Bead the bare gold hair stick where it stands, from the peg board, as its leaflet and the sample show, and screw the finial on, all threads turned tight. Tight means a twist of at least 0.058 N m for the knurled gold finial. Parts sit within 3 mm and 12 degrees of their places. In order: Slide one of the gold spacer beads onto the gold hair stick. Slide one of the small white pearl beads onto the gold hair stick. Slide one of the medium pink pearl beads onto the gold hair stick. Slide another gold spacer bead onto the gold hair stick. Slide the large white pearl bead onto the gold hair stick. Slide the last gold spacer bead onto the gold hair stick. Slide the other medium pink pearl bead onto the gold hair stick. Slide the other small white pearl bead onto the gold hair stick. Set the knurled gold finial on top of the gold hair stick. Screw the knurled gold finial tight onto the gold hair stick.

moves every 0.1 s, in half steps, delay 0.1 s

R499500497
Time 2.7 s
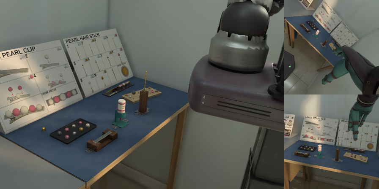C523 R599564534500600500405500532096t515488623i521606624m504606625r487607622l472604602e584453480

B501495496
B505482485
R499500502 B509467472
B512457463
R499502511 B512457463
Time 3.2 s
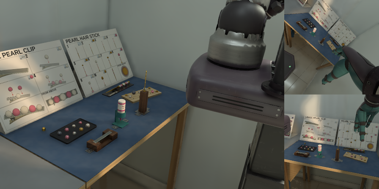C523 R605563542500600500407500538096t515488623i521606624m504606625r487607622l472604602e587453486

B510465470
B505480482
hold
hold
hold
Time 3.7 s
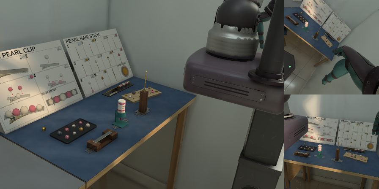C523 R614564553500600500410500544096t515488623i521606624m504606625r487607622l472604602e592453501

hold
hold
hold
hold
hold
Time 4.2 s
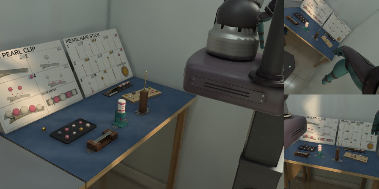C523 R614564553500600500410500544096t515488623i521606624m504606625r487607622l472604602e593453501

hold
Ri499500500m500491500r500498500
Ri497500500m500470494r500475500l501490505
Ri495500500m501448474r501445484l504460505
Ri495500500m502451454r502442458l507438483
Rm502473459r502465448l506450456
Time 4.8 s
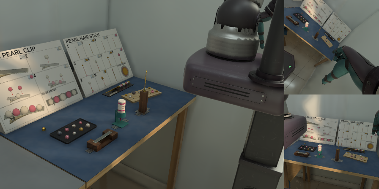C523 R614564553500600500410500544075t515488623i516605624m505552598r489550603l476560605e593453501

Rm501492477r501489468l503479457
Rl500499478
Rr501500498l500501495
Rr501500498l501500498
Rr500500498l501500498
Rr500500498
Rr500500498l500500498
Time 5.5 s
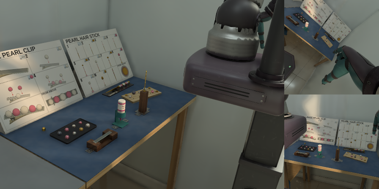C523 R614564553500600500410500544072t515488623i515605624m506544575r490540568l479539561e593453501

R493504501t500510501i500484501r500501498
R480516507500504500500t500512501i500483498
R460534518499508502500t500513500i500486494
R437552528497516503500t500510496i501487483
R421568535496522505500t500511490i501489486
R410576541496526505500t500512484i501490491
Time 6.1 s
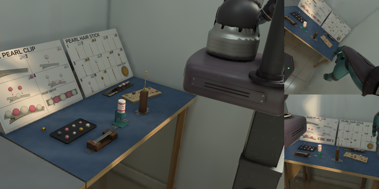C523 R609568556499600499412499548044t515504623i515582616m506544575r490540566l479539560e592454503

R405580543495530507500t501510486i501490498
R404582545495534507500t501512492i501489500
R405584543494538509500t501510497i501495500
R405584543494540509500t500508500
R405584543494542509500t500505498i501493497m500500498r500500498l500501498
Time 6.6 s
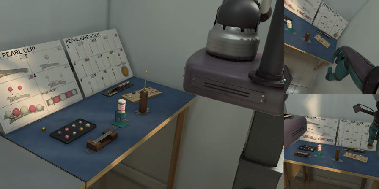C523 R591584565494600496424498565018t517522606i517567608m506543575r490540566l479539560e591460512

R404582545494542509500t501503500i500498500m500500499r499500500l500501500
R403582543494542509500r500500501e495554556
R405582543494542509500t501501501i500501501m500500501r500500501l500500501e489560558
R405584543495542507500t500506498i501493497m500500499r500500498l500500499
R404584545495542507500t500501500i499500500m500500501r500500499l500499500
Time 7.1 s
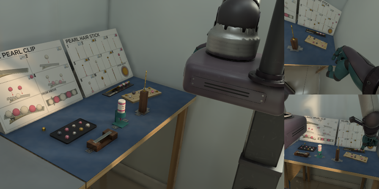C523 R569603575485599494448498586010t518528606i518564608m506543574r490540566l479539560e589473526

R405584543495540507500i500502501
R404584545495536507500r500500501
R405582543497532507500
R409580543498528506500e383576550
R418570538498524504500e384570537
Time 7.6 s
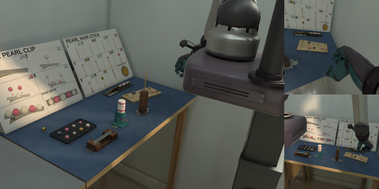C523 R550620584478597494472500596010t518529606i518564608m506543574r490540566l478539560e574488538

R433556531499518502500e400558524
R454538522e426540513
R476520512502506501500e452524506
hold
hold
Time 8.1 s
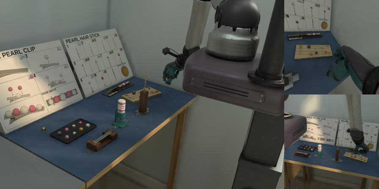C523 R539629590476597495481501598010t518529606i518565608m506543575r490540566l478539560e561496541

hold
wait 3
R503496497
hold
hold
R502496496
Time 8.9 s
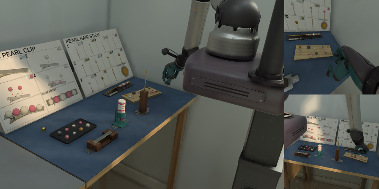C523 R539630590476597496482500598010t518529606i518564608m506543575r490540566l478539560e559496541

hold
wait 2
R498508514
R495518533499500502500
R490536561498502504500
R486546583500502506500e546574525
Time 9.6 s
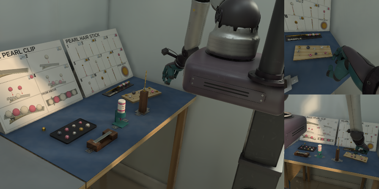C523 R538631592476597496482500598010t518529606i518564608m506543575r490540566l478539560e560497542

R481556596500500506500e559594526
R483558595500500506500e571604522
R490554573500502504500e559596515
R498548547e542578508
R500532522501502503500e516548504
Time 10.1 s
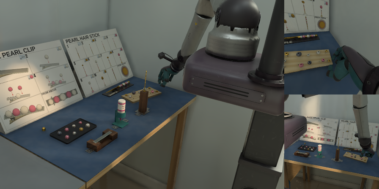C523 R535642609472596494482501598010t518529606i518565608m506543575r490540566l478539560e571515546

Re506526502
hold
hold
hold
hold
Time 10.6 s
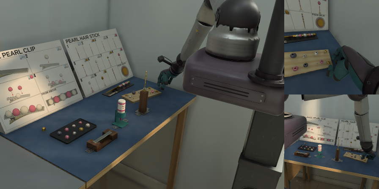C523 R535646612471596495483500599010t518529606i518565608m506543575r490540566l478539560e574521547

R498500499
R495502502
R492506503
R492506503
R492508503
R494508504
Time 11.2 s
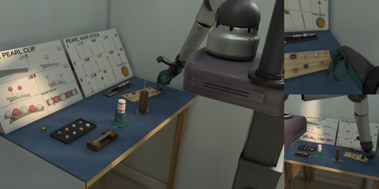C523 R533647613471596495483500599010t518529606i518565608m506543575r490540566l478539560e573523547

R494510504
R494510504
R495510502
R496512498
R499512497
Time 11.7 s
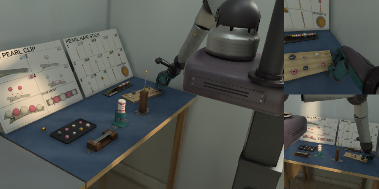C523 R532650614471596495483500599010t518529606i518565608m506543575r490540566l478539560e573526547

R501512498
R501510498
R501508498
hold
R501504498
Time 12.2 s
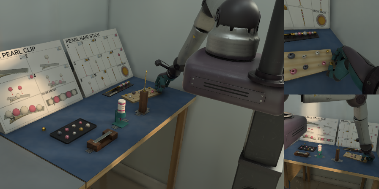C523 R532652614471596495483500599010t518529606i518565608m506543575r490540566l478539560e573528547

hold
R501502498
R501502498
R501502498
R501504498
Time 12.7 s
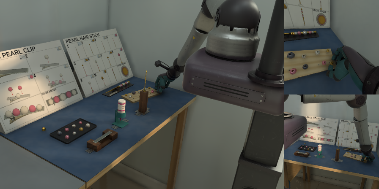C523 R532653614471596495483500599010t518529606i518565608m506543575r490540566l478539560e573529547

hold
R501504498
hold
R502504496
hold
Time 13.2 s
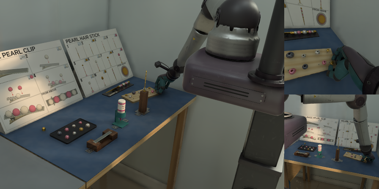C523 R532654614471596495483500599010t518529606i518565608m506543575r490540566l478539560e573530547

R502504496
R502506496i499500500
R501498498
R502498496
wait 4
R500496496t499500501
R500492496
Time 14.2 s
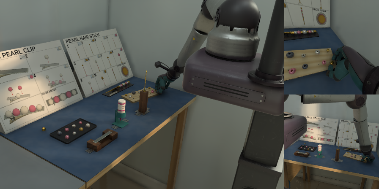C523 R532654614471596495483500599010t518529606i518565608m506543575r490540566l478539560e573530547

hold
R501494498
Rt500500499
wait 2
R501496503
R502496505
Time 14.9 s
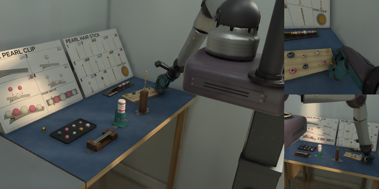C523 R532653614471596495483500599010t517529606i517565608m506543575r490540566l478539560e572529547

hold
hold
hold
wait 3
R500498496
hold
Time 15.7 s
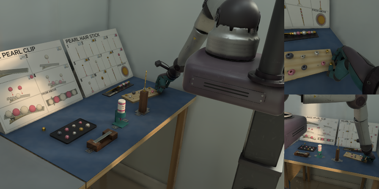C523 R532653615471596495483500599010t517529606i517565608m506543575r490540566l478539560e574530547

hold
R499498497
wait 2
Rt501505500i501495500
hold
Rt500504500i500495500
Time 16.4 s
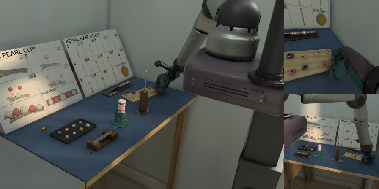C523 R532653615471596495483500599004t518533606i518561608m506543574r490540566l478539560e573530547

Ri500495500
Rt500501500i501495500
Rt500502500i501495500
Rt500498500i500499499
Rt500501498i500498498m500500499r500500499l500501499
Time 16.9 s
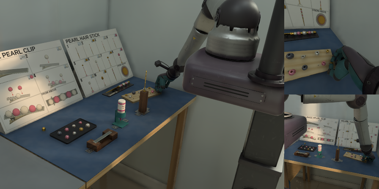C523 R532653615471596495483500599001t517534607i519556609m506543574r490540566l478539560e573530547

Rt500503498i500497498m500500497r500500497l501500497
Rl501501497
R501492498i501496498m500500497r500500497
R501482498t501504499i501495498m500500497r500500497l501500498
R502464496m500500497l500500498
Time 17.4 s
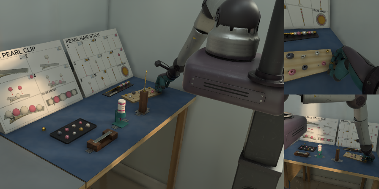C523 R532652615471596495483500599001t517534606i519556608m506543571r490540562l479540557e573530547

R500444496t501504498m500500497r500500497l500500498
R497422486e488420497
R492402471m500500497r500501498l500501498e478394491
R489390452e468376483
R485386440500498500500
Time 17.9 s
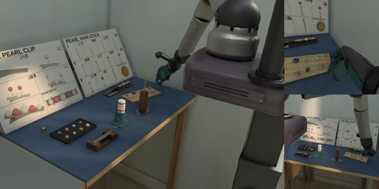C523 R531637611471596495483500599001t518534607i519555608m506544566r490541559l478540553e569512546

R484386433m500501499r500501499l500501499
R484388429500498500500
R482392422
R479398414500498500500e467388443
R476410404
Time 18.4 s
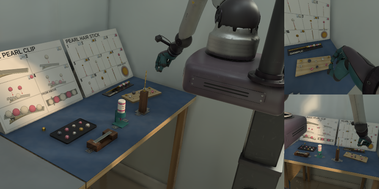C523 R528617599471596495482499598001t518534607i519556608m506544565r490542558l478541552e562491539

R474424394
R471440385
R470454378498498499500
R470468376e421450434
R472482378500498500500e408466435
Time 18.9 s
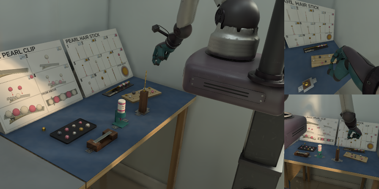C523 R521603575472596495481500598001t518534607i519556608m506544565r490542558l478541552e547471524

R474492393e415480444
R481498414e429492456
R488498443e452496470
R495500470e473498482
Re488500493
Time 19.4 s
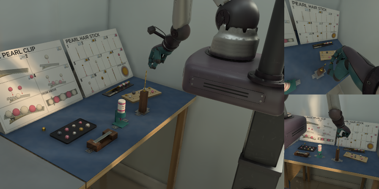C523 R517602559472596495481499598001t518534607i519556608m506544565r490542558l478541552e535469516

R500500496
hold
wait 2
R497498497
R493498497e486502492
R489500495e480502490
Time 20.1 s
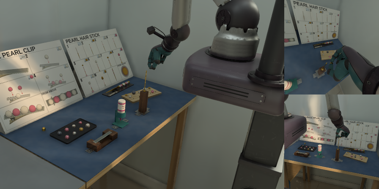C523 R517602558471596495481500598001t518534607i519556608m506544565r490542558l478541552e533469515

R487500495e477504488
R487500495e477504488
R487500495e477504488
R489502495e480506492
R489504495
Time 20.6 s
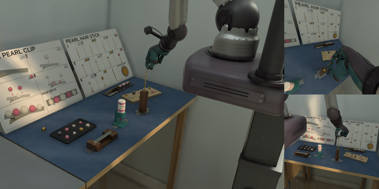C523 R514602558471596495481500598001t518534607i519556608m506544565r490542558l478541552e528470512

R493506497
R496508498
R500508500
R500508500
R503508499
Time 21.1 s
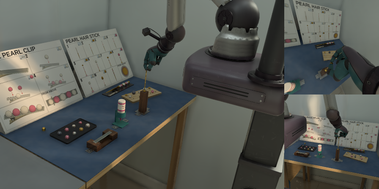C523 R513604558471596495481500598001t518534607i519556608m506544565r490542558l478541552e526471513

R503508499
hold
hold
R501500498
Rt499505497r499501499
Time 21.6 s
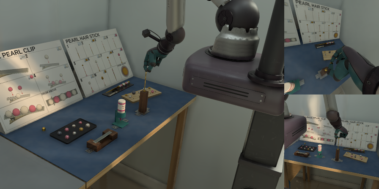C523 R513605558471596495481500598001t518534607i519556608m506544565r490542558l478541552e526472513

hold
hold
hold
hold
R504500500
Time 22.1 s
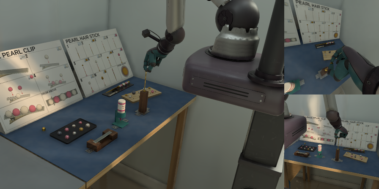C523 R512605558472596495481500598001t516534607i519556608m506544565r490542557l478541552e526472513

hold
hold
R502498501
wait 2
R501518498
R501540498
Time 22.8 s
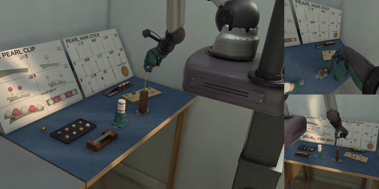C523 R513605558471596495481500598001t516534607i519556608m506544565r490542557l478541552e526472513

R501566498e473564534
R503582499
R503588499
R503584497
R501568498t501503498i500497498r500500501e458576513
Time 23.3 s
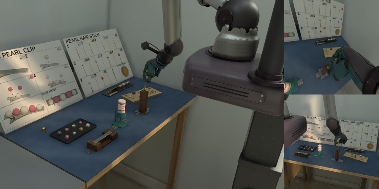C523 R513621558472596495481500598001t516534607i519556609m506544565r490542557l478541552e519488521

R501548498m500500501r500499502l501499501e461560501
R503528499t501502499m500500502l501499502e470538494
Rm500499502r500500502e483520495
Rm500500502
hold
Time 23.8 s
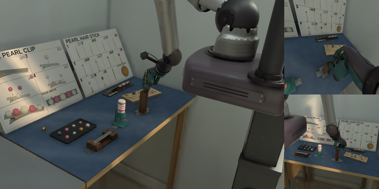C523 R513628558471596495481500598001t517534607i518556608m506544567r490542560l479540554e514495521

hold
Ri500498499
Rt500501500i500499500
Rt500499500i500501500
Rt500496500i500503500
Rt500494500i499507499
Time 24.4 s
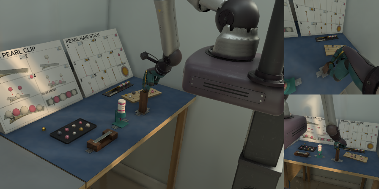C523 R513628558471596495481500598002t517533607i518557608m506544567r490542560l479540554e514496521

Ri499509499m500500502r500499503l500500502
Ri499506500r500498503
Rm500499505r500498503
R503498499m500499505r500500502l500500502
R514494502r500500502
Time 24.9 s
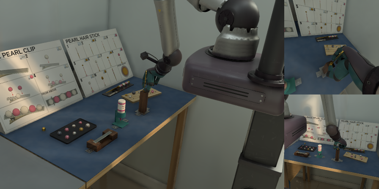C523 R513628558472596495481500598011t517528607i517565608m506543572r490540563l478540556e514496521

R528486505r500500502l500500502
R543466511r500500502
R548444515l500499501
R534414522500504500500e548416487
R516390524500510500500l501499501e547392463
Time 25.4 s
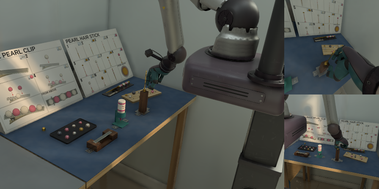C523 R519622560472596495481499598011t517528607i517566608m506543574r490540566l478540559e520489521

R494374526500518500500e541378437
R481368525500526500500e522384409
R468372530500534500500e493402389
R457384541499540502500e469430384
R443424557499546502500e438480404
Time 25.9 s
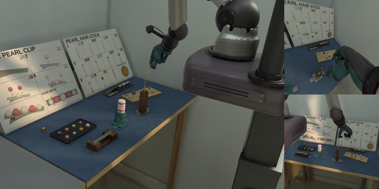C523 R518600565471596499494499600011t517528607i517566608m506543574r490540566l479539560e524470509

R434470568500548500500e412530430
R437526565500548500500e387580454
R445568555500548500500e378616466
R457598541500548500500e381640473
R468612530503548499500
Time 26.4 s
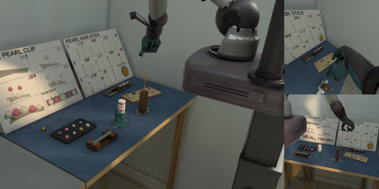C523 R506595577471596507526501597011t517528607i517566608m506543574r490540566l479539560e508475496

R476622523503548499500
R479630520503546499500
R480634518500544500500e462634515
R482636517500542500500e482626534
R488632514500536500500e498610542
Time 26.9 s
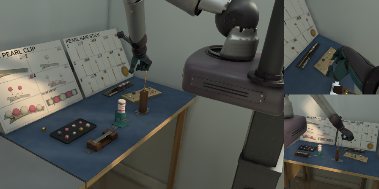C523 R500620583476596516555500583011t517528607i517566608m506543574r490540566l479539560e491504494

R491626511502528501500e507604546
R495604507502518501500e512582539
R498578504e512564533
R502546501
hold
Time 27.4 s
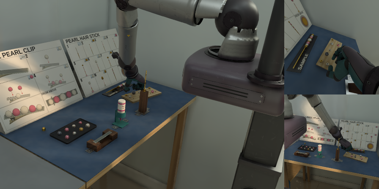C523 R498643586479596520570500572011t517528607i517566608m506543574r490540566l479539560e492523502

hold
hold
hold
R501506509
R500516515e517510528
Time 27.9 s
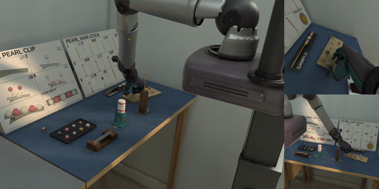C523 R498646586479596520570500571011t517528607i517566608m506543574r490540566l479539560e493526503

R500524517
R498526514
R501524509
R501520503
R502514501
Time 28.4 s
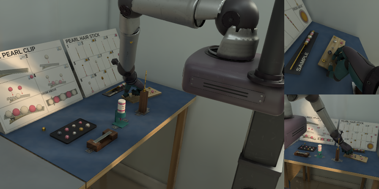C523 R498652589479596520570500571011t517528607i517566608m506543574r490540566l479539560e495530507

hold
hold
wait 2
Rt500505500i501495500
hold
Ri500494500
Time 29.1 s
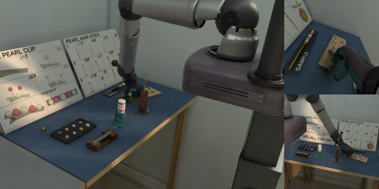C523 R498652589479596520570500571010t517529607i518564608m506543574r490540566l479539560e496531508

Rt500502500i500495500
Ri500494500
Rt500502500i501494500
Rt500499499i500499499
Rt501502498i501498498m500500499r500500498l500500499
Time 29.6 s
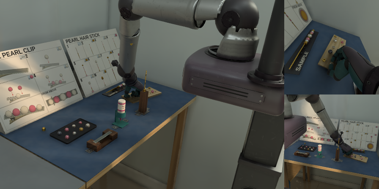C523 R498652589479596520570500571002t517533607i518556609m506543574r490540566l479539560e496530508

Rt501504497i501497497m500500497r500500497l500500497
Rt501505498i501496498r500500497
R501492498m500500497r500500497l501500497
R501482498t500502499i500496498m500500497r500500497
R501462498m500500497l500501498
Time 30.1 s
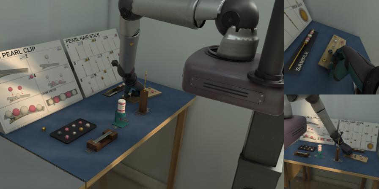C523 R498652589479596520570500571002t518533607i519557608m506543570r490540562l479539556e495530507

R503440499m500501498r500501498
R503416497500498500500
R507392494500492500500e496404479
R508376490500486500500
R510366487500480500500
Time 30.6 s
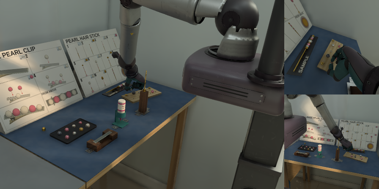C523 R498638588479596520568500573002t518533607i518557608m507544568r490541560l478540554e495514505

R511364483500478500500
R513366479500476500500
R520372467500474500500
R532384448500474500500
R546408424498474499500e478450394
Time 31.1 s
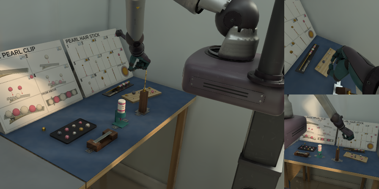C523 R500611584476596517556500583002t518533607i518557608m507544568r490541560l478540554e496492494

R556436404498476499500e457496372
R562464394500478500500e448534367
R563486392500484500500r500501500e450560374
R558498405502488501500t500503498m500500499r500501499e460564395
R545504426i501495498l500500499e471554422
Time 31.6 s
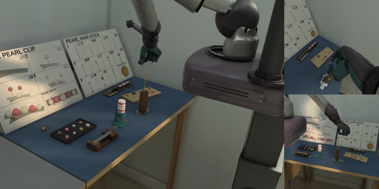C523 R511601564474596512542500591002t518533607i518557608m507544568r490541560l478540554e487497469

R533506451t500504498m500500498r500501498
Rt501502498i501496498
R509504489m500500501r499500500
Rr500499501l501500501
R503500499t500502499r500499502
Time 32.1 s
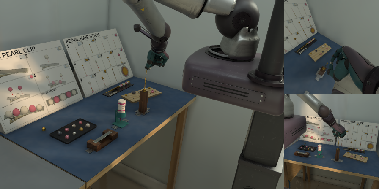C523 R516602556474596512541500591002t518533607i519557609m507544566r490542559l478540553e485502462

hold
hold
R498500504
R494500504
R491502507
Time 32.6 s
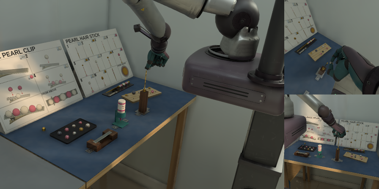C523 R516602556474596512541500591002t518533607i519557608m507544567r490541560l479540554e485502463

R489502506
R491502507
R493502506
R496504505
R499508502
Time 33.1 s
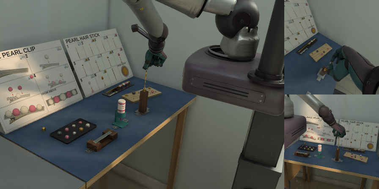C523 R513603558473596512541500591002t518533607i519557608m507544567r490541560l479540554e485501463

R502510501
R503510499
R502508501
R502508501
R502506501
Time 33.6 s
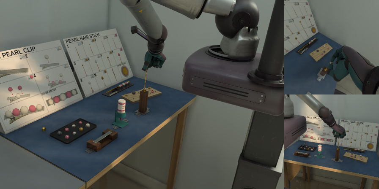C523 R513604558473596512540500591002t518533607i519557608m507544567r490541560l479540554e484504463

hold
Rt500503498
R503500499
Rr500500499
hold
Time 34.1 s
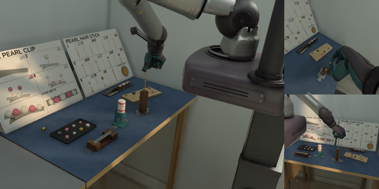C523 R513605558473596512541500591002t518533607i519557608m507544567r490541560l479540554e484504463

hold
hold
R504500502
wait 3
R502516501
R502536501
R502560501
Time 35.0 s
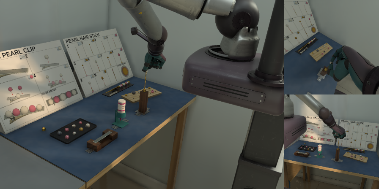C523 R513606558473596512541500591002t518533607i519557608m507544567r490541560l479540554e483507464

R502576501
R503582499e487604488
R503580499e491604485
R504564500e497592481
R503546499e500566485
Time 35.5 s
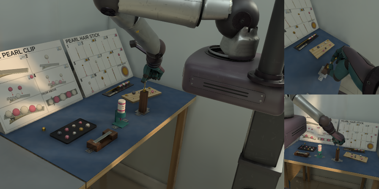C523 R513621558474596512541500591002t518533607i519557608m507544567r490541560l479540554e481526462

R503526499e501542487
hold
hold
Rt500502498
hold
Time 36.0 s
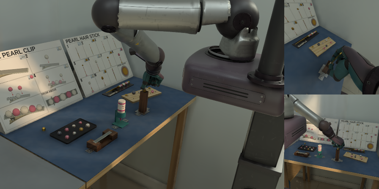C523 R513626558473596512540500591002t518533607i519557608m507544567r490541560l479540554e481532460

Rr500500501
Rt500501499i500498499
Rt500500501i500499500r500500499
Rt500498500i500502500r500500499
Rt500495500i500505500
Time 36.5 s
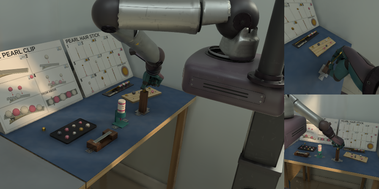C523 R513626558473596512540500591002t518533607i519557609m507544567r490541560l479540554e481532460

Rt500492500i499510499m500500502r500500502l500500501
Rt500496500m500499504r500499504l500500502
Rm500499505r500499505
Rm500500504r500499503l500500502
R509496499m500500503r500500502
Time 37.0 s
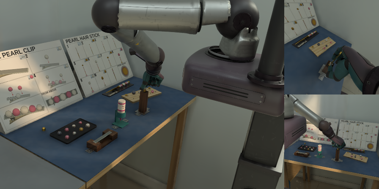C523 R513626558473596512541500591013t518527607i518567608m507543572r490540564l479540556e481532460

R524492495l500500502
R544488498i500499500r500500501
R563484508
R576484537l500499501
R573488575
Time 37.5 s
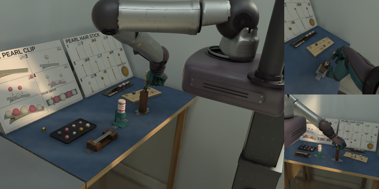C523 R520624558474596512541500591013t518527607i518566608m507543574r490540566l478540559e482535463

R560498606
R543508628499498502500
R527516636l501500500
R511522638500498500500
R499530636
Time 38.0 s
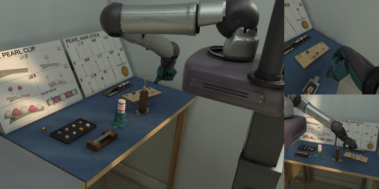C523 R529624577473596511540501592013t518527607i518566608m507543574r490540566l478539559e485539483

R492542633
R489560618502498501500
R489582597
R492588568
R495582539
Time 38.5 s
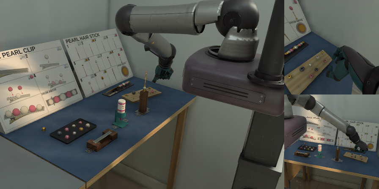C523 R528636604473596511538501592013t518527607i518566608m507543574r490540566l479539559e497546507

R498560516
hold
R498514499
hold
hold
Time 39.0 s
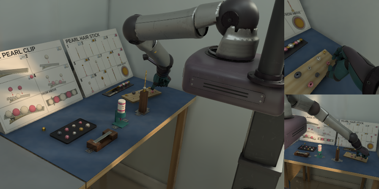C523 R528646608473596511539500592013t518527607i518566608m507543574r490540566l479539559e500551509

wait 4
R501498498
hold
hold
R497506507
R494514515
R493522517
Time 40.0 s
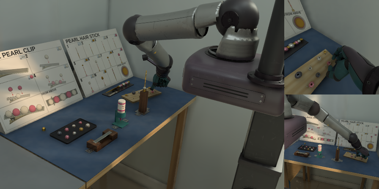C523 R527647609473596511538500592013t518527607i518566608m507543574r490540566l479539559e501551509

R495526511
R498524506
R499522502
hold
hold
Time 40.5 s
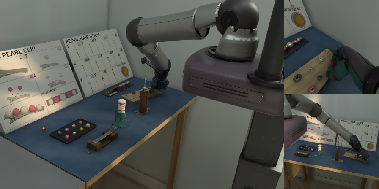C523 R526652611473596511539500592013t518527607i518566608m507543574r490540566l479539559e503554511

hold
hold
Rt500505499i500495500
hold
Rt500504500i501495500
Rt500502500i501495500
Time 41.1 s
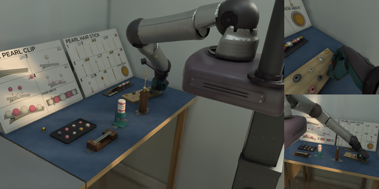C523 R526652611473596511539500592006t518532606i518561608m507543574r490540566l479539559e503554511

Ri501495500
Rt500502500i500495500
Rt500499500i500499500
Rt500502498i500498498m500500499r500501499l500500499
R501498498t500503498i500497498m500500497r500500497l500500497
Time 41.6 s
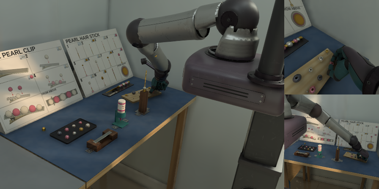C523 R526652611473596511539500592004t518532607i518558608m507543574r490540566l479539559e503554511

R501488498t501505498i501496498
R502472496i501495498m500500497r500500497l501500497
R502446494t500503498m500500497r500500497
R500422489m500500497l500501498
R498398473m500500497r499500497l500500498
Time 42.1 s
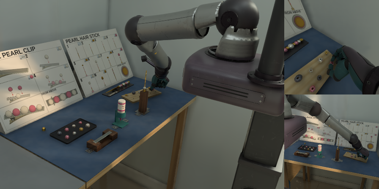C523 R526647610473595511539500592003t518533607i518558608m507543569r491540561l479539555e502552511

R492384456
R490376440m500500497r500501498l500501498
R490376429498502499500
R488380422
R487386415m500501499r499502499
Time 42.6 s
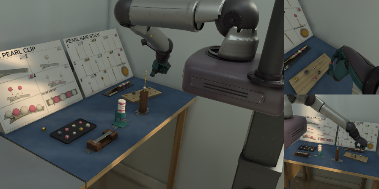C523 R524621599473596512539500592003t518533606i518558609m507543565r490541558l479541552e491531500

R483396403e463412410
R483408392500502500500
R480428378
R480446369
R479464366
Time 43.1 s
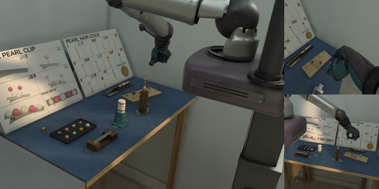C523 R520605580473595512540500591003t518533606i518558609m507544564r490542557l479541552e485518484

R479478371
R483492392
R488498417
R496502451
R499502476
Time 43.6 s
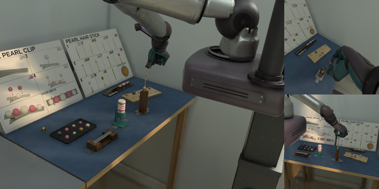C523 R516601558473596512540499591003t518533606i518558609m507544564r490542557l479541552e483512460

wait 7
R504500502
hold
hold
hold
R502500501
R497500503t498503499i501494497
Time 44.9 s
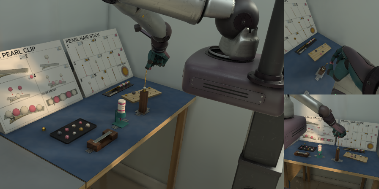C523 R516602556473596512540500591003t518533606i518558609m507544564r490542557l479541552e483511457

R492500503
R489500506
R489500506
R491502507
R491502505
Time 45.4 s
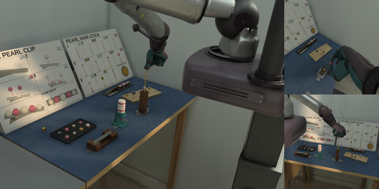C523 R514602557473596512540500591004t516532607i518558608m507544564r490542557l479541552e483510458

R494504504
R497506503
R499508502
R502508501
R502508501t501503498
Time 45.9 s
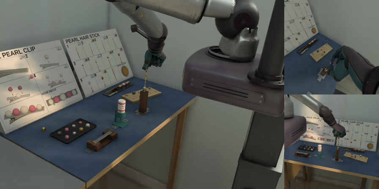C523 R513603558473596512540500591004t516532607i518558608m507544564r490542557l479541552e483511458

R503510499
hold
R503506499
hold
hold
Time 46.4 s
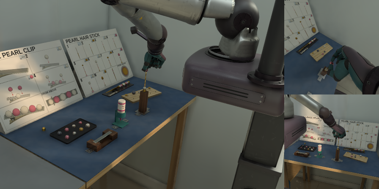C523 R513605558473596512540500591004t517532607i518558608m507544564r490542557l479541552e482513458

hold
R504514502
R504532502
R502554501
R502568501
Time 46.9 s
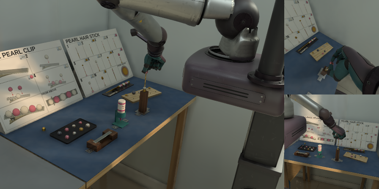C523 R513608558473596512540500591004t517532607i518558608m507544564r490542557l479541552e482515458

R502572501
R504568500
R503552499
R503538499
hold
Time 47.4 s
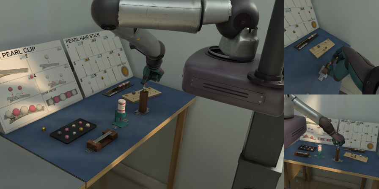C523 R513621558473596512540500591004t517532607i518558608m507544564r490542557l479541552e481531458

hold
hold
hold
Ri500497498
Rt500501499i500499499
R502500501t500499500i500501500
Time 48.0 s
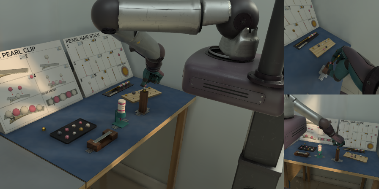C523 R513623558473596512540500591004t517532607i518558608m507544564r490542557l479541552e481532457

Rt500496500i500503500
Rt500494501i500505500
Rt500497500i499507500m500499504r500498503l500499503
Rm500500506r501497504l500499504
Rm500500506r500499506l500499502
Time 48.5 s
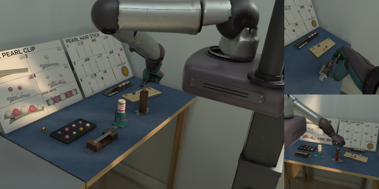C523 R513623558473596512540500591011t517528608i518564608m507544565r490542558l478541553e481532458

R504498500t500500499m500500505l500500502
R517494496t500500499i500500499m500500504r500501503
R531490493r500500502l501500502
R550484505499498497500r500500502
R558482528498492495500l500500502
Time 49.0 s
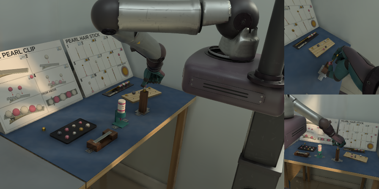C523 R515622557473596512540500591012t517528606i517566607m507544574r490541565l478540557e481533457

R546490568497482490500l500500502
R521502601495472485500
R489516617495466481500
R463530617494462478500l501499500
R439540607496462477500
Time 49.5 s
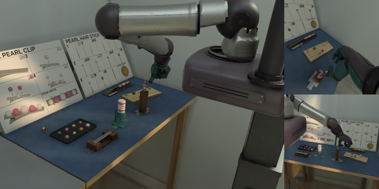C523 R521621570479598507528500596012t517528606i517566607m507544574r490541566l478540559e483539471

R420548595497466480500
R404552578497476486500
R395558561499486491500
R403572543e515518536
R420584528e517538526
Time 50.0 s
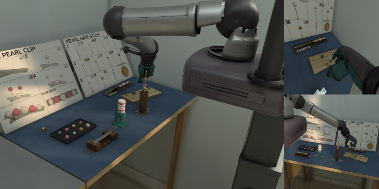C523 R506631589491600500508501600012t517528606i517566607m507544574r490540566l479539559e486542486

R447584513
R472570506
R489544500
hold
hold
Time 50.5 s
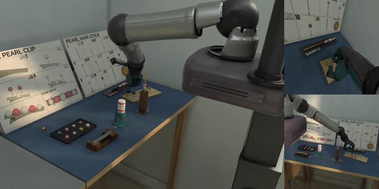C523 R495646592492600500507500600012t517528606i517566607m507544574r490540566l479539559e489549490

hold
hold
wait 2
R496508505
R489516511
R487524512
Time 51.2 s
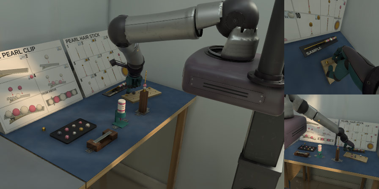C523 R494647593492600501507500600012t517528606i517566607m507544574r490540566l479539559e490550491

R490526509
R496526505
R500520500
R500512500
R501506498
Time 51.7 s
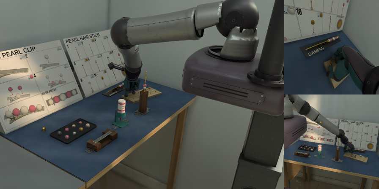C523 R493652594492600501507500600012t517528606i517566607m507544574r490540566l479539559e492552493

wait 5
R503498499
hold
hold
Rt500505500i500496500
hold
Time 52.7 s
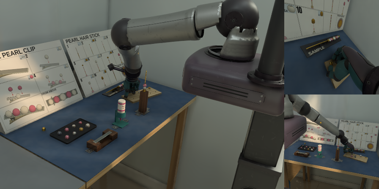C523 R493653594492600501507500600010t517529606i517565607m507544574r490540566l479539559e492552493

Ri500495500
Ri500495500
Rt500501500i500495500
Rt500502500i500495500
Rt500503500i500495500
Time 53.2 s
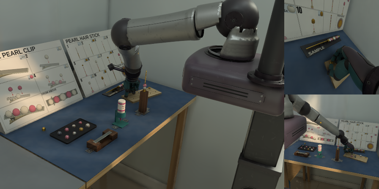C523 R493653594492600501507500600002t517534606i518557608m507544574r490540566l479539559e492552493

Rt500503500i500495500
Rt500500499i500499499
Rt501502498i501497497m500500497r500500497l500501498
R501494498l501500497
R503482499t501504498i501496498m500500497r500500497l501500497
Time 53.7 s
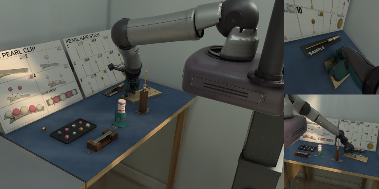C523 R493653594492600501507500600001t518534606i519556608m507544571r490540564l479539557e492552493

R501462498m500500497r500500497l500500498
R503440497m500500497r500500497l500500498e484468485
R505416493m500500497r500500497l500500498e478456474
R510394487
R515378480m500500497r500501498l500501498
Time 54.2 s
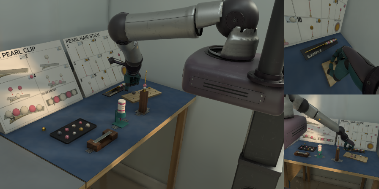C523 R493643594492600501507500600001t518534606i519556608m507544567r490540560l479539554e490547491

R517368474
R522368468e477416456
R527370461r500501499l500501499e480416453
R536380450e484422448
R546394434e487428441
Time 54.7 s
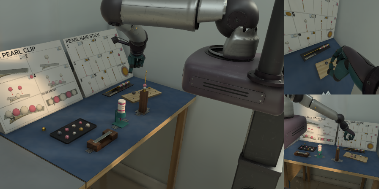C523 R496617588492600501507500600001t518534606i519556608m507544565r490541558l478541552e484531483

R557414417e489440431
R566440402e491458425
R569460394e494476424
R571478393e495494422
R564492405
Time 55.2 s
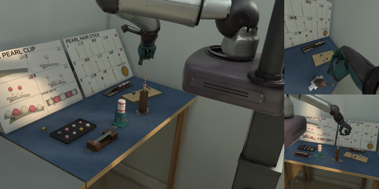C523 R509602568492600501507500600001t518534606i519556608m507544565r490542558l478541552e482520465

R552498424
R536502450
R522502472
hold
hold
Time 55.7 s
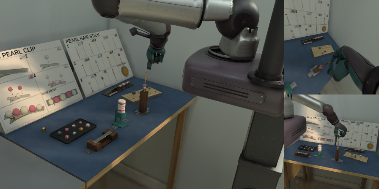C523 R516602558492600501507500600001t518534606i519556608m507544565r490542558l478541552e481521457

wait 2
R500500500
R496500500
R493500501
R491500501
R493502501
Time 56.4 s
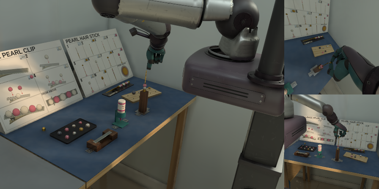C523 R515603558492600501507500600001t518534606i519556608m507544565r490542558l478541552e481521457

R493504501
R496506500
R499506502
R502508501
R502508501
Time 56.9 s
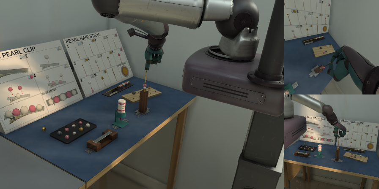C523 R514604558492600501507500600001t518534606i519556608m507544565r490542558l478541552e481521457

R503510499
R503510499
hold
R502504501
hold
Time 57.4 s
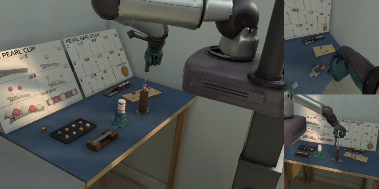C523 R514605558492600501507500600001t518534606i519556608m507544565r490542558l478541552e481523457

hold
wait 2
R504518500
R504540500
R503562499
R502572501
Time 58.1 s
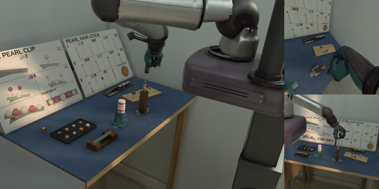C523 R514609558492600501507500600001t518534606i519556608m507544565r490542558l478541552e481527458

R502564501
R504550502
R502528501
hold
hold
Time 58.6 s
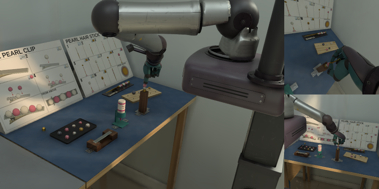C523 R514620558492600501507500600001t518534606i519556608m507544565r490542558l478541552e482535458

hold
hold
Rt500503499i501495498r499501499
hold
hold
hold
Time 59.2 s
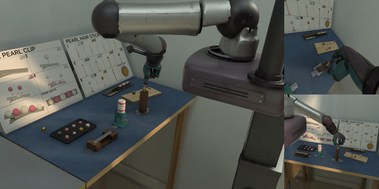C523 R514620558492600501507500600001t518534607i519556608m507544565r490542557l478541552e482535458

Rt500502499i500498499
Rt500500499i500501500
Rt500498500i500502500
Rt500495500i500504500
Rt499490501i498512500m500500503r500499502l500499502
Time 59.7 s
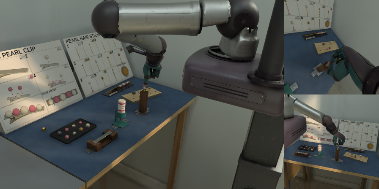C523 R514620558492600501507500600003t518533606i519557608m507544565r490543557l478541552e482535458

R502500501t499493500m500500506r501498504l501498503
Rm499500506r501497504l501499505
Rm499500505r500498504
R510496502t500501500m500500503r500499503l500500503
R525492502m500500502
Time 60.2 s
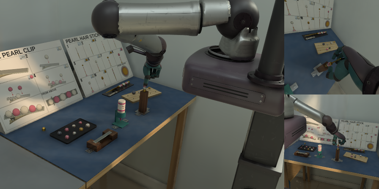C523 R514620558492600501507500600016t517525606i517568608m506544572r490539562l479540557e482535458

R542492513r500500502l500500502
R556494533m500500501
R550502563499496502500r500501501
R532516597499490502500r500501501
R512528619499484502500
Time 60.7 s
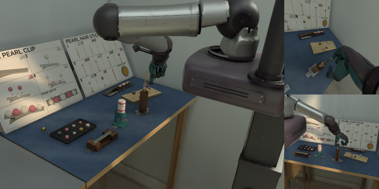C523 R521619564492600500506500600015t517526606i517568608m506544574r490540565l478539559e483540469

R499534631500478500500
R493536635500474500500e543550619
R490536636502472501500e551550618
R491542634502472501500e560548617
R490548632502472501500e569542617
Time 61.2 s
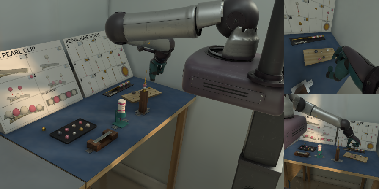C523 R521626588492600498492501600015t517526606i517569608m506544574r490540566l478540559e489547489

R490560621502474501500e575542608
R492576605502478501500e578546594
R493582577501484503500e572548572
R496574548e557544547
R497556523
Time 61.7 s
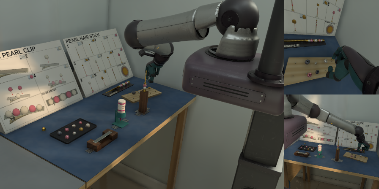C523 R519638611492600497475501597015t517526606i517569608m506544574r490540566l478540559e503556510

R497532507502498501500
hold
hold
hold
hold
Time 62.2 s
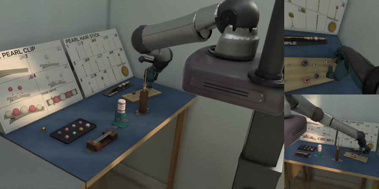C523 R518646614491600497473501596015t517526606i517569608m506544574r490540566l478540559e508560513

hold
hold
hold
R502498496
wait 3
R494506500
R487516501
R484524502
R489526500
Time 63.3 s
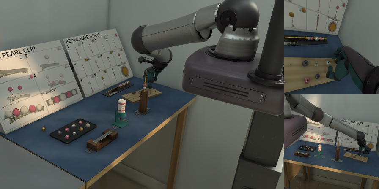C523 R517647614491600497473501596015t517526606i517569608m506544574r490540566l478540559e508561513

R496524500
R500520500
hold
hold
hold
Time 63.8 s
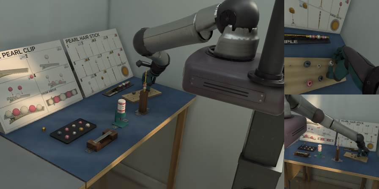C523 R516652615491600497473501596015t517526606i517569608m506544574r490540566l478540559e510562514

hold
Rt500505500i500495500
hold
Ri501494500
Ri501494500
Ri501494500
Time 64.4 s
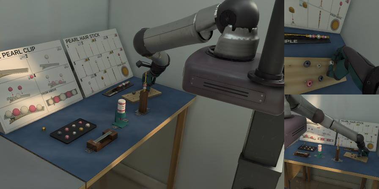C523 R516652615491600497473501596009t517530606i518564608m506544574r490540566l478540559e510562514

Rt500499500i500499499
Rt500500499i500498498m500500499
R501500498t501503498i501497498m500500497r500500497l500500497
R501498498l501500497
R501486498t500504499i500496499m500500497r500500497
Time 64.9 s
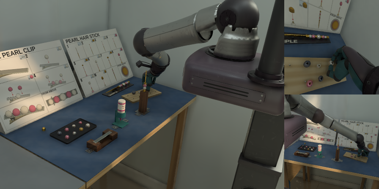C523 R516652615491600497473501596006t518531606i519560608m506544572r490540564l478540558e510563514

R501472498m500500497r500500497l501501498
R500444494t499501499i500496499m500500497l500500498e477478488
R503422488i501497499m500500497r500501498l500500498e466466482
R500396472l500500499e451454467
R502384453t500501499e441444454
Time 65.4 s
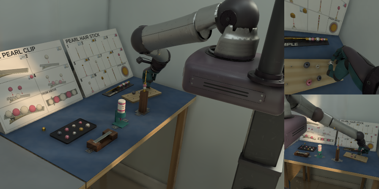C523 R516645614491600497473500596006t518531606i518560609m506544568r490540560l479540555e507559512

R501376438i500497498m500500501e436440444
R501374427
R503378419i501496498
R503384413t500502499i501496498m500500499e445438428
R504396400m500500498r499501499l500501499
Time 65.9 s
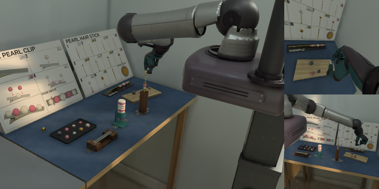C523 R516619601491600498473500596006t518531606i518560608m506544568r491541560l479540554e493545499

R502408389500498500500t499503498i500495498r499501498
R503428376m500501498l500501499e456456400
R502444367t499502498l500500499e464470393
R504464363i501495497r500501499e470476388
R504478368e478486390
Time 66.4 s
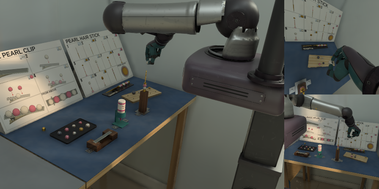C523 R516604581491600499472499596006t518532606i518560609m506545565r490542558l478541553e485538483

R505492387
R505498413
R504502448
Rt499500499i501496498
Rm500499501r500499501l501500501
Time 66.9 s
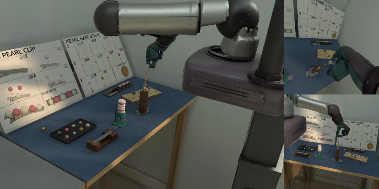C523 R517601560491600498472499596006t518532606i518561608m506545565r490542558l478541552e482536465

Rm500499502r500499502
Rl501499502
Rm500500502
hold
hold
hold
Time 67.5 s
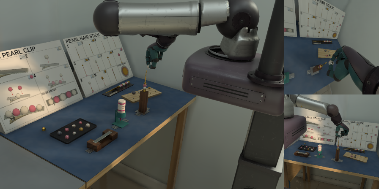C523 R517601559492600498472500596006t517531606i518560608m506544568r490541560l479540554e482536464

R504500502
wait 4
R496500498
R493500497
R489500495
R489500495
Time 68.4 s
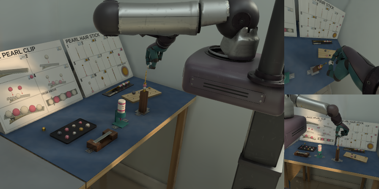C523 R516602559492600498472500596006t517531606i518560608m506544568r490541560l479540554e482535463

R489502495
R491504496
R495506496
R499506497
R503508499
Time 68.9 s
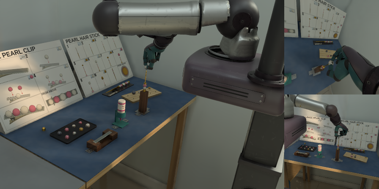C523 R514602558492600498472500596006t517531606i518560608m506544568r490541560l479540554e482535462

R502508501
R502508501
R502508501
hold
R503504499
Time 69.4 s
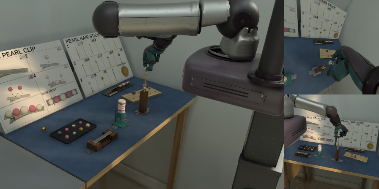C523 R514604558492600498472500596006t517531606i518560608m506544568r490541560l479540554e482536462

hold
hold
hold
R504516502
R504534502
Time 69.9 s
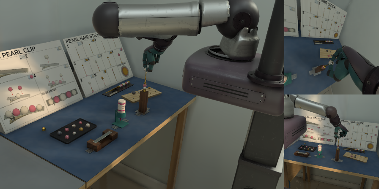C523 R514605558492600498472500596006t517531606i518560608m506544568r490541560l479540554e482537461

R502554501e506542500
R502562501
R503558499
R503542499
R503524499
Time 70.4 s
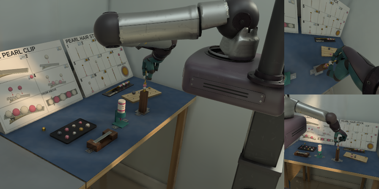C523 R514616558492600498472500596006t517531606i518560608m506544568r490541560l479540554e483544462

hold
R502504501
hold
R502500501
hold
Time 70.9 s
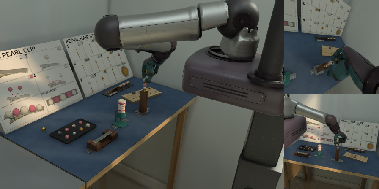C523 R514617558492600498472500596006t517531606i518560608m506544568r490541560l479540554e483545462

Ri500498500
Rt500499500i500499500
Rt500498500i500502500
Rt500495500i500505499
Rt499494501i499508499m500500502r500500502l500500501
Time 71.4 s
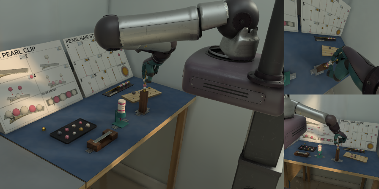C523 R514617558492600498472500596010t517528606i518562608m506544568r490541560l479540554e483545462

Rt500498500i499506500m500500504l500499502
Ri499502500m500500504r500500502l500499503
Rm500500504r500500502
Rr500500502e496478509
Rr500500502l500500502e492446525
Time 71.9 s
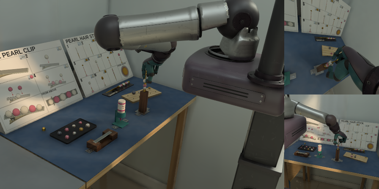C523 R514617558492600498472500596015t517526606i517567608m506544573r490541563l478539557e483545462

Rr500500502e490414541
Re493396553
Rr500499501l501500501e499394560
Rr500499501e508396561
Re513394564
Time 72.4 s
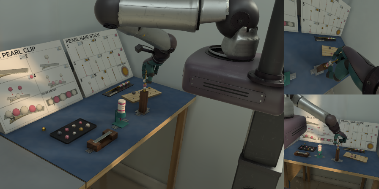C523 R514617558491600498472500596015t517526606i517567608m506544574r490540566l479539560e482527471

Re522394569
Re526402564
Re532410565
Re536416564
R504498500e541426564
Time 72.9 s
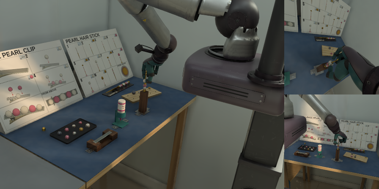C523 R514617558491600498472500596015t517526606i517567608m506544574r490540566l479539560e487507484

R517494505
R531490515
R547490532
R555496557500498500500
R549508587500494500500
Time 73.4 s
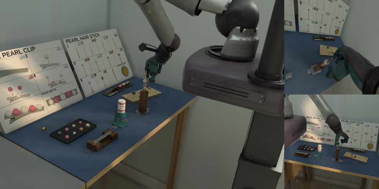C523 R520616562492600498472500596015t517526606i517567608m506544574r490540566l479539560e493502495

R535522611499488502500e546534600
R521532625500480500500e556540607
R511538632500474500500e559552604
R507540632500470500500
R507540632500468500500
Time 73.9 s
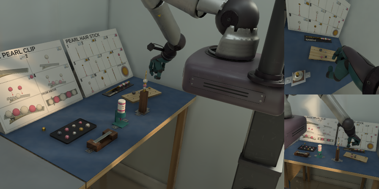C523 R524622584492600496461500592015t517526606i517567608m506544574r490540566l479539560e501508511

R507540632500468500500
R507540632502468501500
R506546630502468501500
R506554623502470501500e595606569
R505570605502474501500e598620557
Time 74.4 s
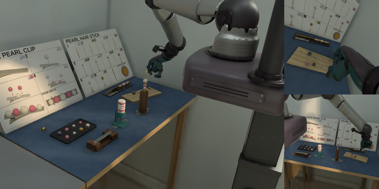C523 R525632613493600494440501580015t517526606i517567608m506544574r490540566l479539560e520527533

R503582583502480501500
R501580552502486501500
R498566527
R497540507
hold
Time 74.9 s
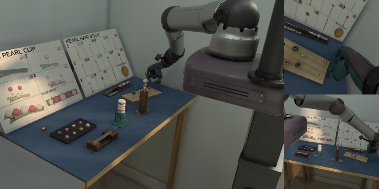C523 R526645625494600493432501573015t517526606i517567608m506544574r490540566l479539560e534544538

hold
R501500498
hold
hold
R494504498
R486512497
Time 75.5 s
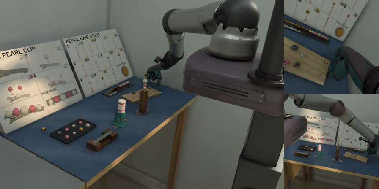C523 R525647625494600494432500574015t517526606i517567608m506544574r490540566l479539560e536547538

R483520495
R485524494
R491524496
R494522498
R499516497
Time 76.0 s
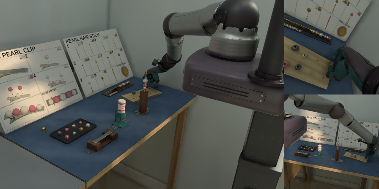C523 R522651625494600494432500574015t517526606i517567608m506544574r490540566l479539560e537550538

hold
hold
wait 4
R500498496
hold
R500496496
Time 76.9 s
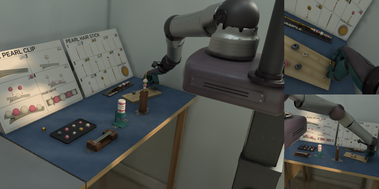C523 R522653624494600494432500573015t517526606i517567608m506544574r490540566l479539560e538552538

hold
hold
hold
Rt500505500i500495500
hold
Ri500495500
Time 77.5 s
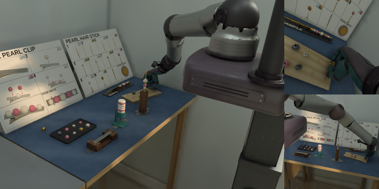C523 R522653624494600494432500573009t517529606i518564608m506544574r490540566l479539560e537551538

Ri501495500
Rt500497500i501495500
Ri501495500
Ri500495500
Ri500495500
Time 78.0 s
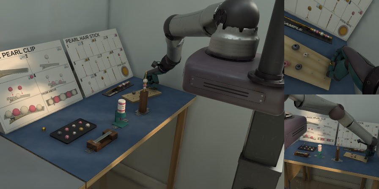C523 R522653624494600494432500573008t517528606i519557608m506544574r490540566l479539560e537551538

Ri500495500
Rt500502500i500499499
Rt501505499i501497498m500500498r500500498l500500498
Rt500505500i500498500m500500501r500500501l500500499
Rt500505500m500500501r500500501l500500501
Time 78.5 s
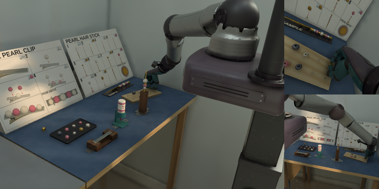C523 R522653624494600494432500574003t518531607i519553608m506544573r490540565l479539559e537551538

Rt500501499i500498499m500500501r500500501l500500501
Rt500502498i501496497m500500497r500500497l500501498
Ri501495496l501500497
R501496498i501496497m500500497r500500497l501500497
R499486497m500500497r500500497l501500498
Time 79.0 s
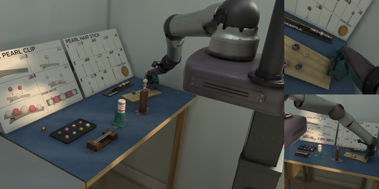C523 R522653624494600494432500573002t518531607i519553608m507544571r490540563l479539557e537551538

R499472497
R500446494m500500497r500500497l500500498
R501422487e451434493
R499400470m500500497r500501498l500501498
R494388450
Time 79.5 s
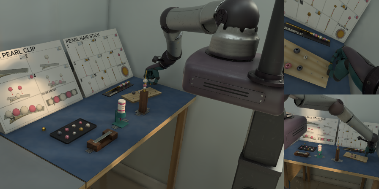C523 R522642623494600494432500574002t518532607i519554608m507544567r490540559l479540554e530541537

R493382432
R491382421499502502500m500501499r499501498l500501499e420382452
R491384415e429388447
R491390410498502499500
R490398401
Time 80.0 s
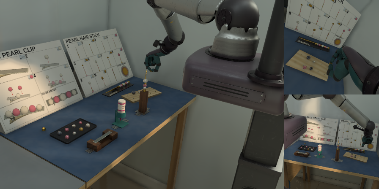C523 R520619608493600495433499574003t518532607i519554608m507545565r490541557l478541552e515517528

R490408392
R489422383
R488436374498502499500e457416420
R489452368e458428416
R488468364e459440414
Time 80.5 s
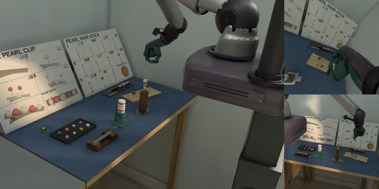C523 R518604586493600495434500575003t518532607i519554608m507545565r490541557l478541552e505498513

R488482364e464452419
R489492373
R491498395
R493502422
R497502454
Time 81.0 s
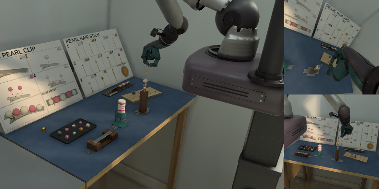C523 R516602564494600495434500575003t518532607i519554608m507545565r490541557l478541552e500491500

hold
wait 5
R502500501
hold
hold
hold
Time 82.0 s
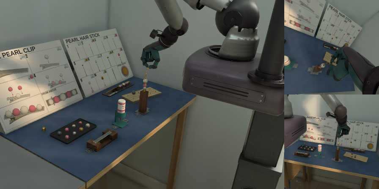C523 R515602560494600494434500575003t518532607i519554608m507545565r490541557l478541552e499490497

Rt498502498r500501500
R499500497
R495500496
R492502493
R492502493
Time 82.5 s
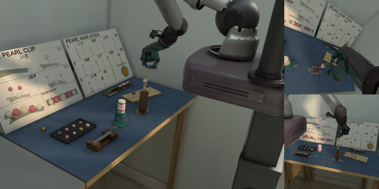C523 R515602559494600494434500575003t517532606i519554608m507545565r490542558l478541552e498490497

R494502493
R495504496
R497506497
R499508497
R501508498
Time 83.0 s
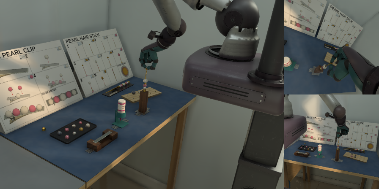C523 R513604558494600494434500575003t517532606i519554608m507545565r490542558l478541552e498490496

R503508499
R503508499
R503508499
hold
hold
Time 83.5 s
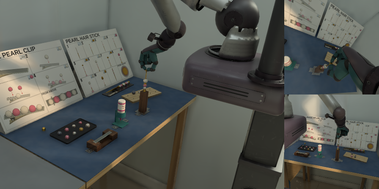C523 R513605558494600494434501575002t517532606i519554608m507545565r490542558l478541552e497492496

hold
R500502500t500501499i501495496
R500510500
R502522501
R503534499
R503538499
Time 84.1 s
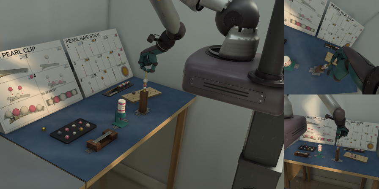C523 R513608558494600494434500575003t517531607i519553607m507545565r490542558l478541552e497495498

R503534499
R503526499
R503516499
hold
hold
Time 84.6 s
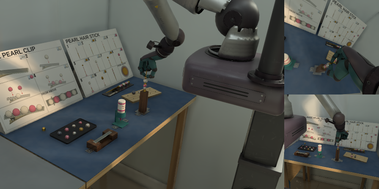C523 R513613558494600494434500575003t517531607i519553607m507545565r490542558l478541552e496499499

hold
hold
Ri500498499
Rt500499500i500499500
Rt500498500i500502500
Rt500495500i500504500
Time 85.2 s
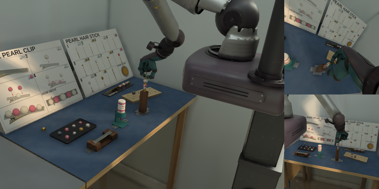C523 R513614558494600494434500575003t517531607i519553607m507545565r490542558l478541552e496499499

Rt500493501i499512500m500500502r500500502l500500502
Rt500498500m500499505r500500503l500500503
Ri499507500m500499507r500500504l501498505
Rt500502499i499503501r500501503l501498504
R507496505m499500504r500498504l500500502
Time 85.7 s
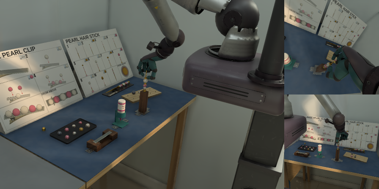C523 R513614558494600494434500575013t517526607i518565607m507544571r490542561l479540557e496499499

R516494515r500498504l500500502
R525494529
R535496547499500502500m500500501
R532512565498502504500
R520532584494504509500
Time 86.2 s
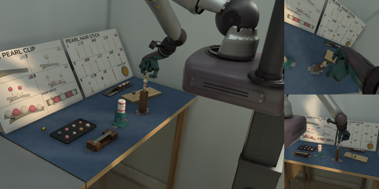C523 R516613562494600494434500575013t517527606i517567608m506544574r490540566l478539559e498500503

R507554595491508511500
R494570601490510515500
R488580599490512515500e548584578
R485588591489512517500e548594569
R486594576490512515500
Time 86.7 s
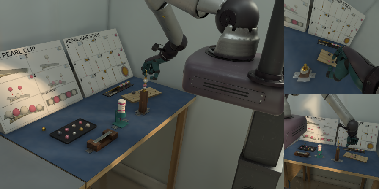C523 R517625583485598488438500579013t517527606i517567608m506543574r490540566l478539559e508515522

R489600560492510514500
R493594543494508510500
R497578524497506507500
R497554512
hold
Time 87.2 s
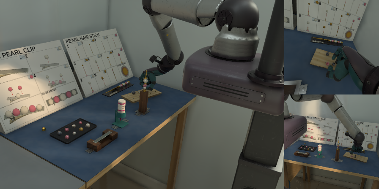C523 R515643593476596483443500582013t517527606i517567608m506543574r490540566l478539559e516531530

hold
R501502498
hold
hold
R492506499
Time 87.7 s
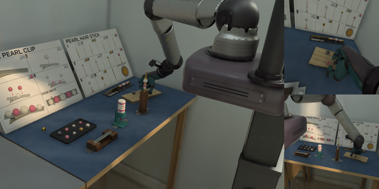C523 R514646593476596484443500582013t517527606i517567608m506543574r490540566l478539559e517532530

R485516500
R483524500
R487526499
R494524498
R498520499
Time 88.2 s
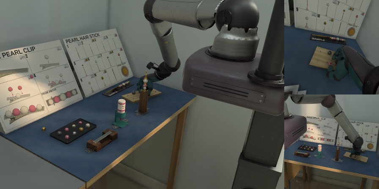C523 R512650594476596483443500582013t517527606i517567608m506543574r490540566l478539559e517536530

hold
R501506498
hold
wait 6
Rt500505500i501495500
hold
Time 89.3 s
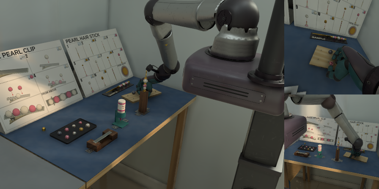C523 R511652594476596484443500582013t517527606i517566608m506543574r490540566l478539559e518537530

Ri500495500
Rt500502500i500495500
Ri500495500
Rt500502500i501494500
Rt500503500i501494500
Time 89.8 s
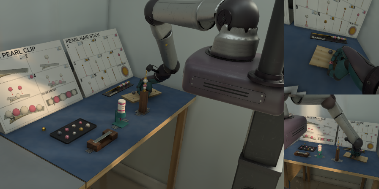C523 R511652594476596484443500582004t517532607i518558608m506543574r490540566l478539559e518537530

Rt500501499i500498498
Rt501503497i501496496m500500497r500500498l501500498
R500500496r500500497
R499492497t500505498i501495498m500500497r500500497l501500497
R501482498m500500497r500500497
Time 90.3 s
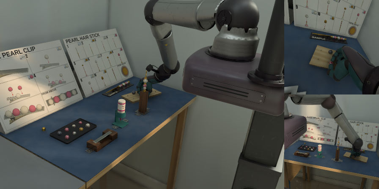C523 R511652594476596484443500582003t518533607i519558608m506544572r490540564l479540558e518537530

R501462498m500500497r500500497l500500498e486474492
R502440496m500500497r500500497l500500498
R503416488
R503394477499502502500m500500497r500501498l500501498
R505380465e469396470
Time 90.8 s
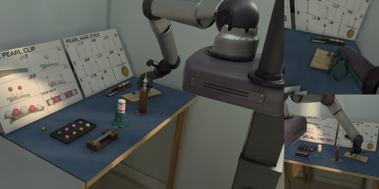C523 R511642593476596484444500583003t518533607i519558609m506544567r490540560l479540554e514527528

R507372457500504500500e468390461
R507370451500504500500m500501499r500501499l500501499e469388453
R509372445498506499500e474388446
R510380433
R513390419498504499500
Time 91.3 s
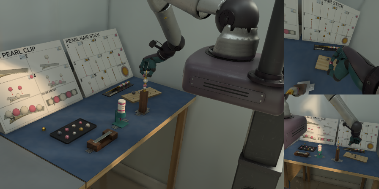C523 R512619586475596485446499584003t518533607i519558609m506544565r490542558l478541552e509509521

R514410402500504500500
R516434392
R515460394
R514482413
R510494439497500501500
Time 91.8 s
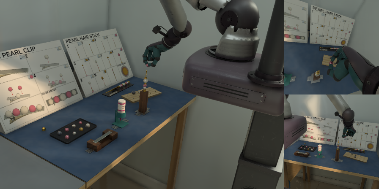C523 R515602565475596486448499586003t518533607i519558609m506545565r490542558l478541552e505489506

R507498466
R504500484
hold
hold
hold
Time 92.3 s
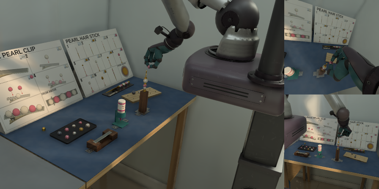C523 R516602559474595485448500586003t518533607i519558609m506545565r490542558l478541552e505488505

hold
hold
R503500499
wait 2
R499500497
R495500496
R492500493
R490500492e488504487
R489502489e488504487
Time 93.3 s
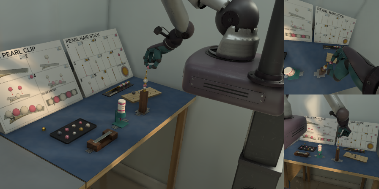C523 R515602559474595485448500586003t518533607i519558609m506545565r490542558l478541552e505488505

R490502492
R492504493
R496506494
R499508497
R501508498
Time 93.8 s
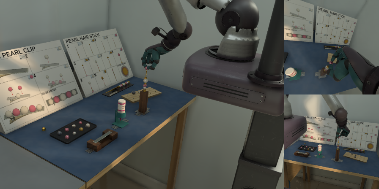C523 R513603557474595485448500586003t518533607i519558609m506545565r490542558l478541552e503489503

R502508501
R503508499
R503508499
hold
hold
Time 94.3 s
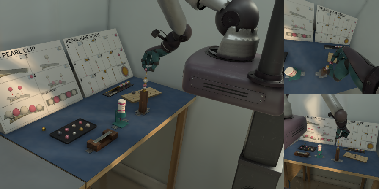C523 R513605558474595485448500586003t518533607i519558609m506545565r490542558l478541552e503490504

hold
R503514499
R503530499
R503538499
R500532500
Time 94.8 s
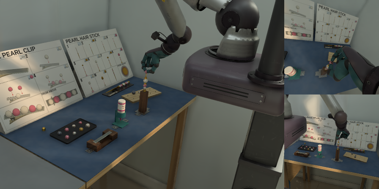C523 R513609558474595485448500586003t518533607i519558609m506545565r490542558l478541552e502494506

R501522498
hold
hold
hold
hold
Rt500502499i500497499
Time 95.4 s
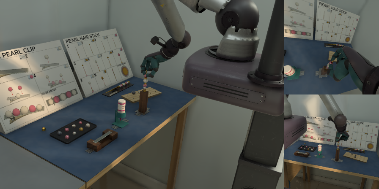C523 R513611557474595485448500586003t518533607i519558609m506545565r490542558l478541552e502496507

Rt500499500i500499500
Rt500498500i500502500
Rt500496500i500505499
Rt500494500i499508500m500499502r500500502l500500502
Rt500497500i499506500m500499505r500499504l501498503
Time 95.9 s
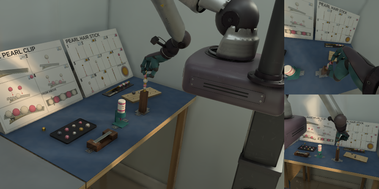C523 R513611557474595485448500586010t518528607i518563608m506544565r490542558l478541553e501496507

Rm500499507r500500504l500499502
Rt500501499i500501499m500500506r500500503l501498503
R509496504i500500499m500500504r500500502l501498503
R521492513r500500502
R533494531m500500501r500500502l500500502
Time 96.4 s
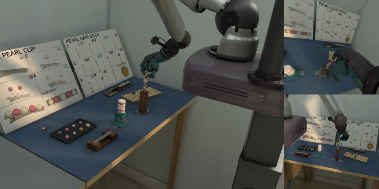C523 R514611558474595485448500586012t518528606i517566608m506543573r490541563l479538557e502496507

R541500553501502498500
R533516578502512496500r500499501
R513536596501524492500r500499501l500501501
R493550603503534488500
R479556599503542486500m500500501
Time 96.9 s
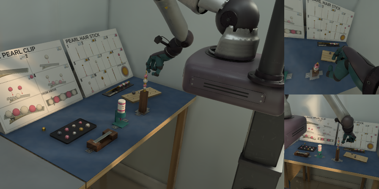C523 R519614571476596487455501589012t518528606i517566608m506543574r490540566l479539559e505499513

R475556593504546484500
R475554589506548485500
R474558586506548485500
R474564585506548485500
R477576579504546484500
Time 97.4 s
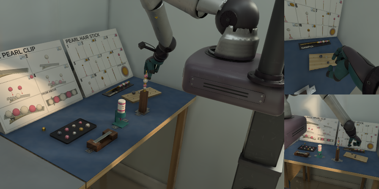C523 R514628592484599496488502599012t518528606i517566608m506543574r490540566l479539560e503511515

R479590569504544484500
R483592553505534487500
R489582532503524493500
R494560515
R498534506
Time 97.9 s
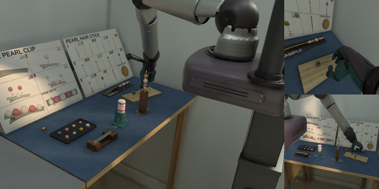C523 R511644603491600500510501600012t518528606i517566608m506543574r490540566l479539560e506524520

hold
hold
hold
hold
R496508505
R492516510
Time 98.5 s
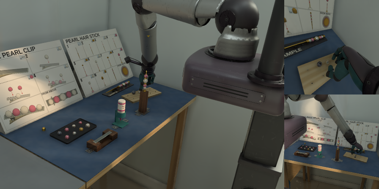C523 R511646603491600501510500599012t518528606i517566608m506543574r490540566l479539560e506527521

R491524511
R493526508
R497524503
R500520500
R500512500
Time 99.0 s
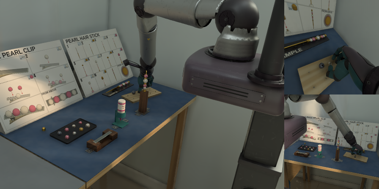C523 R509651605491600500510500599012t518528606i517566608m506543574r490540566l479539560e508531522

hold
hold
hold
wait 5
R501496498t500505500i501495500
hold
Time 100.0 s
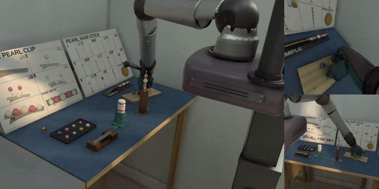C523 R509652605491600501510500599011t518528606i517566608m506543574r490540566l479539560e508532522

Ri501495500
Ri500495500
Rt500501500i500495500
R501500498t500502500i500495500
Rt500503500i501495500
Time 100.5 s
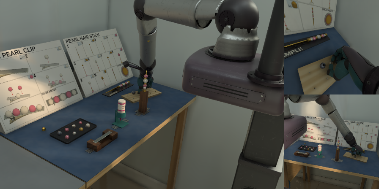C523 R509652605491600501510500599003t518533606i518558608m506543574r490540566l479539560e508532522

Rt500500499i500498499
Rt501503498i501496497m500500497r500500498l500500498
Rr500500497
R501492498t501505498m500500497l501500497
R501482498t500504498i501495497m500500497r500500497
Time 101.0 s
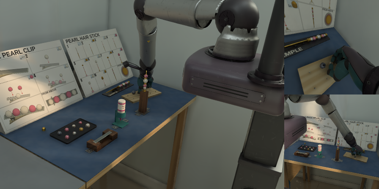C523 R509652605491600501510500599002t518533606i519557608m506543572r490540564l478539558e508532522

R501462498m500500497r500500497l501501498
R502442494m500500497r500500497l500500498
R503418486
R505398472501498498500m500500497r500501498l500500498e483402474
R507384457e479390461
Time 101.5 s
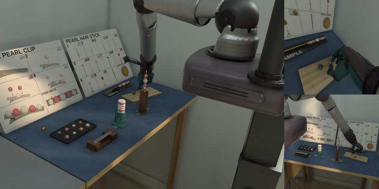C523 R509643604491600501510500599002t518533607i519557608m506543568r491540560l479540555e506521520

R509378445e481382451
R511380435500498500500m500501498r499501499l500501499e486382445
R513382430e492382441
R514388422500498500500e493390432
R515396411e491400421
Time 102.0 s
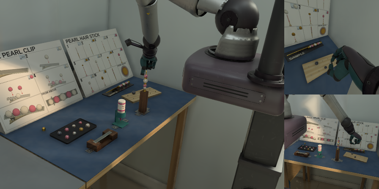C523 R511619593491600502509499600002t517533607i519557608m506544564r490542558l478541553e502498508

R515412398498496499500e485416410
R518430386e480434401
R519450378e473456396
R520468376e468476392
R519482389e470492404
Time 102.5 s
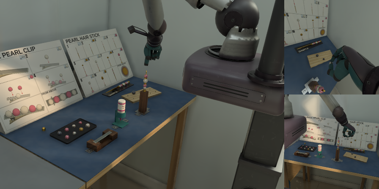C523 R514603572492600501507500600002t517533607i519557608m506544564r490542558l478541553e497486488

R516494412e475502423
R511498440e485504451
Re493504475
R505500487
hold
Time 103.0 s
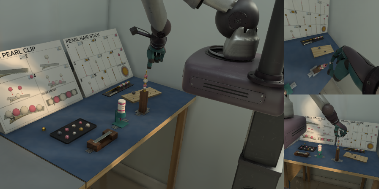C523 R516602558492600501507500600002t517533607i519557608m506544564r490542558l478541553e493486477

hold
hold
hold
Rt501505497i500496498r500501499
hold
R504500502
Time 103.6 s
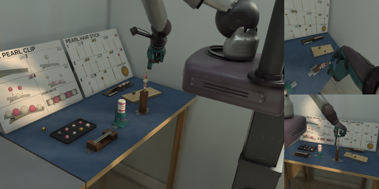C523 R516602557492600501507500600002t517533607i519557608m506544564r490542558l478541553e493486477

hold
hold
R503500499
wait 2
R500500500
R496500500
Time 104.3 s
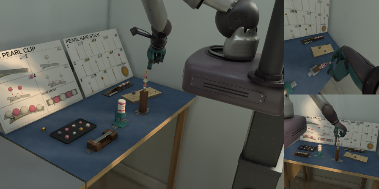C523 R516602557492600501507500600002t518534607i518557608m506544564r490542557l478541553e493486477

R491500501
R489500500
R492502499e493510491
R492504499e490514487
hold
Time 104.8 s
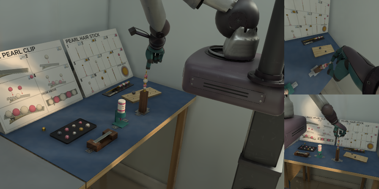C523 R515602557492600501507500600002t518534607i518557608m506544564r490542557l478541553e493486477

R498506499
R500508500
R502510501
R502508501
R503508499
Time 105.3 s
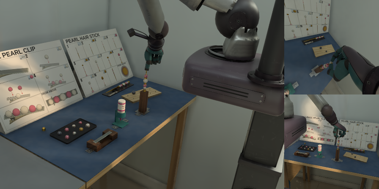C523 R514604557492600501507500600002t518534607i518557608m506544564r490542557l478541553e491490475

R503508499
R503508499
R502508501
R502508501
R502508501
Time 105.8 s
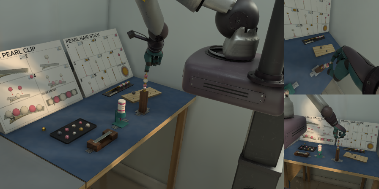C523 R514606557492600501507500600002t518534607i518557608m506544564r490542557l478541553e490492475

R503508499
R503510499
R503510499
hold
R502504501
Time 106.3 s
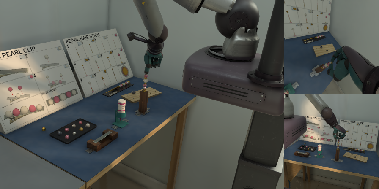C523 R514608557492600501507500600002t518534607i518557608m506544564r490542557l478541553e489494475

hold
hold
hold
Rt500502499i500497499
Rt500499500i500499500
Rt500498500i500502500
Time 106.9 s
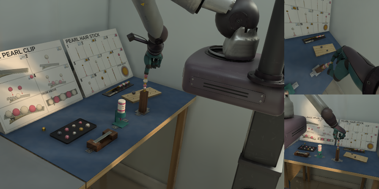C523 R514608557492600501507500600002t518534607i518557609m506544564r490542557l478541553e489495475

Rt500496500i499505499
Rt500494500i499509500m500500503r500500502l500500502
Rt500496500i499507500m500499506l500500503
Rm500500506r500497504l500500503
Rm500500506r500497504
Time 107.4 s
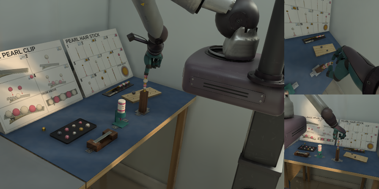C523 R514608557492600501507500600012t518527606i517566608m506544568r490542559l478541555e489495475

R509496499m500500504r500498504l501498503
R523492496m500500503l501498503
R522486494r500500502l501499503
R503482486
R465484479r500501501l500500501
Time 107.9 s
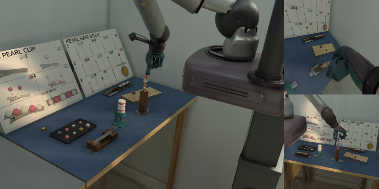C523 R516607557492600501507500600013t518527606i517567608m506544574r490539564l479539559e489494476

R424488476500498500500r500501501e504476452
R392498474500496500500e503478450
R376506471500492500500e503484456
R373514468501490498500e499494461
R373524462501486498500
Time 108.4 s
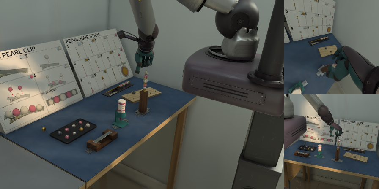C523 R499606552492600500505500600013t518527606i517567608m506544574r490540566l479539560e490490466

R376532454501484498500
R382542450501482498500
R386550445501480498500
R391554443502478496500
R392556441502478496500
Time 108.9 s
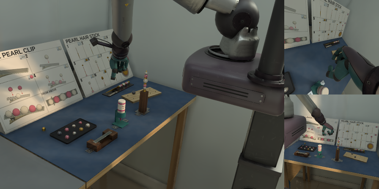C523 R474614543494600500493499600013t518527606i517567608m506544574r490540566l479539560e487495459

R392558441502476496500
R394558438501476498500
R396556436499476497500
R397550430501478498500
R398546426501478498500e490538492
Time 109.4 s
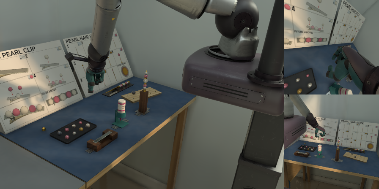C523 R452625530497600500477499597013t518527606i517567608m506544574r490540566l479539560e484504456

R401542419501478498500e491540485
R405538414501480498500e493536486
R409536409499482497500e494536489
R411532406501482498500
R419542411501484498500
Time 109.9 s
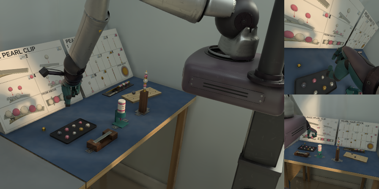C523 R434633515498600500464499593013t518527606i517567608m506544574r490540566l479539560e483509454

R431560425501488498500
R453572446
R473570470500496500500
R491552485
hold
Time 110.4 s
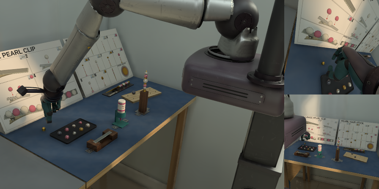C523 R421645501500600501457500590013t518527606i517567608m506544574r490540566l479539560e482522453

R501512498
hold
hold
hold
R496508500
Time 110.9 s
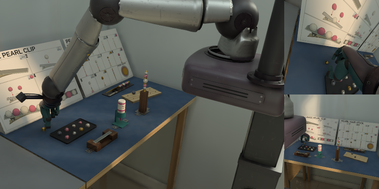C523 R420649501500600501457499590013t518527606i517567608m506544574r490540566l479539560e481525453

R489516500
R489524500
R491524501e501532509
R497524501e501532503
R500520500
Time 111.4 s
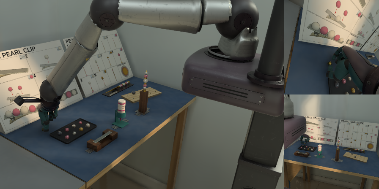C523 R418653500500600501457500590013t518527606i517567608m506544574r490540566l479539560e481529455

hold
hold
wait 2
Rt500505500i501494500
hold
Ri501494500
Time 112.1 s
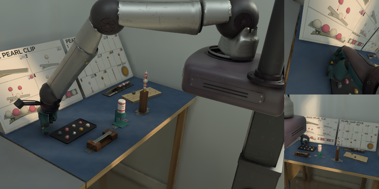C523 R418655500500600501457499590011t518528606i517565608m506544574r490540566l479539560e482533455

Ri501494500
Rt500501500i501494500
Rt500502500i500499499
Rt500500499i500498498
Rt500502498i500497498m500500497r500500497l501500497
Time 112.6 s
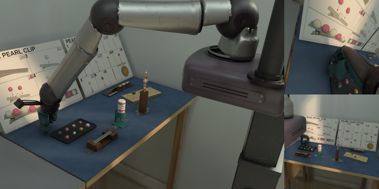C523 R418655500500600501457499590003t518532607i519558608m506544574r490540566l479539560e482532455

R502492501
R502480501t500504498i500496498m500500497r500500497
R504458502t500503499i501495498m500500497r500500497l500500498
R507434505m500500497l500500498
R523412513m500500497r500500497l500500498
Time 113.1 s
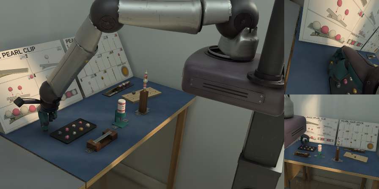C523 R418653500500600501457499590002t518533606i518558608m507544570r490540562l479539556e481530455

R543396526498498499500m500500497r500501498l501501498e508394486
R565390537498496499500e516384483
R576388546500494500500m500501498r500501499l500501498
R584390549500492500500
R589392553500490500500m500500499r499501499l500501499
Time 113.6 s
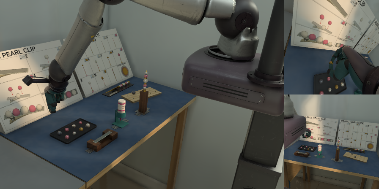C523 R426633505500600500455500589002t518533606i518557609m507544566r490541559l479540553e483510451

R592396555500488500500
R598402557498488499500
R601410560499486497500
R606418562499486497500e526444489
R609424566500486500500e520458493
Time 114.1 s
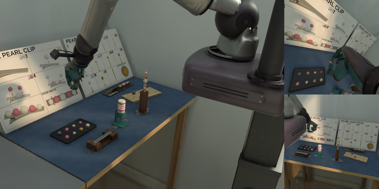C523 R446611518500600500447500585002t518533606i518557609m507544565r490541558l479541552e490489447

R614430565500486500500
R615436568500486500500
R616442571500484500500
R618448571500486500500
R620454572500486500500e505484558
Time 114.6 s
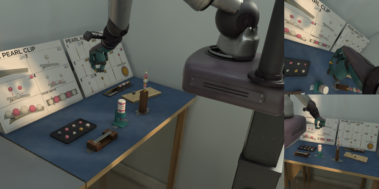C523 R468598531500600500438500579002t518533606i518557609m507544565r490541558l479541552e493484450

R622464573500486500500
R625480574500486500500
R625500574500488500500
R623520574500490500500
R620534572500492500500
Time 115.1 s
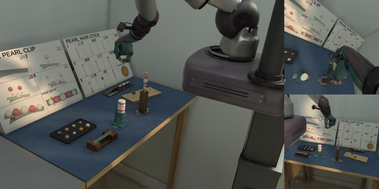C523 R492593546500600500431500573002t518533606i518557609m507544565r490542558l479541552e491486467

R617544569
R603542561
R583536546497498501500
R556524531
R532514517
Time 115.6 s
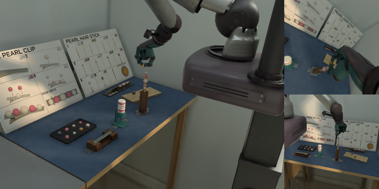C523 R513601558500600500429500570002t518533606i518557609m507544565r490542558l479541552e492497488

hold
hold
hold
hold
R500498496
R496498494
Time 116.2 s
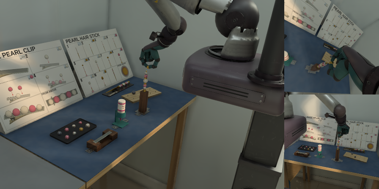C523 R515602560500600499429500570002t518533606i518557609m507544565r490542558l479541552e492498490

R495500491
R493502491
R495502491
R497504492
R498504495
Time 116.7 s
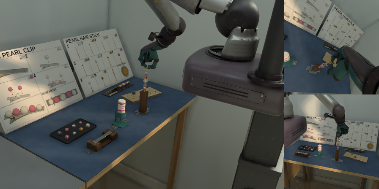C523 R514603558500600499429500570002t518533606i518557609m507544565r490542558l479541552e491498489

R500506496
R501506498
hold
R502504501
R502506501
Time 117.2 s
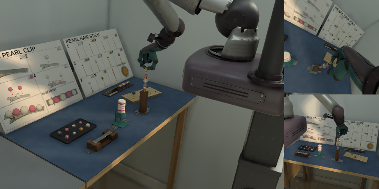C523 R513604558500600499429500570002t518533606i518557609m507544565r490542558l479541552e491498489

R503506499
R503506499
R503504499
R503506499
R502506501502500501500
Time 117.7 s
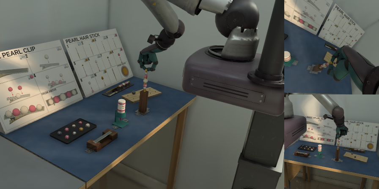C523 R514605558500600499429500570002t518533606i518557609m507544565r490542558l479541552e491499489

hold
R503498499500500500500
hold
hold
hold
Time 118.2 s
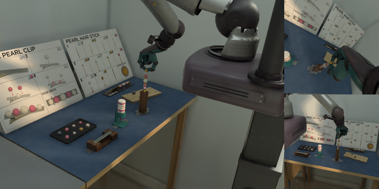C523 R514605558500600500429500570002t518534606i518557609m507544565r490542558l479541552e491500489

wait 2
Ri500499499m500500501r500500501l500500501
Rt500498500i500504500m500500502r500500502l500500502
Rt499498500i501505500m500500503r500499503
Rt496498500i504503500m500500503l501499502
Rt492500500i507499500r500500502
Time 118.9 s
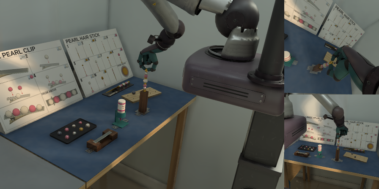C523 R514605558500600500429500570006t517532606i519562609m507544567r490541561l478541554e491499489

Rt491502500i509497500m500500502r500500502l501500502
Rt494503500i506496500
Rt499504500i501495500m500500502l500500501
Rt503506499i497493498r500500501
Rt504507499i495493498
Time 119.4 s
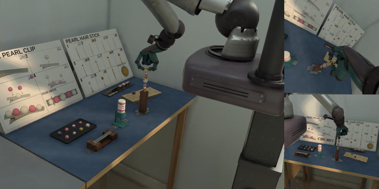C523 R514605558500600500429500570000t509536606i527555608m507544571r490541563l479540557e491499489

Rt504504499
Rt505503499r500500501l501500501
Ri497496497m500500501
Rt506503498i497496497
Rt506504497i496496497
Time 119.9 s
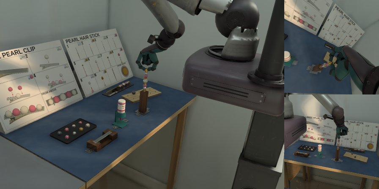C523 R514605558500600500429500570000t511535607i525556609m507544571r490541564l479540557e491499489

Rt506504497i496496497
Rt505505497i496496497
Rt505505497
hold
Rt502499500i500501500
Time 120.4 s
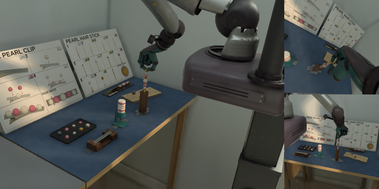C523 R514605558500600500429500570002t518534606i518557609m507544572r490541564l479540558e491499489

Rt501498500i499504500
Rt501497500
R500500500t497498500i502503500
Rt493500500i506500500
Rt490502500i510498500
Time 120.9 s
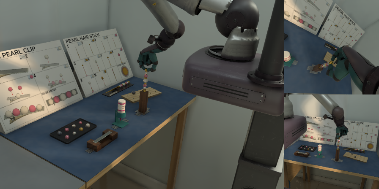C523 R513605558500600500429500570007t516531606i521562609m507544572r490541564l479540558e491500489

Rt491502500i508496500
Rt496503500i504495499
Rt501505499i498494498
Rt504507499i495493498
Rt505505499
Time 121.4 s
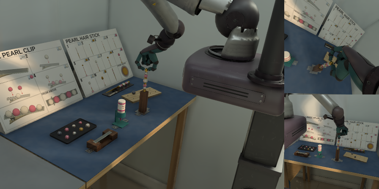C523 R513605558500600500429500570000t509536606i526555608m507544572r490541564l479540558e491499489

hold
Rt505504498i497496498
Rt505504498
Rt506504497i497496497
Rt506504497i496496497
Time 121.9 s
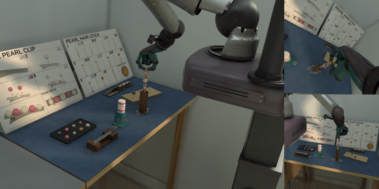C523 R513605558500600500429500570000t512535607i524556609m507544572r490541564l479540558e491499489

Rt506505497i496496497
Rt505505497
Rt504505498
Rt502500500i499500500
Rt502499499i499503499
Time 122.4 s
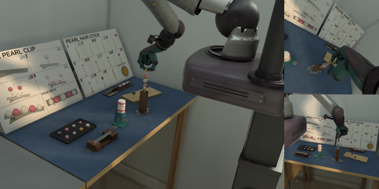C523 R513605558500600500429500570002t518534607i519557609m507544572r490541564l479540558e491499489

Rt502498499i499505500
Rt500498500i501504500
Rt495499500i505501500
Rt490501500i508498500
Rt490502500i509496500
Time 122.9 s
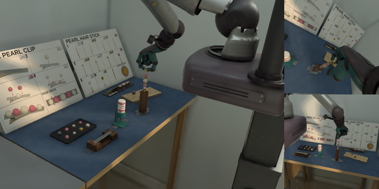C523 R513605558500600500429500570006t516532606i522562609m507544572r490541564l479540558e491500489

Rt494503500i505496500
Rt499504500i500495499
Rt503506499i496493498
Rt505507499i496493498
Rt505504499i497496499
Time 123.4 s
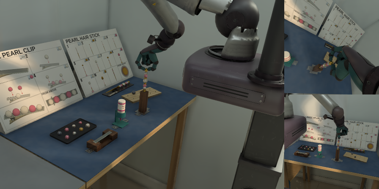C523 R513605558500600500429500570000t509536607i526554609m507544572r490541564l479540558e491499489

R503500499
Rt505503498i496496498
Rt505504497i496497497
Rt506504497i496497497
Rt507504497i497496497
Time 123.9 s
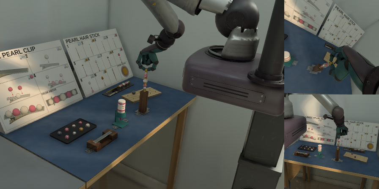C523 R513605558500600500429500570001t512535607i523556609m507544572r490541564l479540558e491499489

Ri497495497
Rt505505497
Ri499495498
Rt502499500i500501500
Rt501498500i499505500
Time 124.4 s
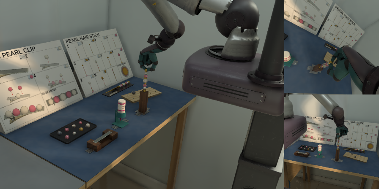C523 R514605558500600500429500570002t519534606i518558609m507544572r490541564l479540558e491499489

Ri500505500
Rt497498500i503503500
Rt492500500i507499500
Rt489501500i509497500
Rt492503500i507496500
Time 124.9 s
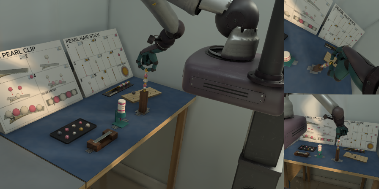C523 R513605558500600500429500570006t513532606i523561609m507544572r490541564l479540558e491500489

Rt497503499i503495499
Rt502505499i498494498
Rt504507499i495493498
Rt505505499
hold
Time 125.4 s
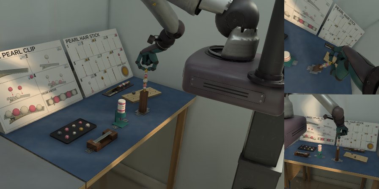C523 R514605558500600500429500570000t509536606i526555609m507544572r490541564l479540558e491499489

Rt505503498
Rt505503498i497496497
Rt505504498i496496497
Rt506504498i496497498
Rt506504497i496496497
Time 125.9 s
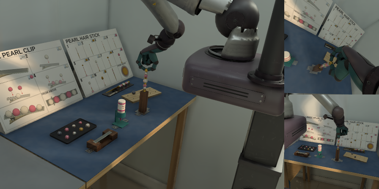C523 R514605558500600500429500570001t514534607i522557609m507544572r490541564l479540558e491499489

Rt506505497
Ri499495497
Rt502499500i499500500
Rt501498500i499503500
Rt501497500i499505500
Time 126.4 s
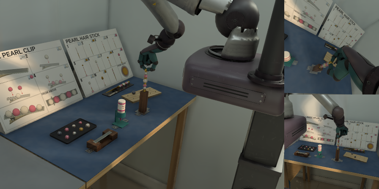C523 R514605558500600500429500570003t519533606i518558609m507544572r490541564l479540558e491499489

Rt499498500i502504500
Rt494500500i506501500
Rt490501500i509498500
Rt490502500i508496500
Rt495503500i504495500
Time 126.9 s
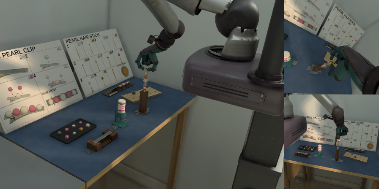C523 R514605558500600500429500570005t510532606i527560609m507544572r490541564l479540558e491500489

Rt500505499i499494498
Rt504507499i496493498
Rt505507499i496494498
Rt505504499
Ri497496498
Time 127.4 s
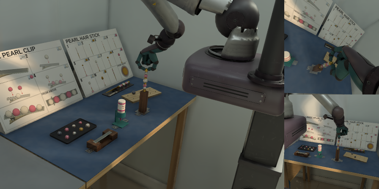C523 R514605558500600500429500570000t510536607i526555609m507544572r490541564l479540558e491499489

Rt505503498i496496498
Rt506503497
Rt506504497i496496497
Rt505504497i496496497
Rt505505497
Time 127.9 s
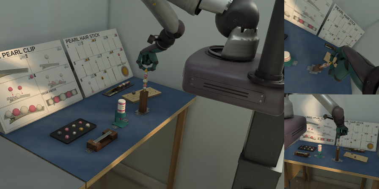C523 R514605558500600500429500570001t515534607i521557609m507544572r490541564l479540558e491499489

Rt505505497
Ri500495498
Rt502499499i499502499
Rt501498499i499505499
Rt500498500i500505500
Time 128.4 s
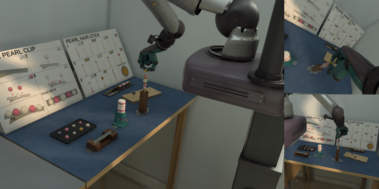C523 R514605558500600500429500570004t519533606i518559608m507544572r490541564l479540558e491499489

Rt496499500i504502500
Rt492500500i508499500
Rt489501500i509497500
Rt492502500i506496500
Rt497504500i501495500
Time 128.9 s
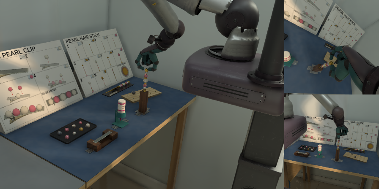C523 R514605558500600500429500570004t509533606i527560609m507544572r490541564l479540558e491500489

Rt503506499i497493498
Rt505507499i496493498
Rt505504499
Ri497496498
Rt505503498i496496497
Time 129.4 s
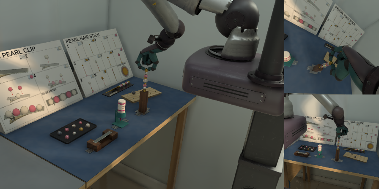C523 R514605558500600500429500570000t510536607i526555609m507544572r490541564l479540558e491499489

Rt506503498
Rt506504498i496496498
Rt506504498i496496498
Rt505505497i496496497
Rt505505497
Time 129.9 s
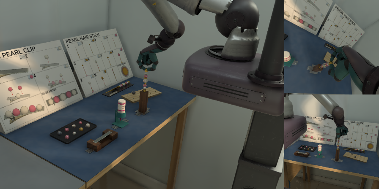C523 R514605558500600500429500570002t516534607i520557609m507544572r490541564l479540558e491499489

Ri499495497
Rt502499500i499501500
Rt501498499i499504500
Ri500505500
Rt498498500i502503500
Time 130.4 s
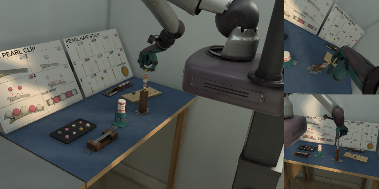C523 R514605558500600500429500570005t519532606i518561609m507544572r490541564l479540558e491500489

Rt493500500i506500500
R503500499t490501500i509497500
Rt491502500i508496500
Rt496503500i504496499
Rt501505500i499494499
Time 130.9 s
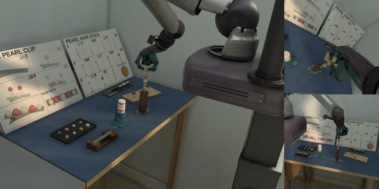C523 R514605558500600500429500570003t508533606i528558609m507544572r490541564l479540558e491500489

Rt504507499i495493498
Rt505505499
hold
Rt505503498
Rt505503498i497496498
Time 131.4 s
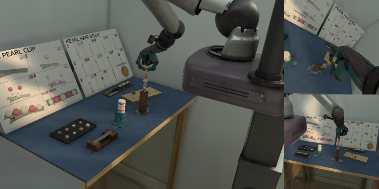C523 R514605558500600500429500570000t511536607i525555609m507544572r490541564l479540558e491500489

Rt505503498i496496498
Rt506504497i496496497
Rt506504497i496496497
Rt505505498
Rt504505498
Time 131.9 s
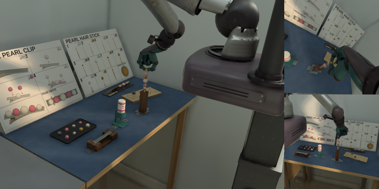C523 R514605558500600500429500570002t517534606i519558609m507544572r490541564l479540558e491500489

Rt502499500i499500499
Ri499502499
Rt501497500i499505500
Rt500498500i501504500
Rt495499500i504502500
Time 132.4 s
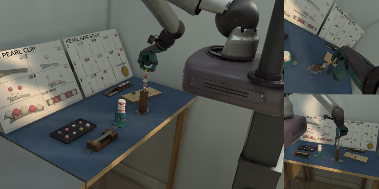C523 R514605558500600500429500570006t519532606i518562609m507544572r490541564l479540558e491500489

Rt491501500i508498500
Rt489502500i509496500
Rt494503500i506495500
Rt499504500i500495499
Rt504506499i497493498
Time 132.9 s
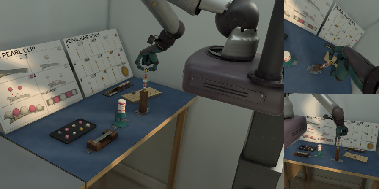C523 R514605558500600500429500570001t508535606i528557609m507544572r490541564l479540558e491500489

Rt505507498i496493497
Rt505504499i497496499
Ri496496498
Rt505503498
Rt505503497i496496497
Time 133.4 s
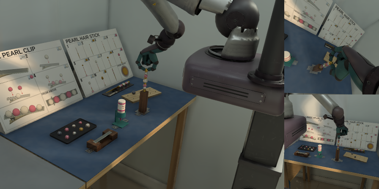C523 R514605558500600500429500570000t511536607i525556609m507544572r490541564l479540558e491500489

Rt506504497i496496497
Rt506504497i496496497
Rt506505497
Rt505505497i498495497
hold
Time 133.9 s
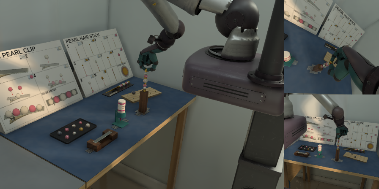C523 R514605558500600500429500570002t517534607i519557609m507544572r490541564l479540558e491500489

Rt502499500i499501500
Rt502498500i500504500
Rt501497500i500505500
Rt497498500i503503500
Rt492500500i507500500
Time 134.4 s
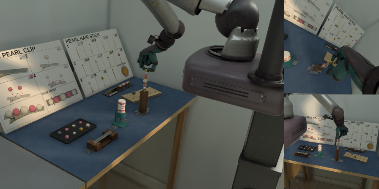C523 R514605558500600500429500570007t519531606i519562609m507544572r490541564l479540558e491500489

Rt489502500i509497500
Rt492503500i507496500
Rt497503500i502495499
Rt502505499i498494498
Rt504507499i495493498
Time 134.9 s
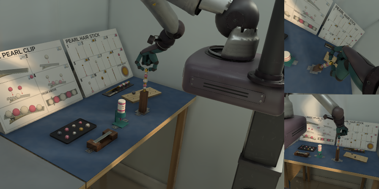C523 R514605558500600500429500570000t509535606i527556608m507544572r490541564l479540558e491500489

Rt505505499
hold
Rt505504498
Rt505504497i497496497
Rt505504497i496496497
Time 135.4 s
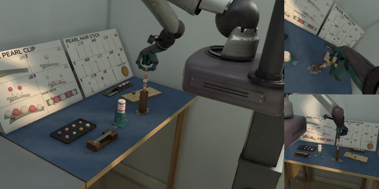C523 R514605558500600500429500570000t512535607i524556609m507544572r490541564l479540558e491499489

Rt506504497i496496497
Rt506504498i497496498
Ri498495498
Rt504505497
Rt502499499i499500499
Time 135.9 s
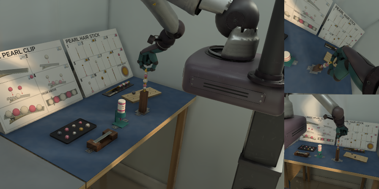C523 R514605558500600500429500570002t518534607i519557609m507544572r490541564l479540558e491500489

Rt502498499i499503499
Rt501498500i499505500
Rt498498500i501504500
Rt494500500i506501500
Rt490501500i509498500
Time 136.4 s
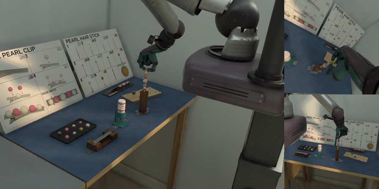C523 R514605558500600500429500570007t518531606i519562609m507544572r490541564l479540558e491500489

Rt490502500i508496500
Rt495503500i504495500
Rt500505500i499494499
Rt504507499i496493498
Rt505506499i496494498
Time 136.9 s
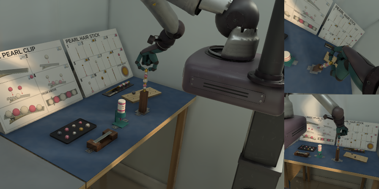C523 R514605558500600500429500570000t509536606i526555608m507544572r490541564l479540558e491500489

Rt505504499
hold
Rt505503498i496496497
Rt506503498
Rt507503497i496496497
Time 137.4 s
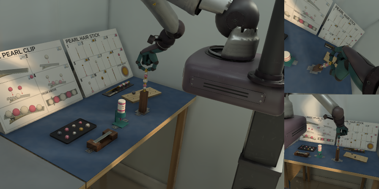C523 R514605558500600500429500570000t512535607i524556609m507544572r490541564l479540558e491500489

Rt506504497i496496497
Rt505505497
Rt505505498
hold
Rt502499499i499502500
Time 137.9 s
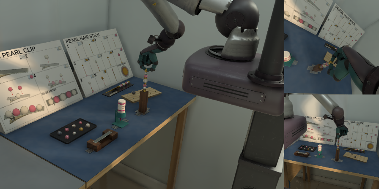C523 R514605558500600500429500570002t518534607i519557609m507544572r490541564l479540558e491500489

Rt502498499i499505500
Rt500498500
Rt496499500i504502500
R502500501t491500500i508499500
Rt489501500i509497500
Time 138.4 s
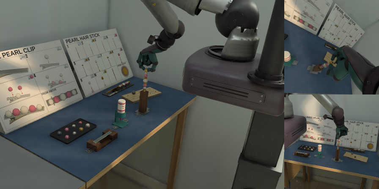C523 R514605558500600500429500570006t515532606i523562609m507544572r490541564l479540558e491500489

Rt493502500i506496499
Rt498504500i501495499
Rt503506499i497493498
Rt504507498i495493498
Rt505504499
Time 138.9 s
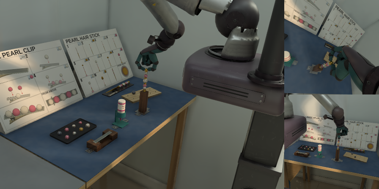C523 R514605558500600500429500570000t509536606i526555608m507544572r490541564l479540558e491500489

hold
Rt505504498i497496498
Rt505504498
Rt506504498i497496498
Rt506504497i496496497
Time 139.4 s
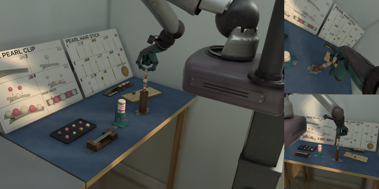C523 R513605558500600500429500570000t512535607i524556609m507544572r490541564l479540558e491500489

Rt506505497i496496497
Rt505505497
Rt504505498
Rt502499500i499501500
Rt502498499i499504500
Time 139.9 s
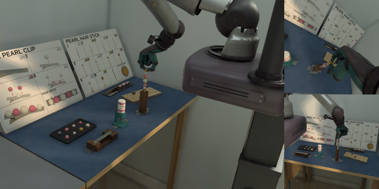C523 R514605558500600500429500570002t518533607i518558609m507544572r490541564l479540558e491500489

Rt501498499i499505500
Rt498498500i502503500
Rt493500500i506500500
Rt490501501i510497500
Rt490502500i508496500
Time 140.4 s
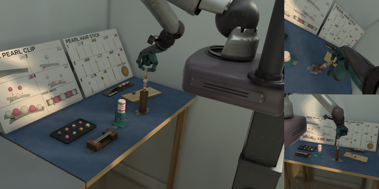C523 R513605558500600500429500570006t514532606i522561609m507544572r490541564l479540558e491500489

Rt495503500i503495499
Rt501505499i498494498
Rt505507499i496493498
Rt505505499i496495499
Rt505504499
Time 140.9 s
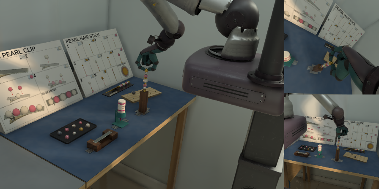C523 R514605558500600500429500570000t509536606i526554608m507544572r490541564l479540558e491500489

hold
Rt505504498i497496498
Rt505504497i496496497
Rt506504497i496497497
Rt507504497i497496497
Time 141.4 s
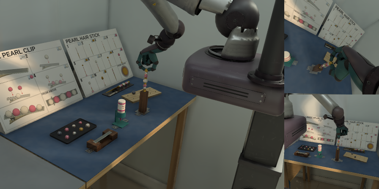C523 R513605558500600500429500570001t513534607i522557609m507544572r490541564l479540558e491500489

Ri498496497
Rt505505498i499495498
Rt502500500i499500500
Rt502499500i499503500
Rt502498499i499505499
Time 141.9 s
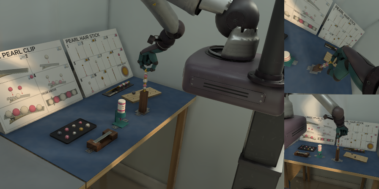C523 R514605558500600500429500570003t518533607i519558609m507544572r490541564l479540558e491500489

Rt499498499i500504499
Rt495499500i505501500
Rt490501500i508498500
Rt490502500i509496500
Rt494502500i505496500
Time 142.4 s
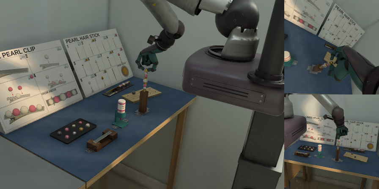C523 R513605558500600500429500570005t512532606i525561608m507544572r490541564l479540558e491500489

Rt499504500i500495500
Rt503506499i496493498
Rt505507499i496493498
Rt504504499
Rt505504499i497496498
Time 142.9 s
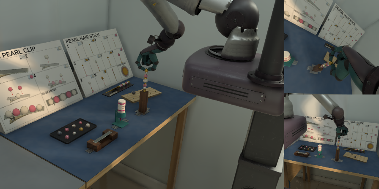C523 R514605558500600500429500570000t510536607i526555609m507544572r490541564l479540558e491500489

Rt505503498
Rt506503498i496496498
Rt506504497i496496497
Rt506504497i496496497
Rt506505497i497496497
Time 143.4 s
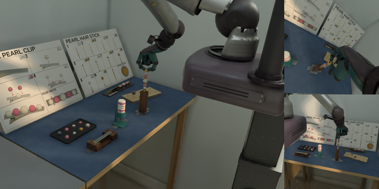C523 R514605558500600500429500570001t514534607i522557609m507544572r490541564l479540558e491500489

hold
hold
Rt502499500i499501500
Rt502498499i499504499
Rt500497500i499505500
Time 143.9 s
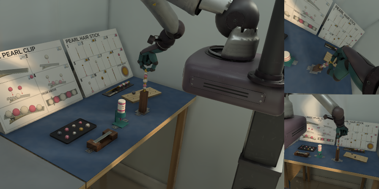C523 R514605558500600500429500570003t519533606i518558609m507544572r490541564l479540558e491500489

Rt497498500i503503500
Rt492500500i507500500
Rt489502500i509497500
Rt492503500i507496500
Rt497504500i502495500
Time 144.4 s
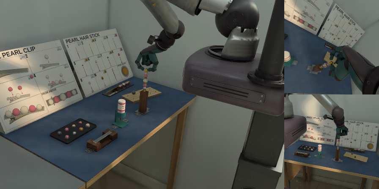C523 R513605558500600500429500570004t508533606i528559609m507544572r490541564l479540558e491500489

Rt502505499i498494498
Rt505507499i496493498
Rt505505499
Rt505504499i497496499
Rt505503498i496496498
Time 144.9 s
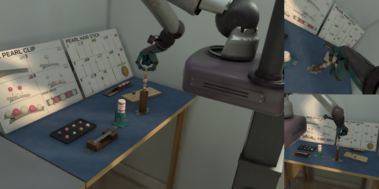C523 R514605558500600500429500570000t510536607i526555609m507544572r490541564l479540558e491500489

hold
Rt505504497i496496497
Rt506504497i496496497
Rt506505497
Rt506505497i498495497
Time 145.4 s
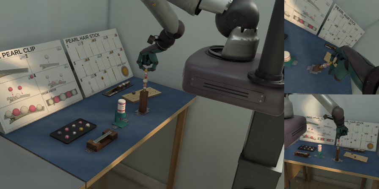C523 R514605558500600500429500570002t516534607i520557609m507544572r490541564l479540558e491500489

hold
Rt502499500i499501500
Rt501498499i499504500
Ri499505500
Rt499498500i501503500
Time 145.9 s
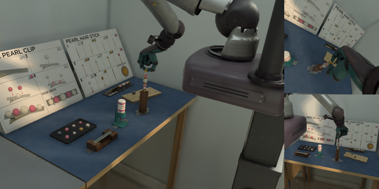C523 R514605558500600500429500570005t519532606i518561609m507544572r490541564l479540558e491500489

Rt494500500i505501500
Rt491501501i509498500
Rt490502500i509496500
Rt494503500i504495499
Rt500505499i499494499
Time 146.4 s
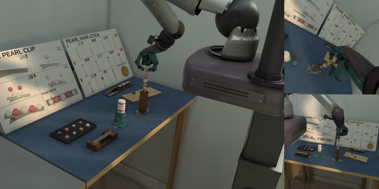C523 R514605558500600500429500570004t508533606i528559609m507544572r490541564l479540558e491500489

Rt504507499i496493498
Rt505506498i496494498
Rt505504499
Ri497496498
Rt505503498i496496497
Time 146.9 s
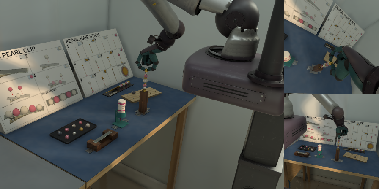C523 R514605558500600500429500570000t510536607i526555609m507544572r490541564l479540558e491500489

Rt506503498i496496497
Rt506504497i496496497
Rt507504497i497496497
Ri497495497
Rt505505497
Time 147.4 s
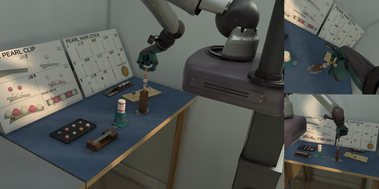C523 R514605558500600500429500570002t517534607i519557609m507544572r490541564l479540558e491500489

hold
Rt502499500i500502500
Rt501498500i499505500
Rt500497500i500505500
Rt496498500i504502500
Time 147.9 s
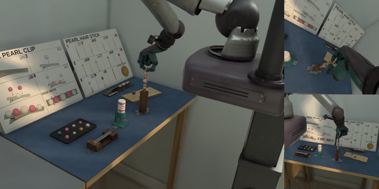C523 R514605558500600499429500570006t519532606i518561609m507544572r490541564l479540558e491500489

Rt492500500i508499500
R503500499t489502500i509497500
Rt492503500i506496500
Rt498504499i502495499
Rt503506499i497493498
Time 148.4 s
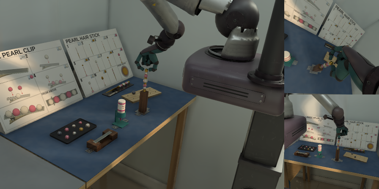C523 R514606558500600500429500570002t508534606i528557609m507544572r490541564l479540558e491500489

Rt505507499i495493498
Rt504504499
Rt505504499i497496498
Rt505503498
Rt506503498i497496497
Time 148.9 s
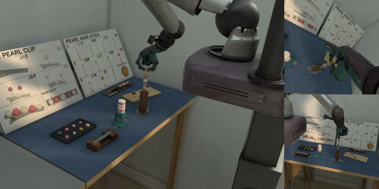C523 R514605558500600500429500570000t511536607i525555609m507544572r490541564l479540558e491500489

Rt506504498i496496498
Rt506504498i496497498
Rt505505497i496496497
Rt505505497
Rt504505497i499495497
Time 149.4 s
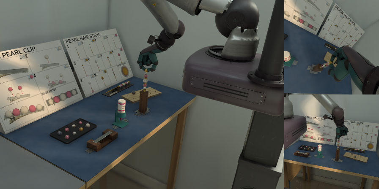C523 R514605558500600500429500570002t516534607i519558609m507544572r490541564l479540558e491500489

Rt502499500i499501500
Rt502498500i500504500
Rt501497500
Rt498498500i502503500
Rt493500500i506500500
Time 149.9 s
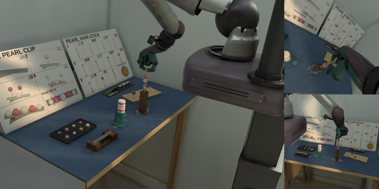C523 R514606558500600500429500570007t519531606i519561609m507544572r490541564l479540558e491500489

Rt490502500i509498500
Rt491502500i508496500
Rt495503500i503495499
Rt501505499i499494498
Rt505507499i496493498
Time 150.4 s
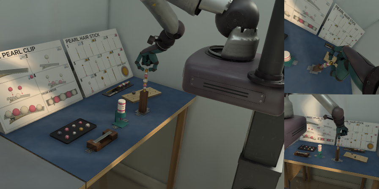C523 R514606558500600500429500570000t508535606i528556608m507544572r490541564l479540558e491500489

Rt505505499i496495499
hold
Rt505504498i497496498
Rt505504498i496496498
Rt506504497i496496497
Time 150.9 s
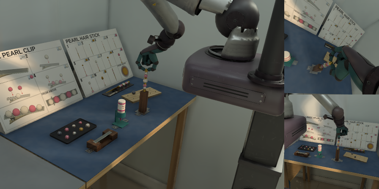C523 R514605558500600500429500570000t512535607i524556609m507544572r490541564l479540558e491500489

Rt506504497i496496497
Rt506504497i497496497
hold
Rt505505497i499495497
Rt502500500i499500500
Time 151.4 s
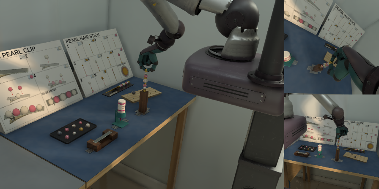C523 R514605558500600500429500570002t518534607i519557609m507544572r490541564l479540558e491500489

Rt502499499i499503499
Rt501497500i499505500
Rt499498500i500504500
Rt495499500i505501500
Rt491501500i509498500
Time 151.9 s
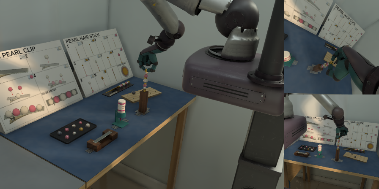C523 R514606558500600500429500570007t519531606i518562609m507544572r490541564l479540558e491500489

Rt490502500i509496500
Rt493503500i505496500
Rt499504500i500495499
Rt503506499i496493498
Rt505507499i496493498
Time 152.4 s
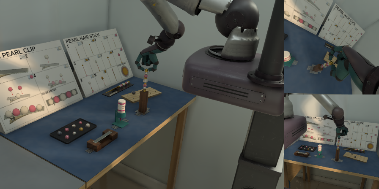C523 R514606558500600500429500570000t509536606i527555608m507544572r490541564l479540558e491500489

Rt505504499
Ri497496498
Rt505503498i496496498
Rt505503497
Rt506504497i496496497
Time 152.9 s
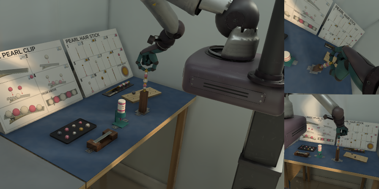C523 R514605558500600500429500570000t512535607i524556609m507544572r490541564l479540558e491500489

Rt506504497i496496497
Rt506505497i496496497
hold
Rt503505498
Rt501499500i499501500
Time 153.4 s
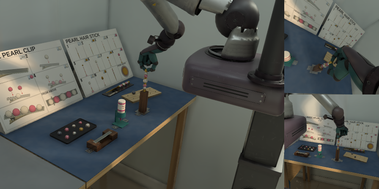C523 R514605558500600500429500570002t518534607i518557609m507544572r490541564l479540558e491500489

Rt501498499i499504499
Rt501498499i500505499
Rt497498500i503503500
Rt492500500i507500500
Rt489502500i509497500
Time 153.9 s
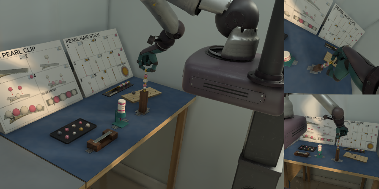C523 R514606558500600500429500570007t515531606i522562609m507544572r490541564l479540558e491500489

Rt492503500i507496500
Rt497503500i502495500
Rt502505499i498494499
Rt505507499i496493498
Rt505505499
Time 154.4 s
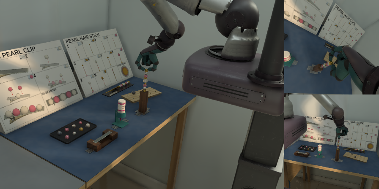C523 R514606558500600500429500570000t509536606i527555608m507544572r490541564l479540558e491500489

Ri497496498
Rt505503499i496496498
Rt506503498
Rt506503498i496496497
Rt506504497i496496497
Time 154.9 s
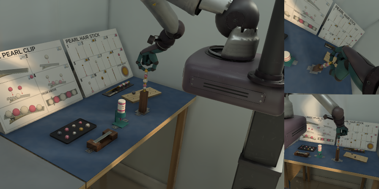C523 R514605558500600500429500570000t512535607i524556609m507544572r490541564l479540558e491500489

Rt506505497
Rt506505497i498495497
hold
Rt502499500i499501500
Ri499504500
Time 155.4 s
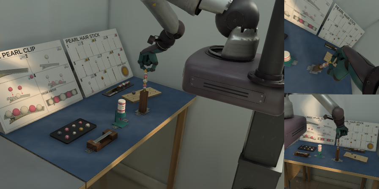C523 R514605558500600500429500570002t518534606i518557609m507544572r490541564l479540558e491500489

Rt501497500i499505500
Rt499498500i501503500
Rt494499500i505501500
Rt490501500i509498500
Rt490502500i509496500
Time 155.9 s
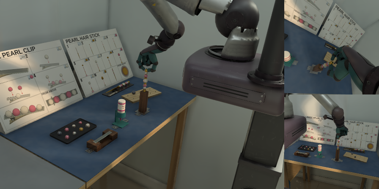C523 R513606558500600500429500570006t513532606i523561609m507544572r490541564l479540558e491500489

Rt495503500i505495500
Rt500505499i499494499
Rt504507499i496493498
Rt505507499i496494498
Rt505504499i497496498
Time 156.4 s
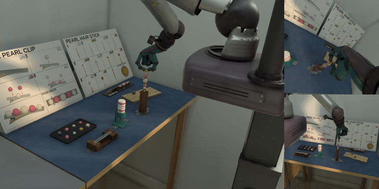C523 R514605558500600500429500570000t509537607i526555609m507544572r490541564l479540558e491500489

hold
Rt505503498i496496497
Rt506503498
Rt506503497i496496497
Rt506504497i496496497
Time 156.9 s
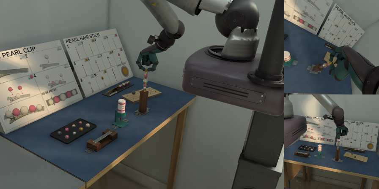C523 R514605558500600500429500570000t513535607i523556609m507544572r490541564l479540558e491500489

Rt506505497
Ri498495497
hold
Rt501499499i499502499
Rt501497500i499505500
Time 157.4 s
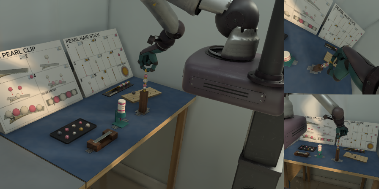C523 R514605558500600500429500570002t519534606i518558609m507544572r490541564l479540558e491500489

Rt500497500i500504500
Rt496499500i504502500
Rt492501500i508499500
Rt490502500i510497500
Rt493503500i506496500
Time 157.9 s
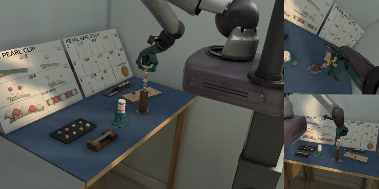C523 R514606558500600500429500570006t513532606i524561609m507544572r490541564l479540558e491500489

Rt498504500i501495499
Rt503506499i497493498
Rt504507499i495493498
Rt504504499
Rt505504498i497496498
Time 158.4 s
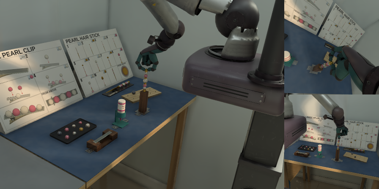C523 R514605558500600500429500570000t509536607i525555609m507544572r490541564l479540558e491500489

Rt505503498i497496498
Rt506504498
Ri496496497
Rt505504497i496496497
Rt505504497
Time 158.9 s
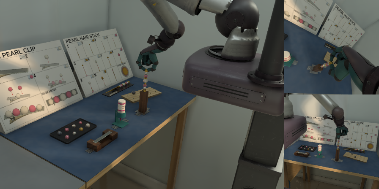C523 R514605558500600500429500570001t514534607i521557609m507544572r490541564l479540558e491500489

Rt505505497i498496497
Rt504505497
Rt502499500i499501500
Rt502498499i499504500
Rt501497500i499505500
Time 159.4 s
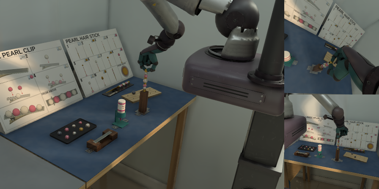C523 R514605558500600500429500570004t519533606i518559609m507544572r490541564l479540558e491500489

Rt498498500i502503500
Rt493500500i506500500
Rt490502500i510497500
Rt491502500i508496500
Rt495503500i503495499
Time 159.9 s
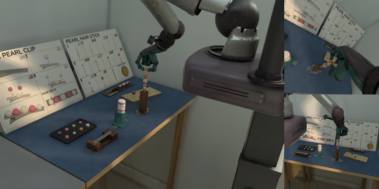C523 R514606558500600500429500570005t511532606i526560609m507544572r490541564l479540558e491500489

Rt501505499i498494498
Rt505507499i496493498
Rt505505499i496495499
Rt505504499
Ri497496498
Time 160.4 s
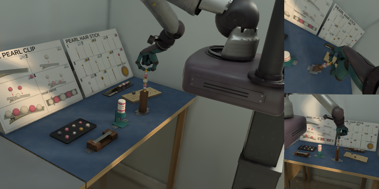C523 R514605558500600500429500570000t510536607i525555609m507544572r490541564l479540558e491500489

Rt505504498
Rt506504497i497496497
Rt507504497i496496497
Ri496496497
Rt505505497i496496497
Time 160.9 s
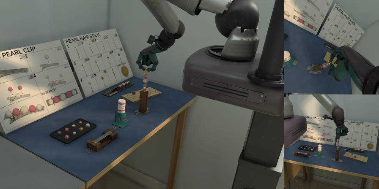C523 R514605558500600500429500570001t515534607i522557609m507544572r490541564l479540558e491500489

Rt504505497i498496498
Rt503500499i499500500
Rt502499499i499503500
Rt502497499i500505500
Rt500498500i501504500
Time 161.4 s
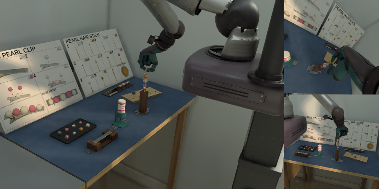C523 R514606558500600499429500570004t519533606i518560608m507544572r490541564l479540558e491500489

Rt495499500i505502500
Rt490501500i508498500
Rt490502500i509496500
Rt494503500i505496500
Rt499504500i500495499
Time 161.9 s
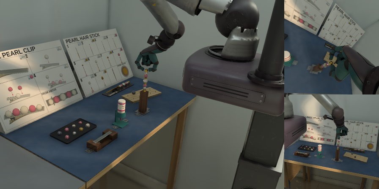C523 R514606558500600500429500570003t508533606i528558609m507544572r490541564l479540558e491500489

Rt503506499i496493498
Rt505507499i496493498
Rt504504499i497496499
Rt505504498
Rt505503498i496496498
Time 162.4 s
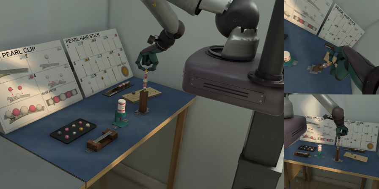C523 R514605558500600500429500570000t510536607i526555609m507544572r490541564l479540558e491500489

Rt506503498
Rt506504497i496496497
R503502499t506504497i496496497
Rt506505497
hold
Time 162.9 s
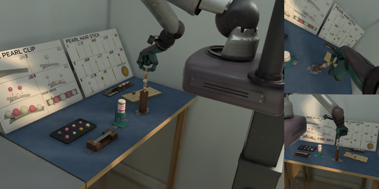C523 R514605558500600500429500570002t516534607i520557609m507544572r490541564l479540558e491500489

Rt504505498
Rt502499500i499502500
Rt502498499i499505500
Rt501498499
Rt497498500i503503500
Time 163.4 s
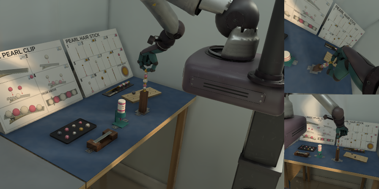C523 R514606558500600500429500570006t519532606i518561609m507544572r490541564l479540558e491500489

Rt492500501i507499500
Rt489502501i509497500
Rt492503500i507496500
Rt497503499i502495499
Rt502505499i498494499
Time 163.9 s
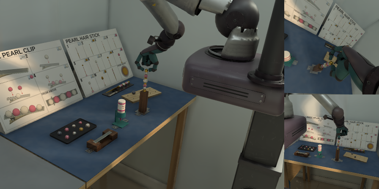C523 R514606558500600500429500570003t508534606i528558609m507544572r490541564l479540558e491500489

Rt504507499i495493498
Rt505505499
hold
Rt505503498
Rt506503498i497496497
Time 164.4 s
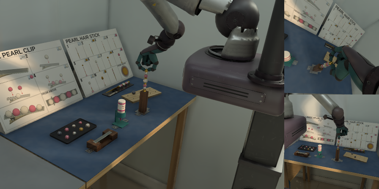C523 R514606558500600500429500570000t510536607i525555609m507544572r490541564l479540558e491500489

Rt506503498i496496497
Rt506504498i495496497
Rt506504497i496496497
Rt506505497
Rt506505497
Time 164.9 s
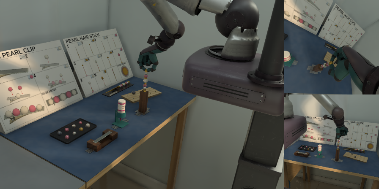C523 R514606558500600500429500570002t516534607i519557609m507544572r490541564l479540558e491500489

Rt503499500i499500500
Rt503498500i499503500
Rt502497500i499505500
Rt499498500i501504500
Rt494500500i506501500
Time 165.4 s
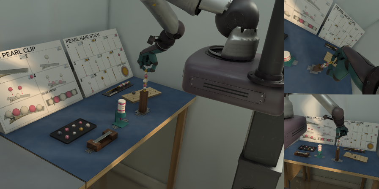C523 R514606558500600500429500570006t519532606i518561609m507544572r490541564l479540558e491500489

Rt490501500i509498500
Rt490502500i508496500
Rt495503499i504495499
Rt500505499i499494498
Rt504507499i496493498
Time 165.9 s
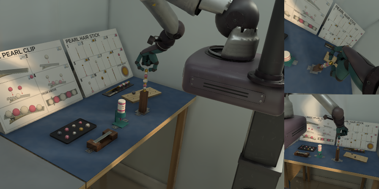C523 R514606558500600500429500570000t508535606i527556608m507544572r490541564l479540558e491500489

Rt505506499i496494498
Rt505504499
Ri497496498
Rt506503498
Rt506503498i496496498
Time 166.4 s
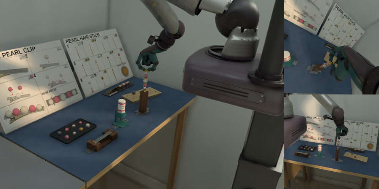C523 R514605558500600500429500570000t510536607i525556609m507544572r490541564l479540558e491500489

Rt507503498
Rt507504497i496496497
Rt507504497i497496497
hold
Rt505505498
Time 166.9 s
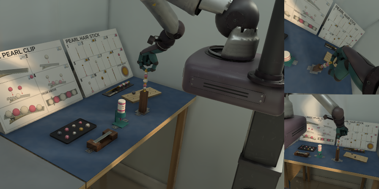C523 R514606558500600500429500570002t516534606i519557609m507544572r490541564l479540558e491500489

Rt503502498i500497498
Rt503499499i499502499
Rt503497500i499505500
Rt502497500
hold
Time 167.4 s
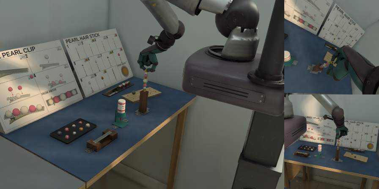C523 R514606558500600500429500570006t519532606i518562609m507544572r490541564l479540558e491500489

hold
Rt499500500i501500500
Rt499500500i500500499
Rt499499500i500501499m500500502r500500501
Ri499502499m500499503r500500502l500499501
Rm500500502
Rm500500501l500499501
R502496501l500499501
R502496501503500499500l500500501
hold
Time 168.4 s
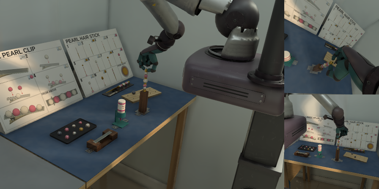C523 R514606558500600500429500570009t518530606i518564608m507544574r490541566l479539559e491500489

hold
R503498499500500500500
hold
hold
Rt499505500i500495500
hold
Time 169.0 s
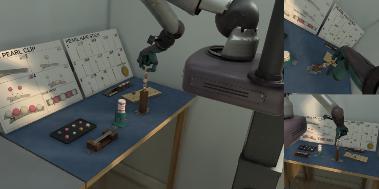C523 R514605558500600500429500570007t518531606i518563608m507544574r490541566l479539560e491500489

Ri501495500
Ri500495500
Rt501496500i501495500
Rt501500499i501498498
Rt501508496i501494495m500500497r500500497l500500498
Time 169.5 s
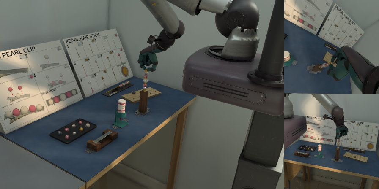C523 R514605558500600500429500570003t517532606i519557608m507544574r490541566l479539560e491500489

Rt501514493i502489492l501500497
R503498499500502500500t502514493i503487492m500500497r500500497
R503500499500516500500t502515492i503485491m500500497r500500497l501501497
R503500499500530500500m500500497r500500497
R503500499500542500500i503485491m500500497r500500497l500500498
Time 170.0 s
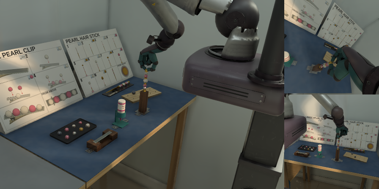C523 R514605558500600500432500573002t517534606i518558608m507544570r490541562l479540556e491499488

R503500499500546500500m500500497r500500497l500500498
R503500499500548500500t502513493i503486492m500500497l500500498
R503500499500548500500t503515492i503485491m500500497r500501497l500501498
R503500499502550501500m500500497l500501498
R503500497502550501500
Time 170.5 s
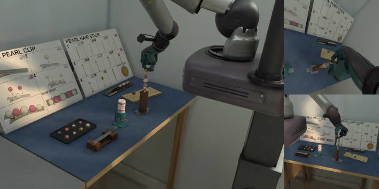C523 R514605558500600500461500592002t516534606i518557608m507544564r490541557l479541552e490495481

R503500497500550500500t504514492i503486491m500501498r500501499l500501499
R503500497500548500500t504515491i503485490
R503500499500548500500r499501499
R503500499500550500500r499501499
R501500498500550500500i502485491e510474491
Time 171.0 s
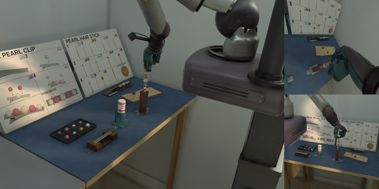C523 R514605558500600500495500600002t516534606i520557608m507545563r490542556l478542551e491490476

R501500498500548500500
R501500498500534500500
hold
hold
hold
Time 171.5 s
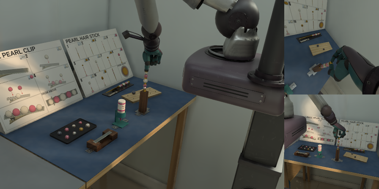C523 R514605558500600500516500599002t516534607i518557608m507545563r490543556l478542551e493486476

hold
Rt504512493i503489493
Rt501504498i501496498
Rt499499500i498501500
Rt499496500i496503500
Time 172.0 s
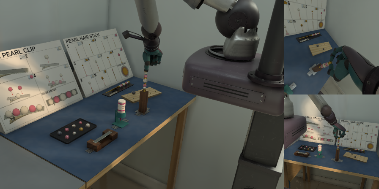C523 R514605557500600500517500599002t516534606i520557608m507545563r490543556l478542551e493486477

Rt500494500i499505500
Rt500497500i498506500m500499503r500499502l500499501
Rt501500500i499504500m500499507r501497503l501497503
Rm500498507r500498506l500499504
R504500502500498500500t501501500m500500506r500499504l500499503
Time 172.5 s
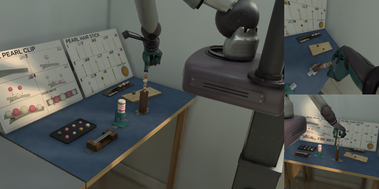C523 R514605557500600500517500599009t516530606i518563608m507544568r490540559l478540553e493486477

R504500502500484500500t501500500m499500505l500501504
R502500501500470500500r500500502
R502498501500458500500m500500502r500500502
R501498498500454500500r500500502l500500501
R503498499500452500500r500500502
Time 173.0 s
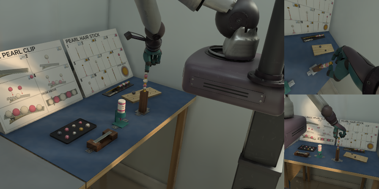C523 R514605558500600500501500600008t517530606i518564608m506543574r490540563l478541558e491490475

R502500501500450500500r500500502
R502500501500450500500r500500502l501499501
R502500501502452501500
R502498501501452503500
R502500501499452502500l500499501
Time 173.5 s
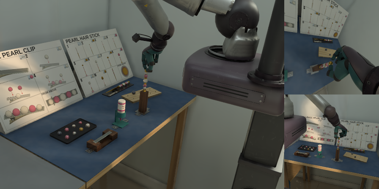C523 R514605558501600500467500594009t517530606i518564608m506543574r490540566l479540559e487499475

R502498501499450502500
R502500501499450502500
R502498501500452500500
R503500499500454500500
R502498501500468500500
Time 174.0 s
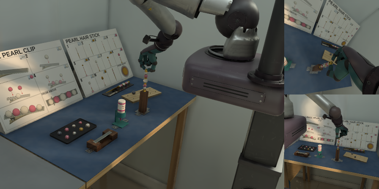C523 R514605558500600500437500578009t517530606i518564608m506543574r490540566l478539560e487505482

R502500501499482502500
R502500501499492502500
R503500499
hold
hold
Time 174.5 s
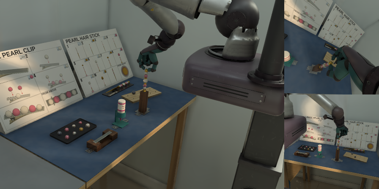C523 R514605558500600500429500570009t517530606i518564608m506543574r490540566l478539560e488507486

Rt500505500i500495500
hold
Ri500495500
Ri501494500
Rt500497500i500497500
Rt501503497i501495496m500500499r500500499l501501499
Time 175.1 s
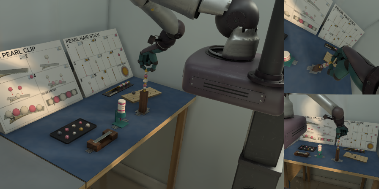C523 R514605558500600500429500570002t517534607i518558609m506543574r490540566l478539560e488507486

Rt501509495i502492494m500500497r500500497l501500497
Rt501507496i501493495l501500497
R503498499500508500500t501509496i502491495m500500497r500500497
R503498499500524500500i502490495m500500497r500500497l500500498
R503500499500536500500t501510495i502489494m500500497r500500497l500500498
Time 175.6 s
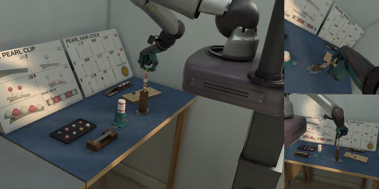C523 R514605558500600500432500573002t517534606i519557608m507543570r490540562l479539556e487506485

R503500499500544500500t501511495i502488494m500500497r500500497l501501498
R503500499500548500500m500500497r500501497l501501498
R503500497500550500500t502512494i502487493m500500497l500501498
R503500497500550500500t503513493i501487492m500500497r500501498l500501498
R503500499500548500500t503514492m500501498
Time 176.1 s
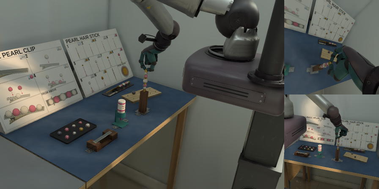C523 R514605558500600500459500591001t516534607i521556608m507544565r490540558l479540553e487501478

R503500499501548498500i500487491r500501499l500501499
R503500499501548498500t505515491
R503500499501550498500t505516491i503485490r499501499l500501499
R503500497500550500500
R503500497500550500500
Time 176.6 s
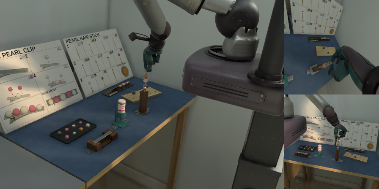C523 R514605558500600500491500600002t515534607i519557608m507544564r490542557l478542551e488495473

R503500499500550500500m500501499r500501499
R503500499500542500500
hold
hold
hold
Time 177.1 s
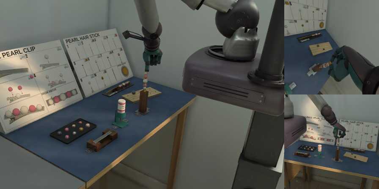C523 R514605558500600500516500599002t515534607i520557608m507545563r490542556l478542551e492487476

hold
Rt506516490
Rt505512493i501488493
Rt502504498i500496498
Rt499499500i499501500
Rt499496501i498503500
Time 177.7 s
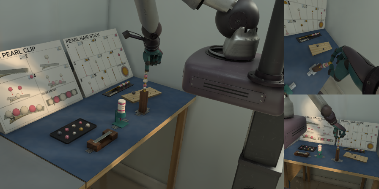C523 R514605558500600500516500599003t515534607i520557609m507545563r490542556l478542551e492487476

Rt500494501i500506500
Rt501495500i499509500m500499505r500500503l501498502
Rt502498499i499506499m500498507r500499504l500499503
Rt502500499i498503499m500498507r500500505l501498506
Rm500500506r500500504l500499504
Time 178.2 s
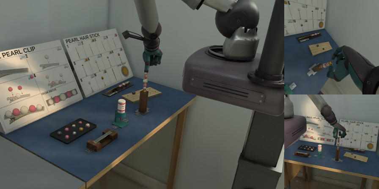C523 R514605557500600500516500599012t516528607i518566608m507543569r490542560l479540555e492487476

R502492501m500500504r500500503l500500503
R503482499t501500500m500500503r500500502l500500502
R503466499r500500502
R503452497l500500501
R509434489r500499501l500500501
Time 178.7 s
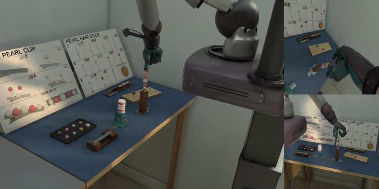C523 R514601557500600500516500599011t517528607i517566608m507543574r490542564l478540558e495482476

R517420474r500499501
R527422455
R535436441r500499501
R535456441
R528470453
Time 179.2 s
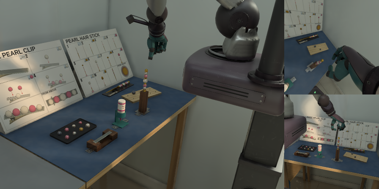C523 R519587549500600500516500599011t517528607i517566608m507543574r490540566l478540559e506467468

R518484471
hold
hold
hold
hold
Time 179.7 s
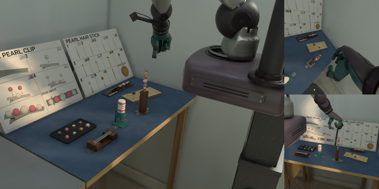C523 R521585545500600500516500599011t517528607i517566608m507543574r490540566l478540559e507465464

hold
hold
hold
hold
hold
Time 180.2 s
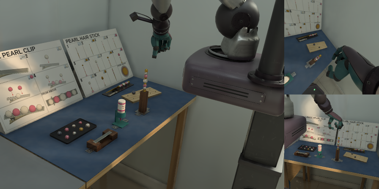C523 R521585545500600500516500599011t517528607i517566608m507543574r490540566l478540559e507464465

hold
hold
hold
hold
hold
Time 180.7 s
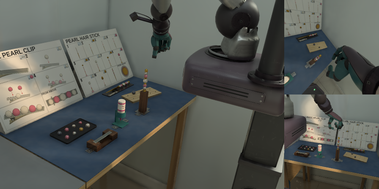C523 R521585545500600500516500599011t517528607i517566608m507543574r490540566l478540559e507464465

done
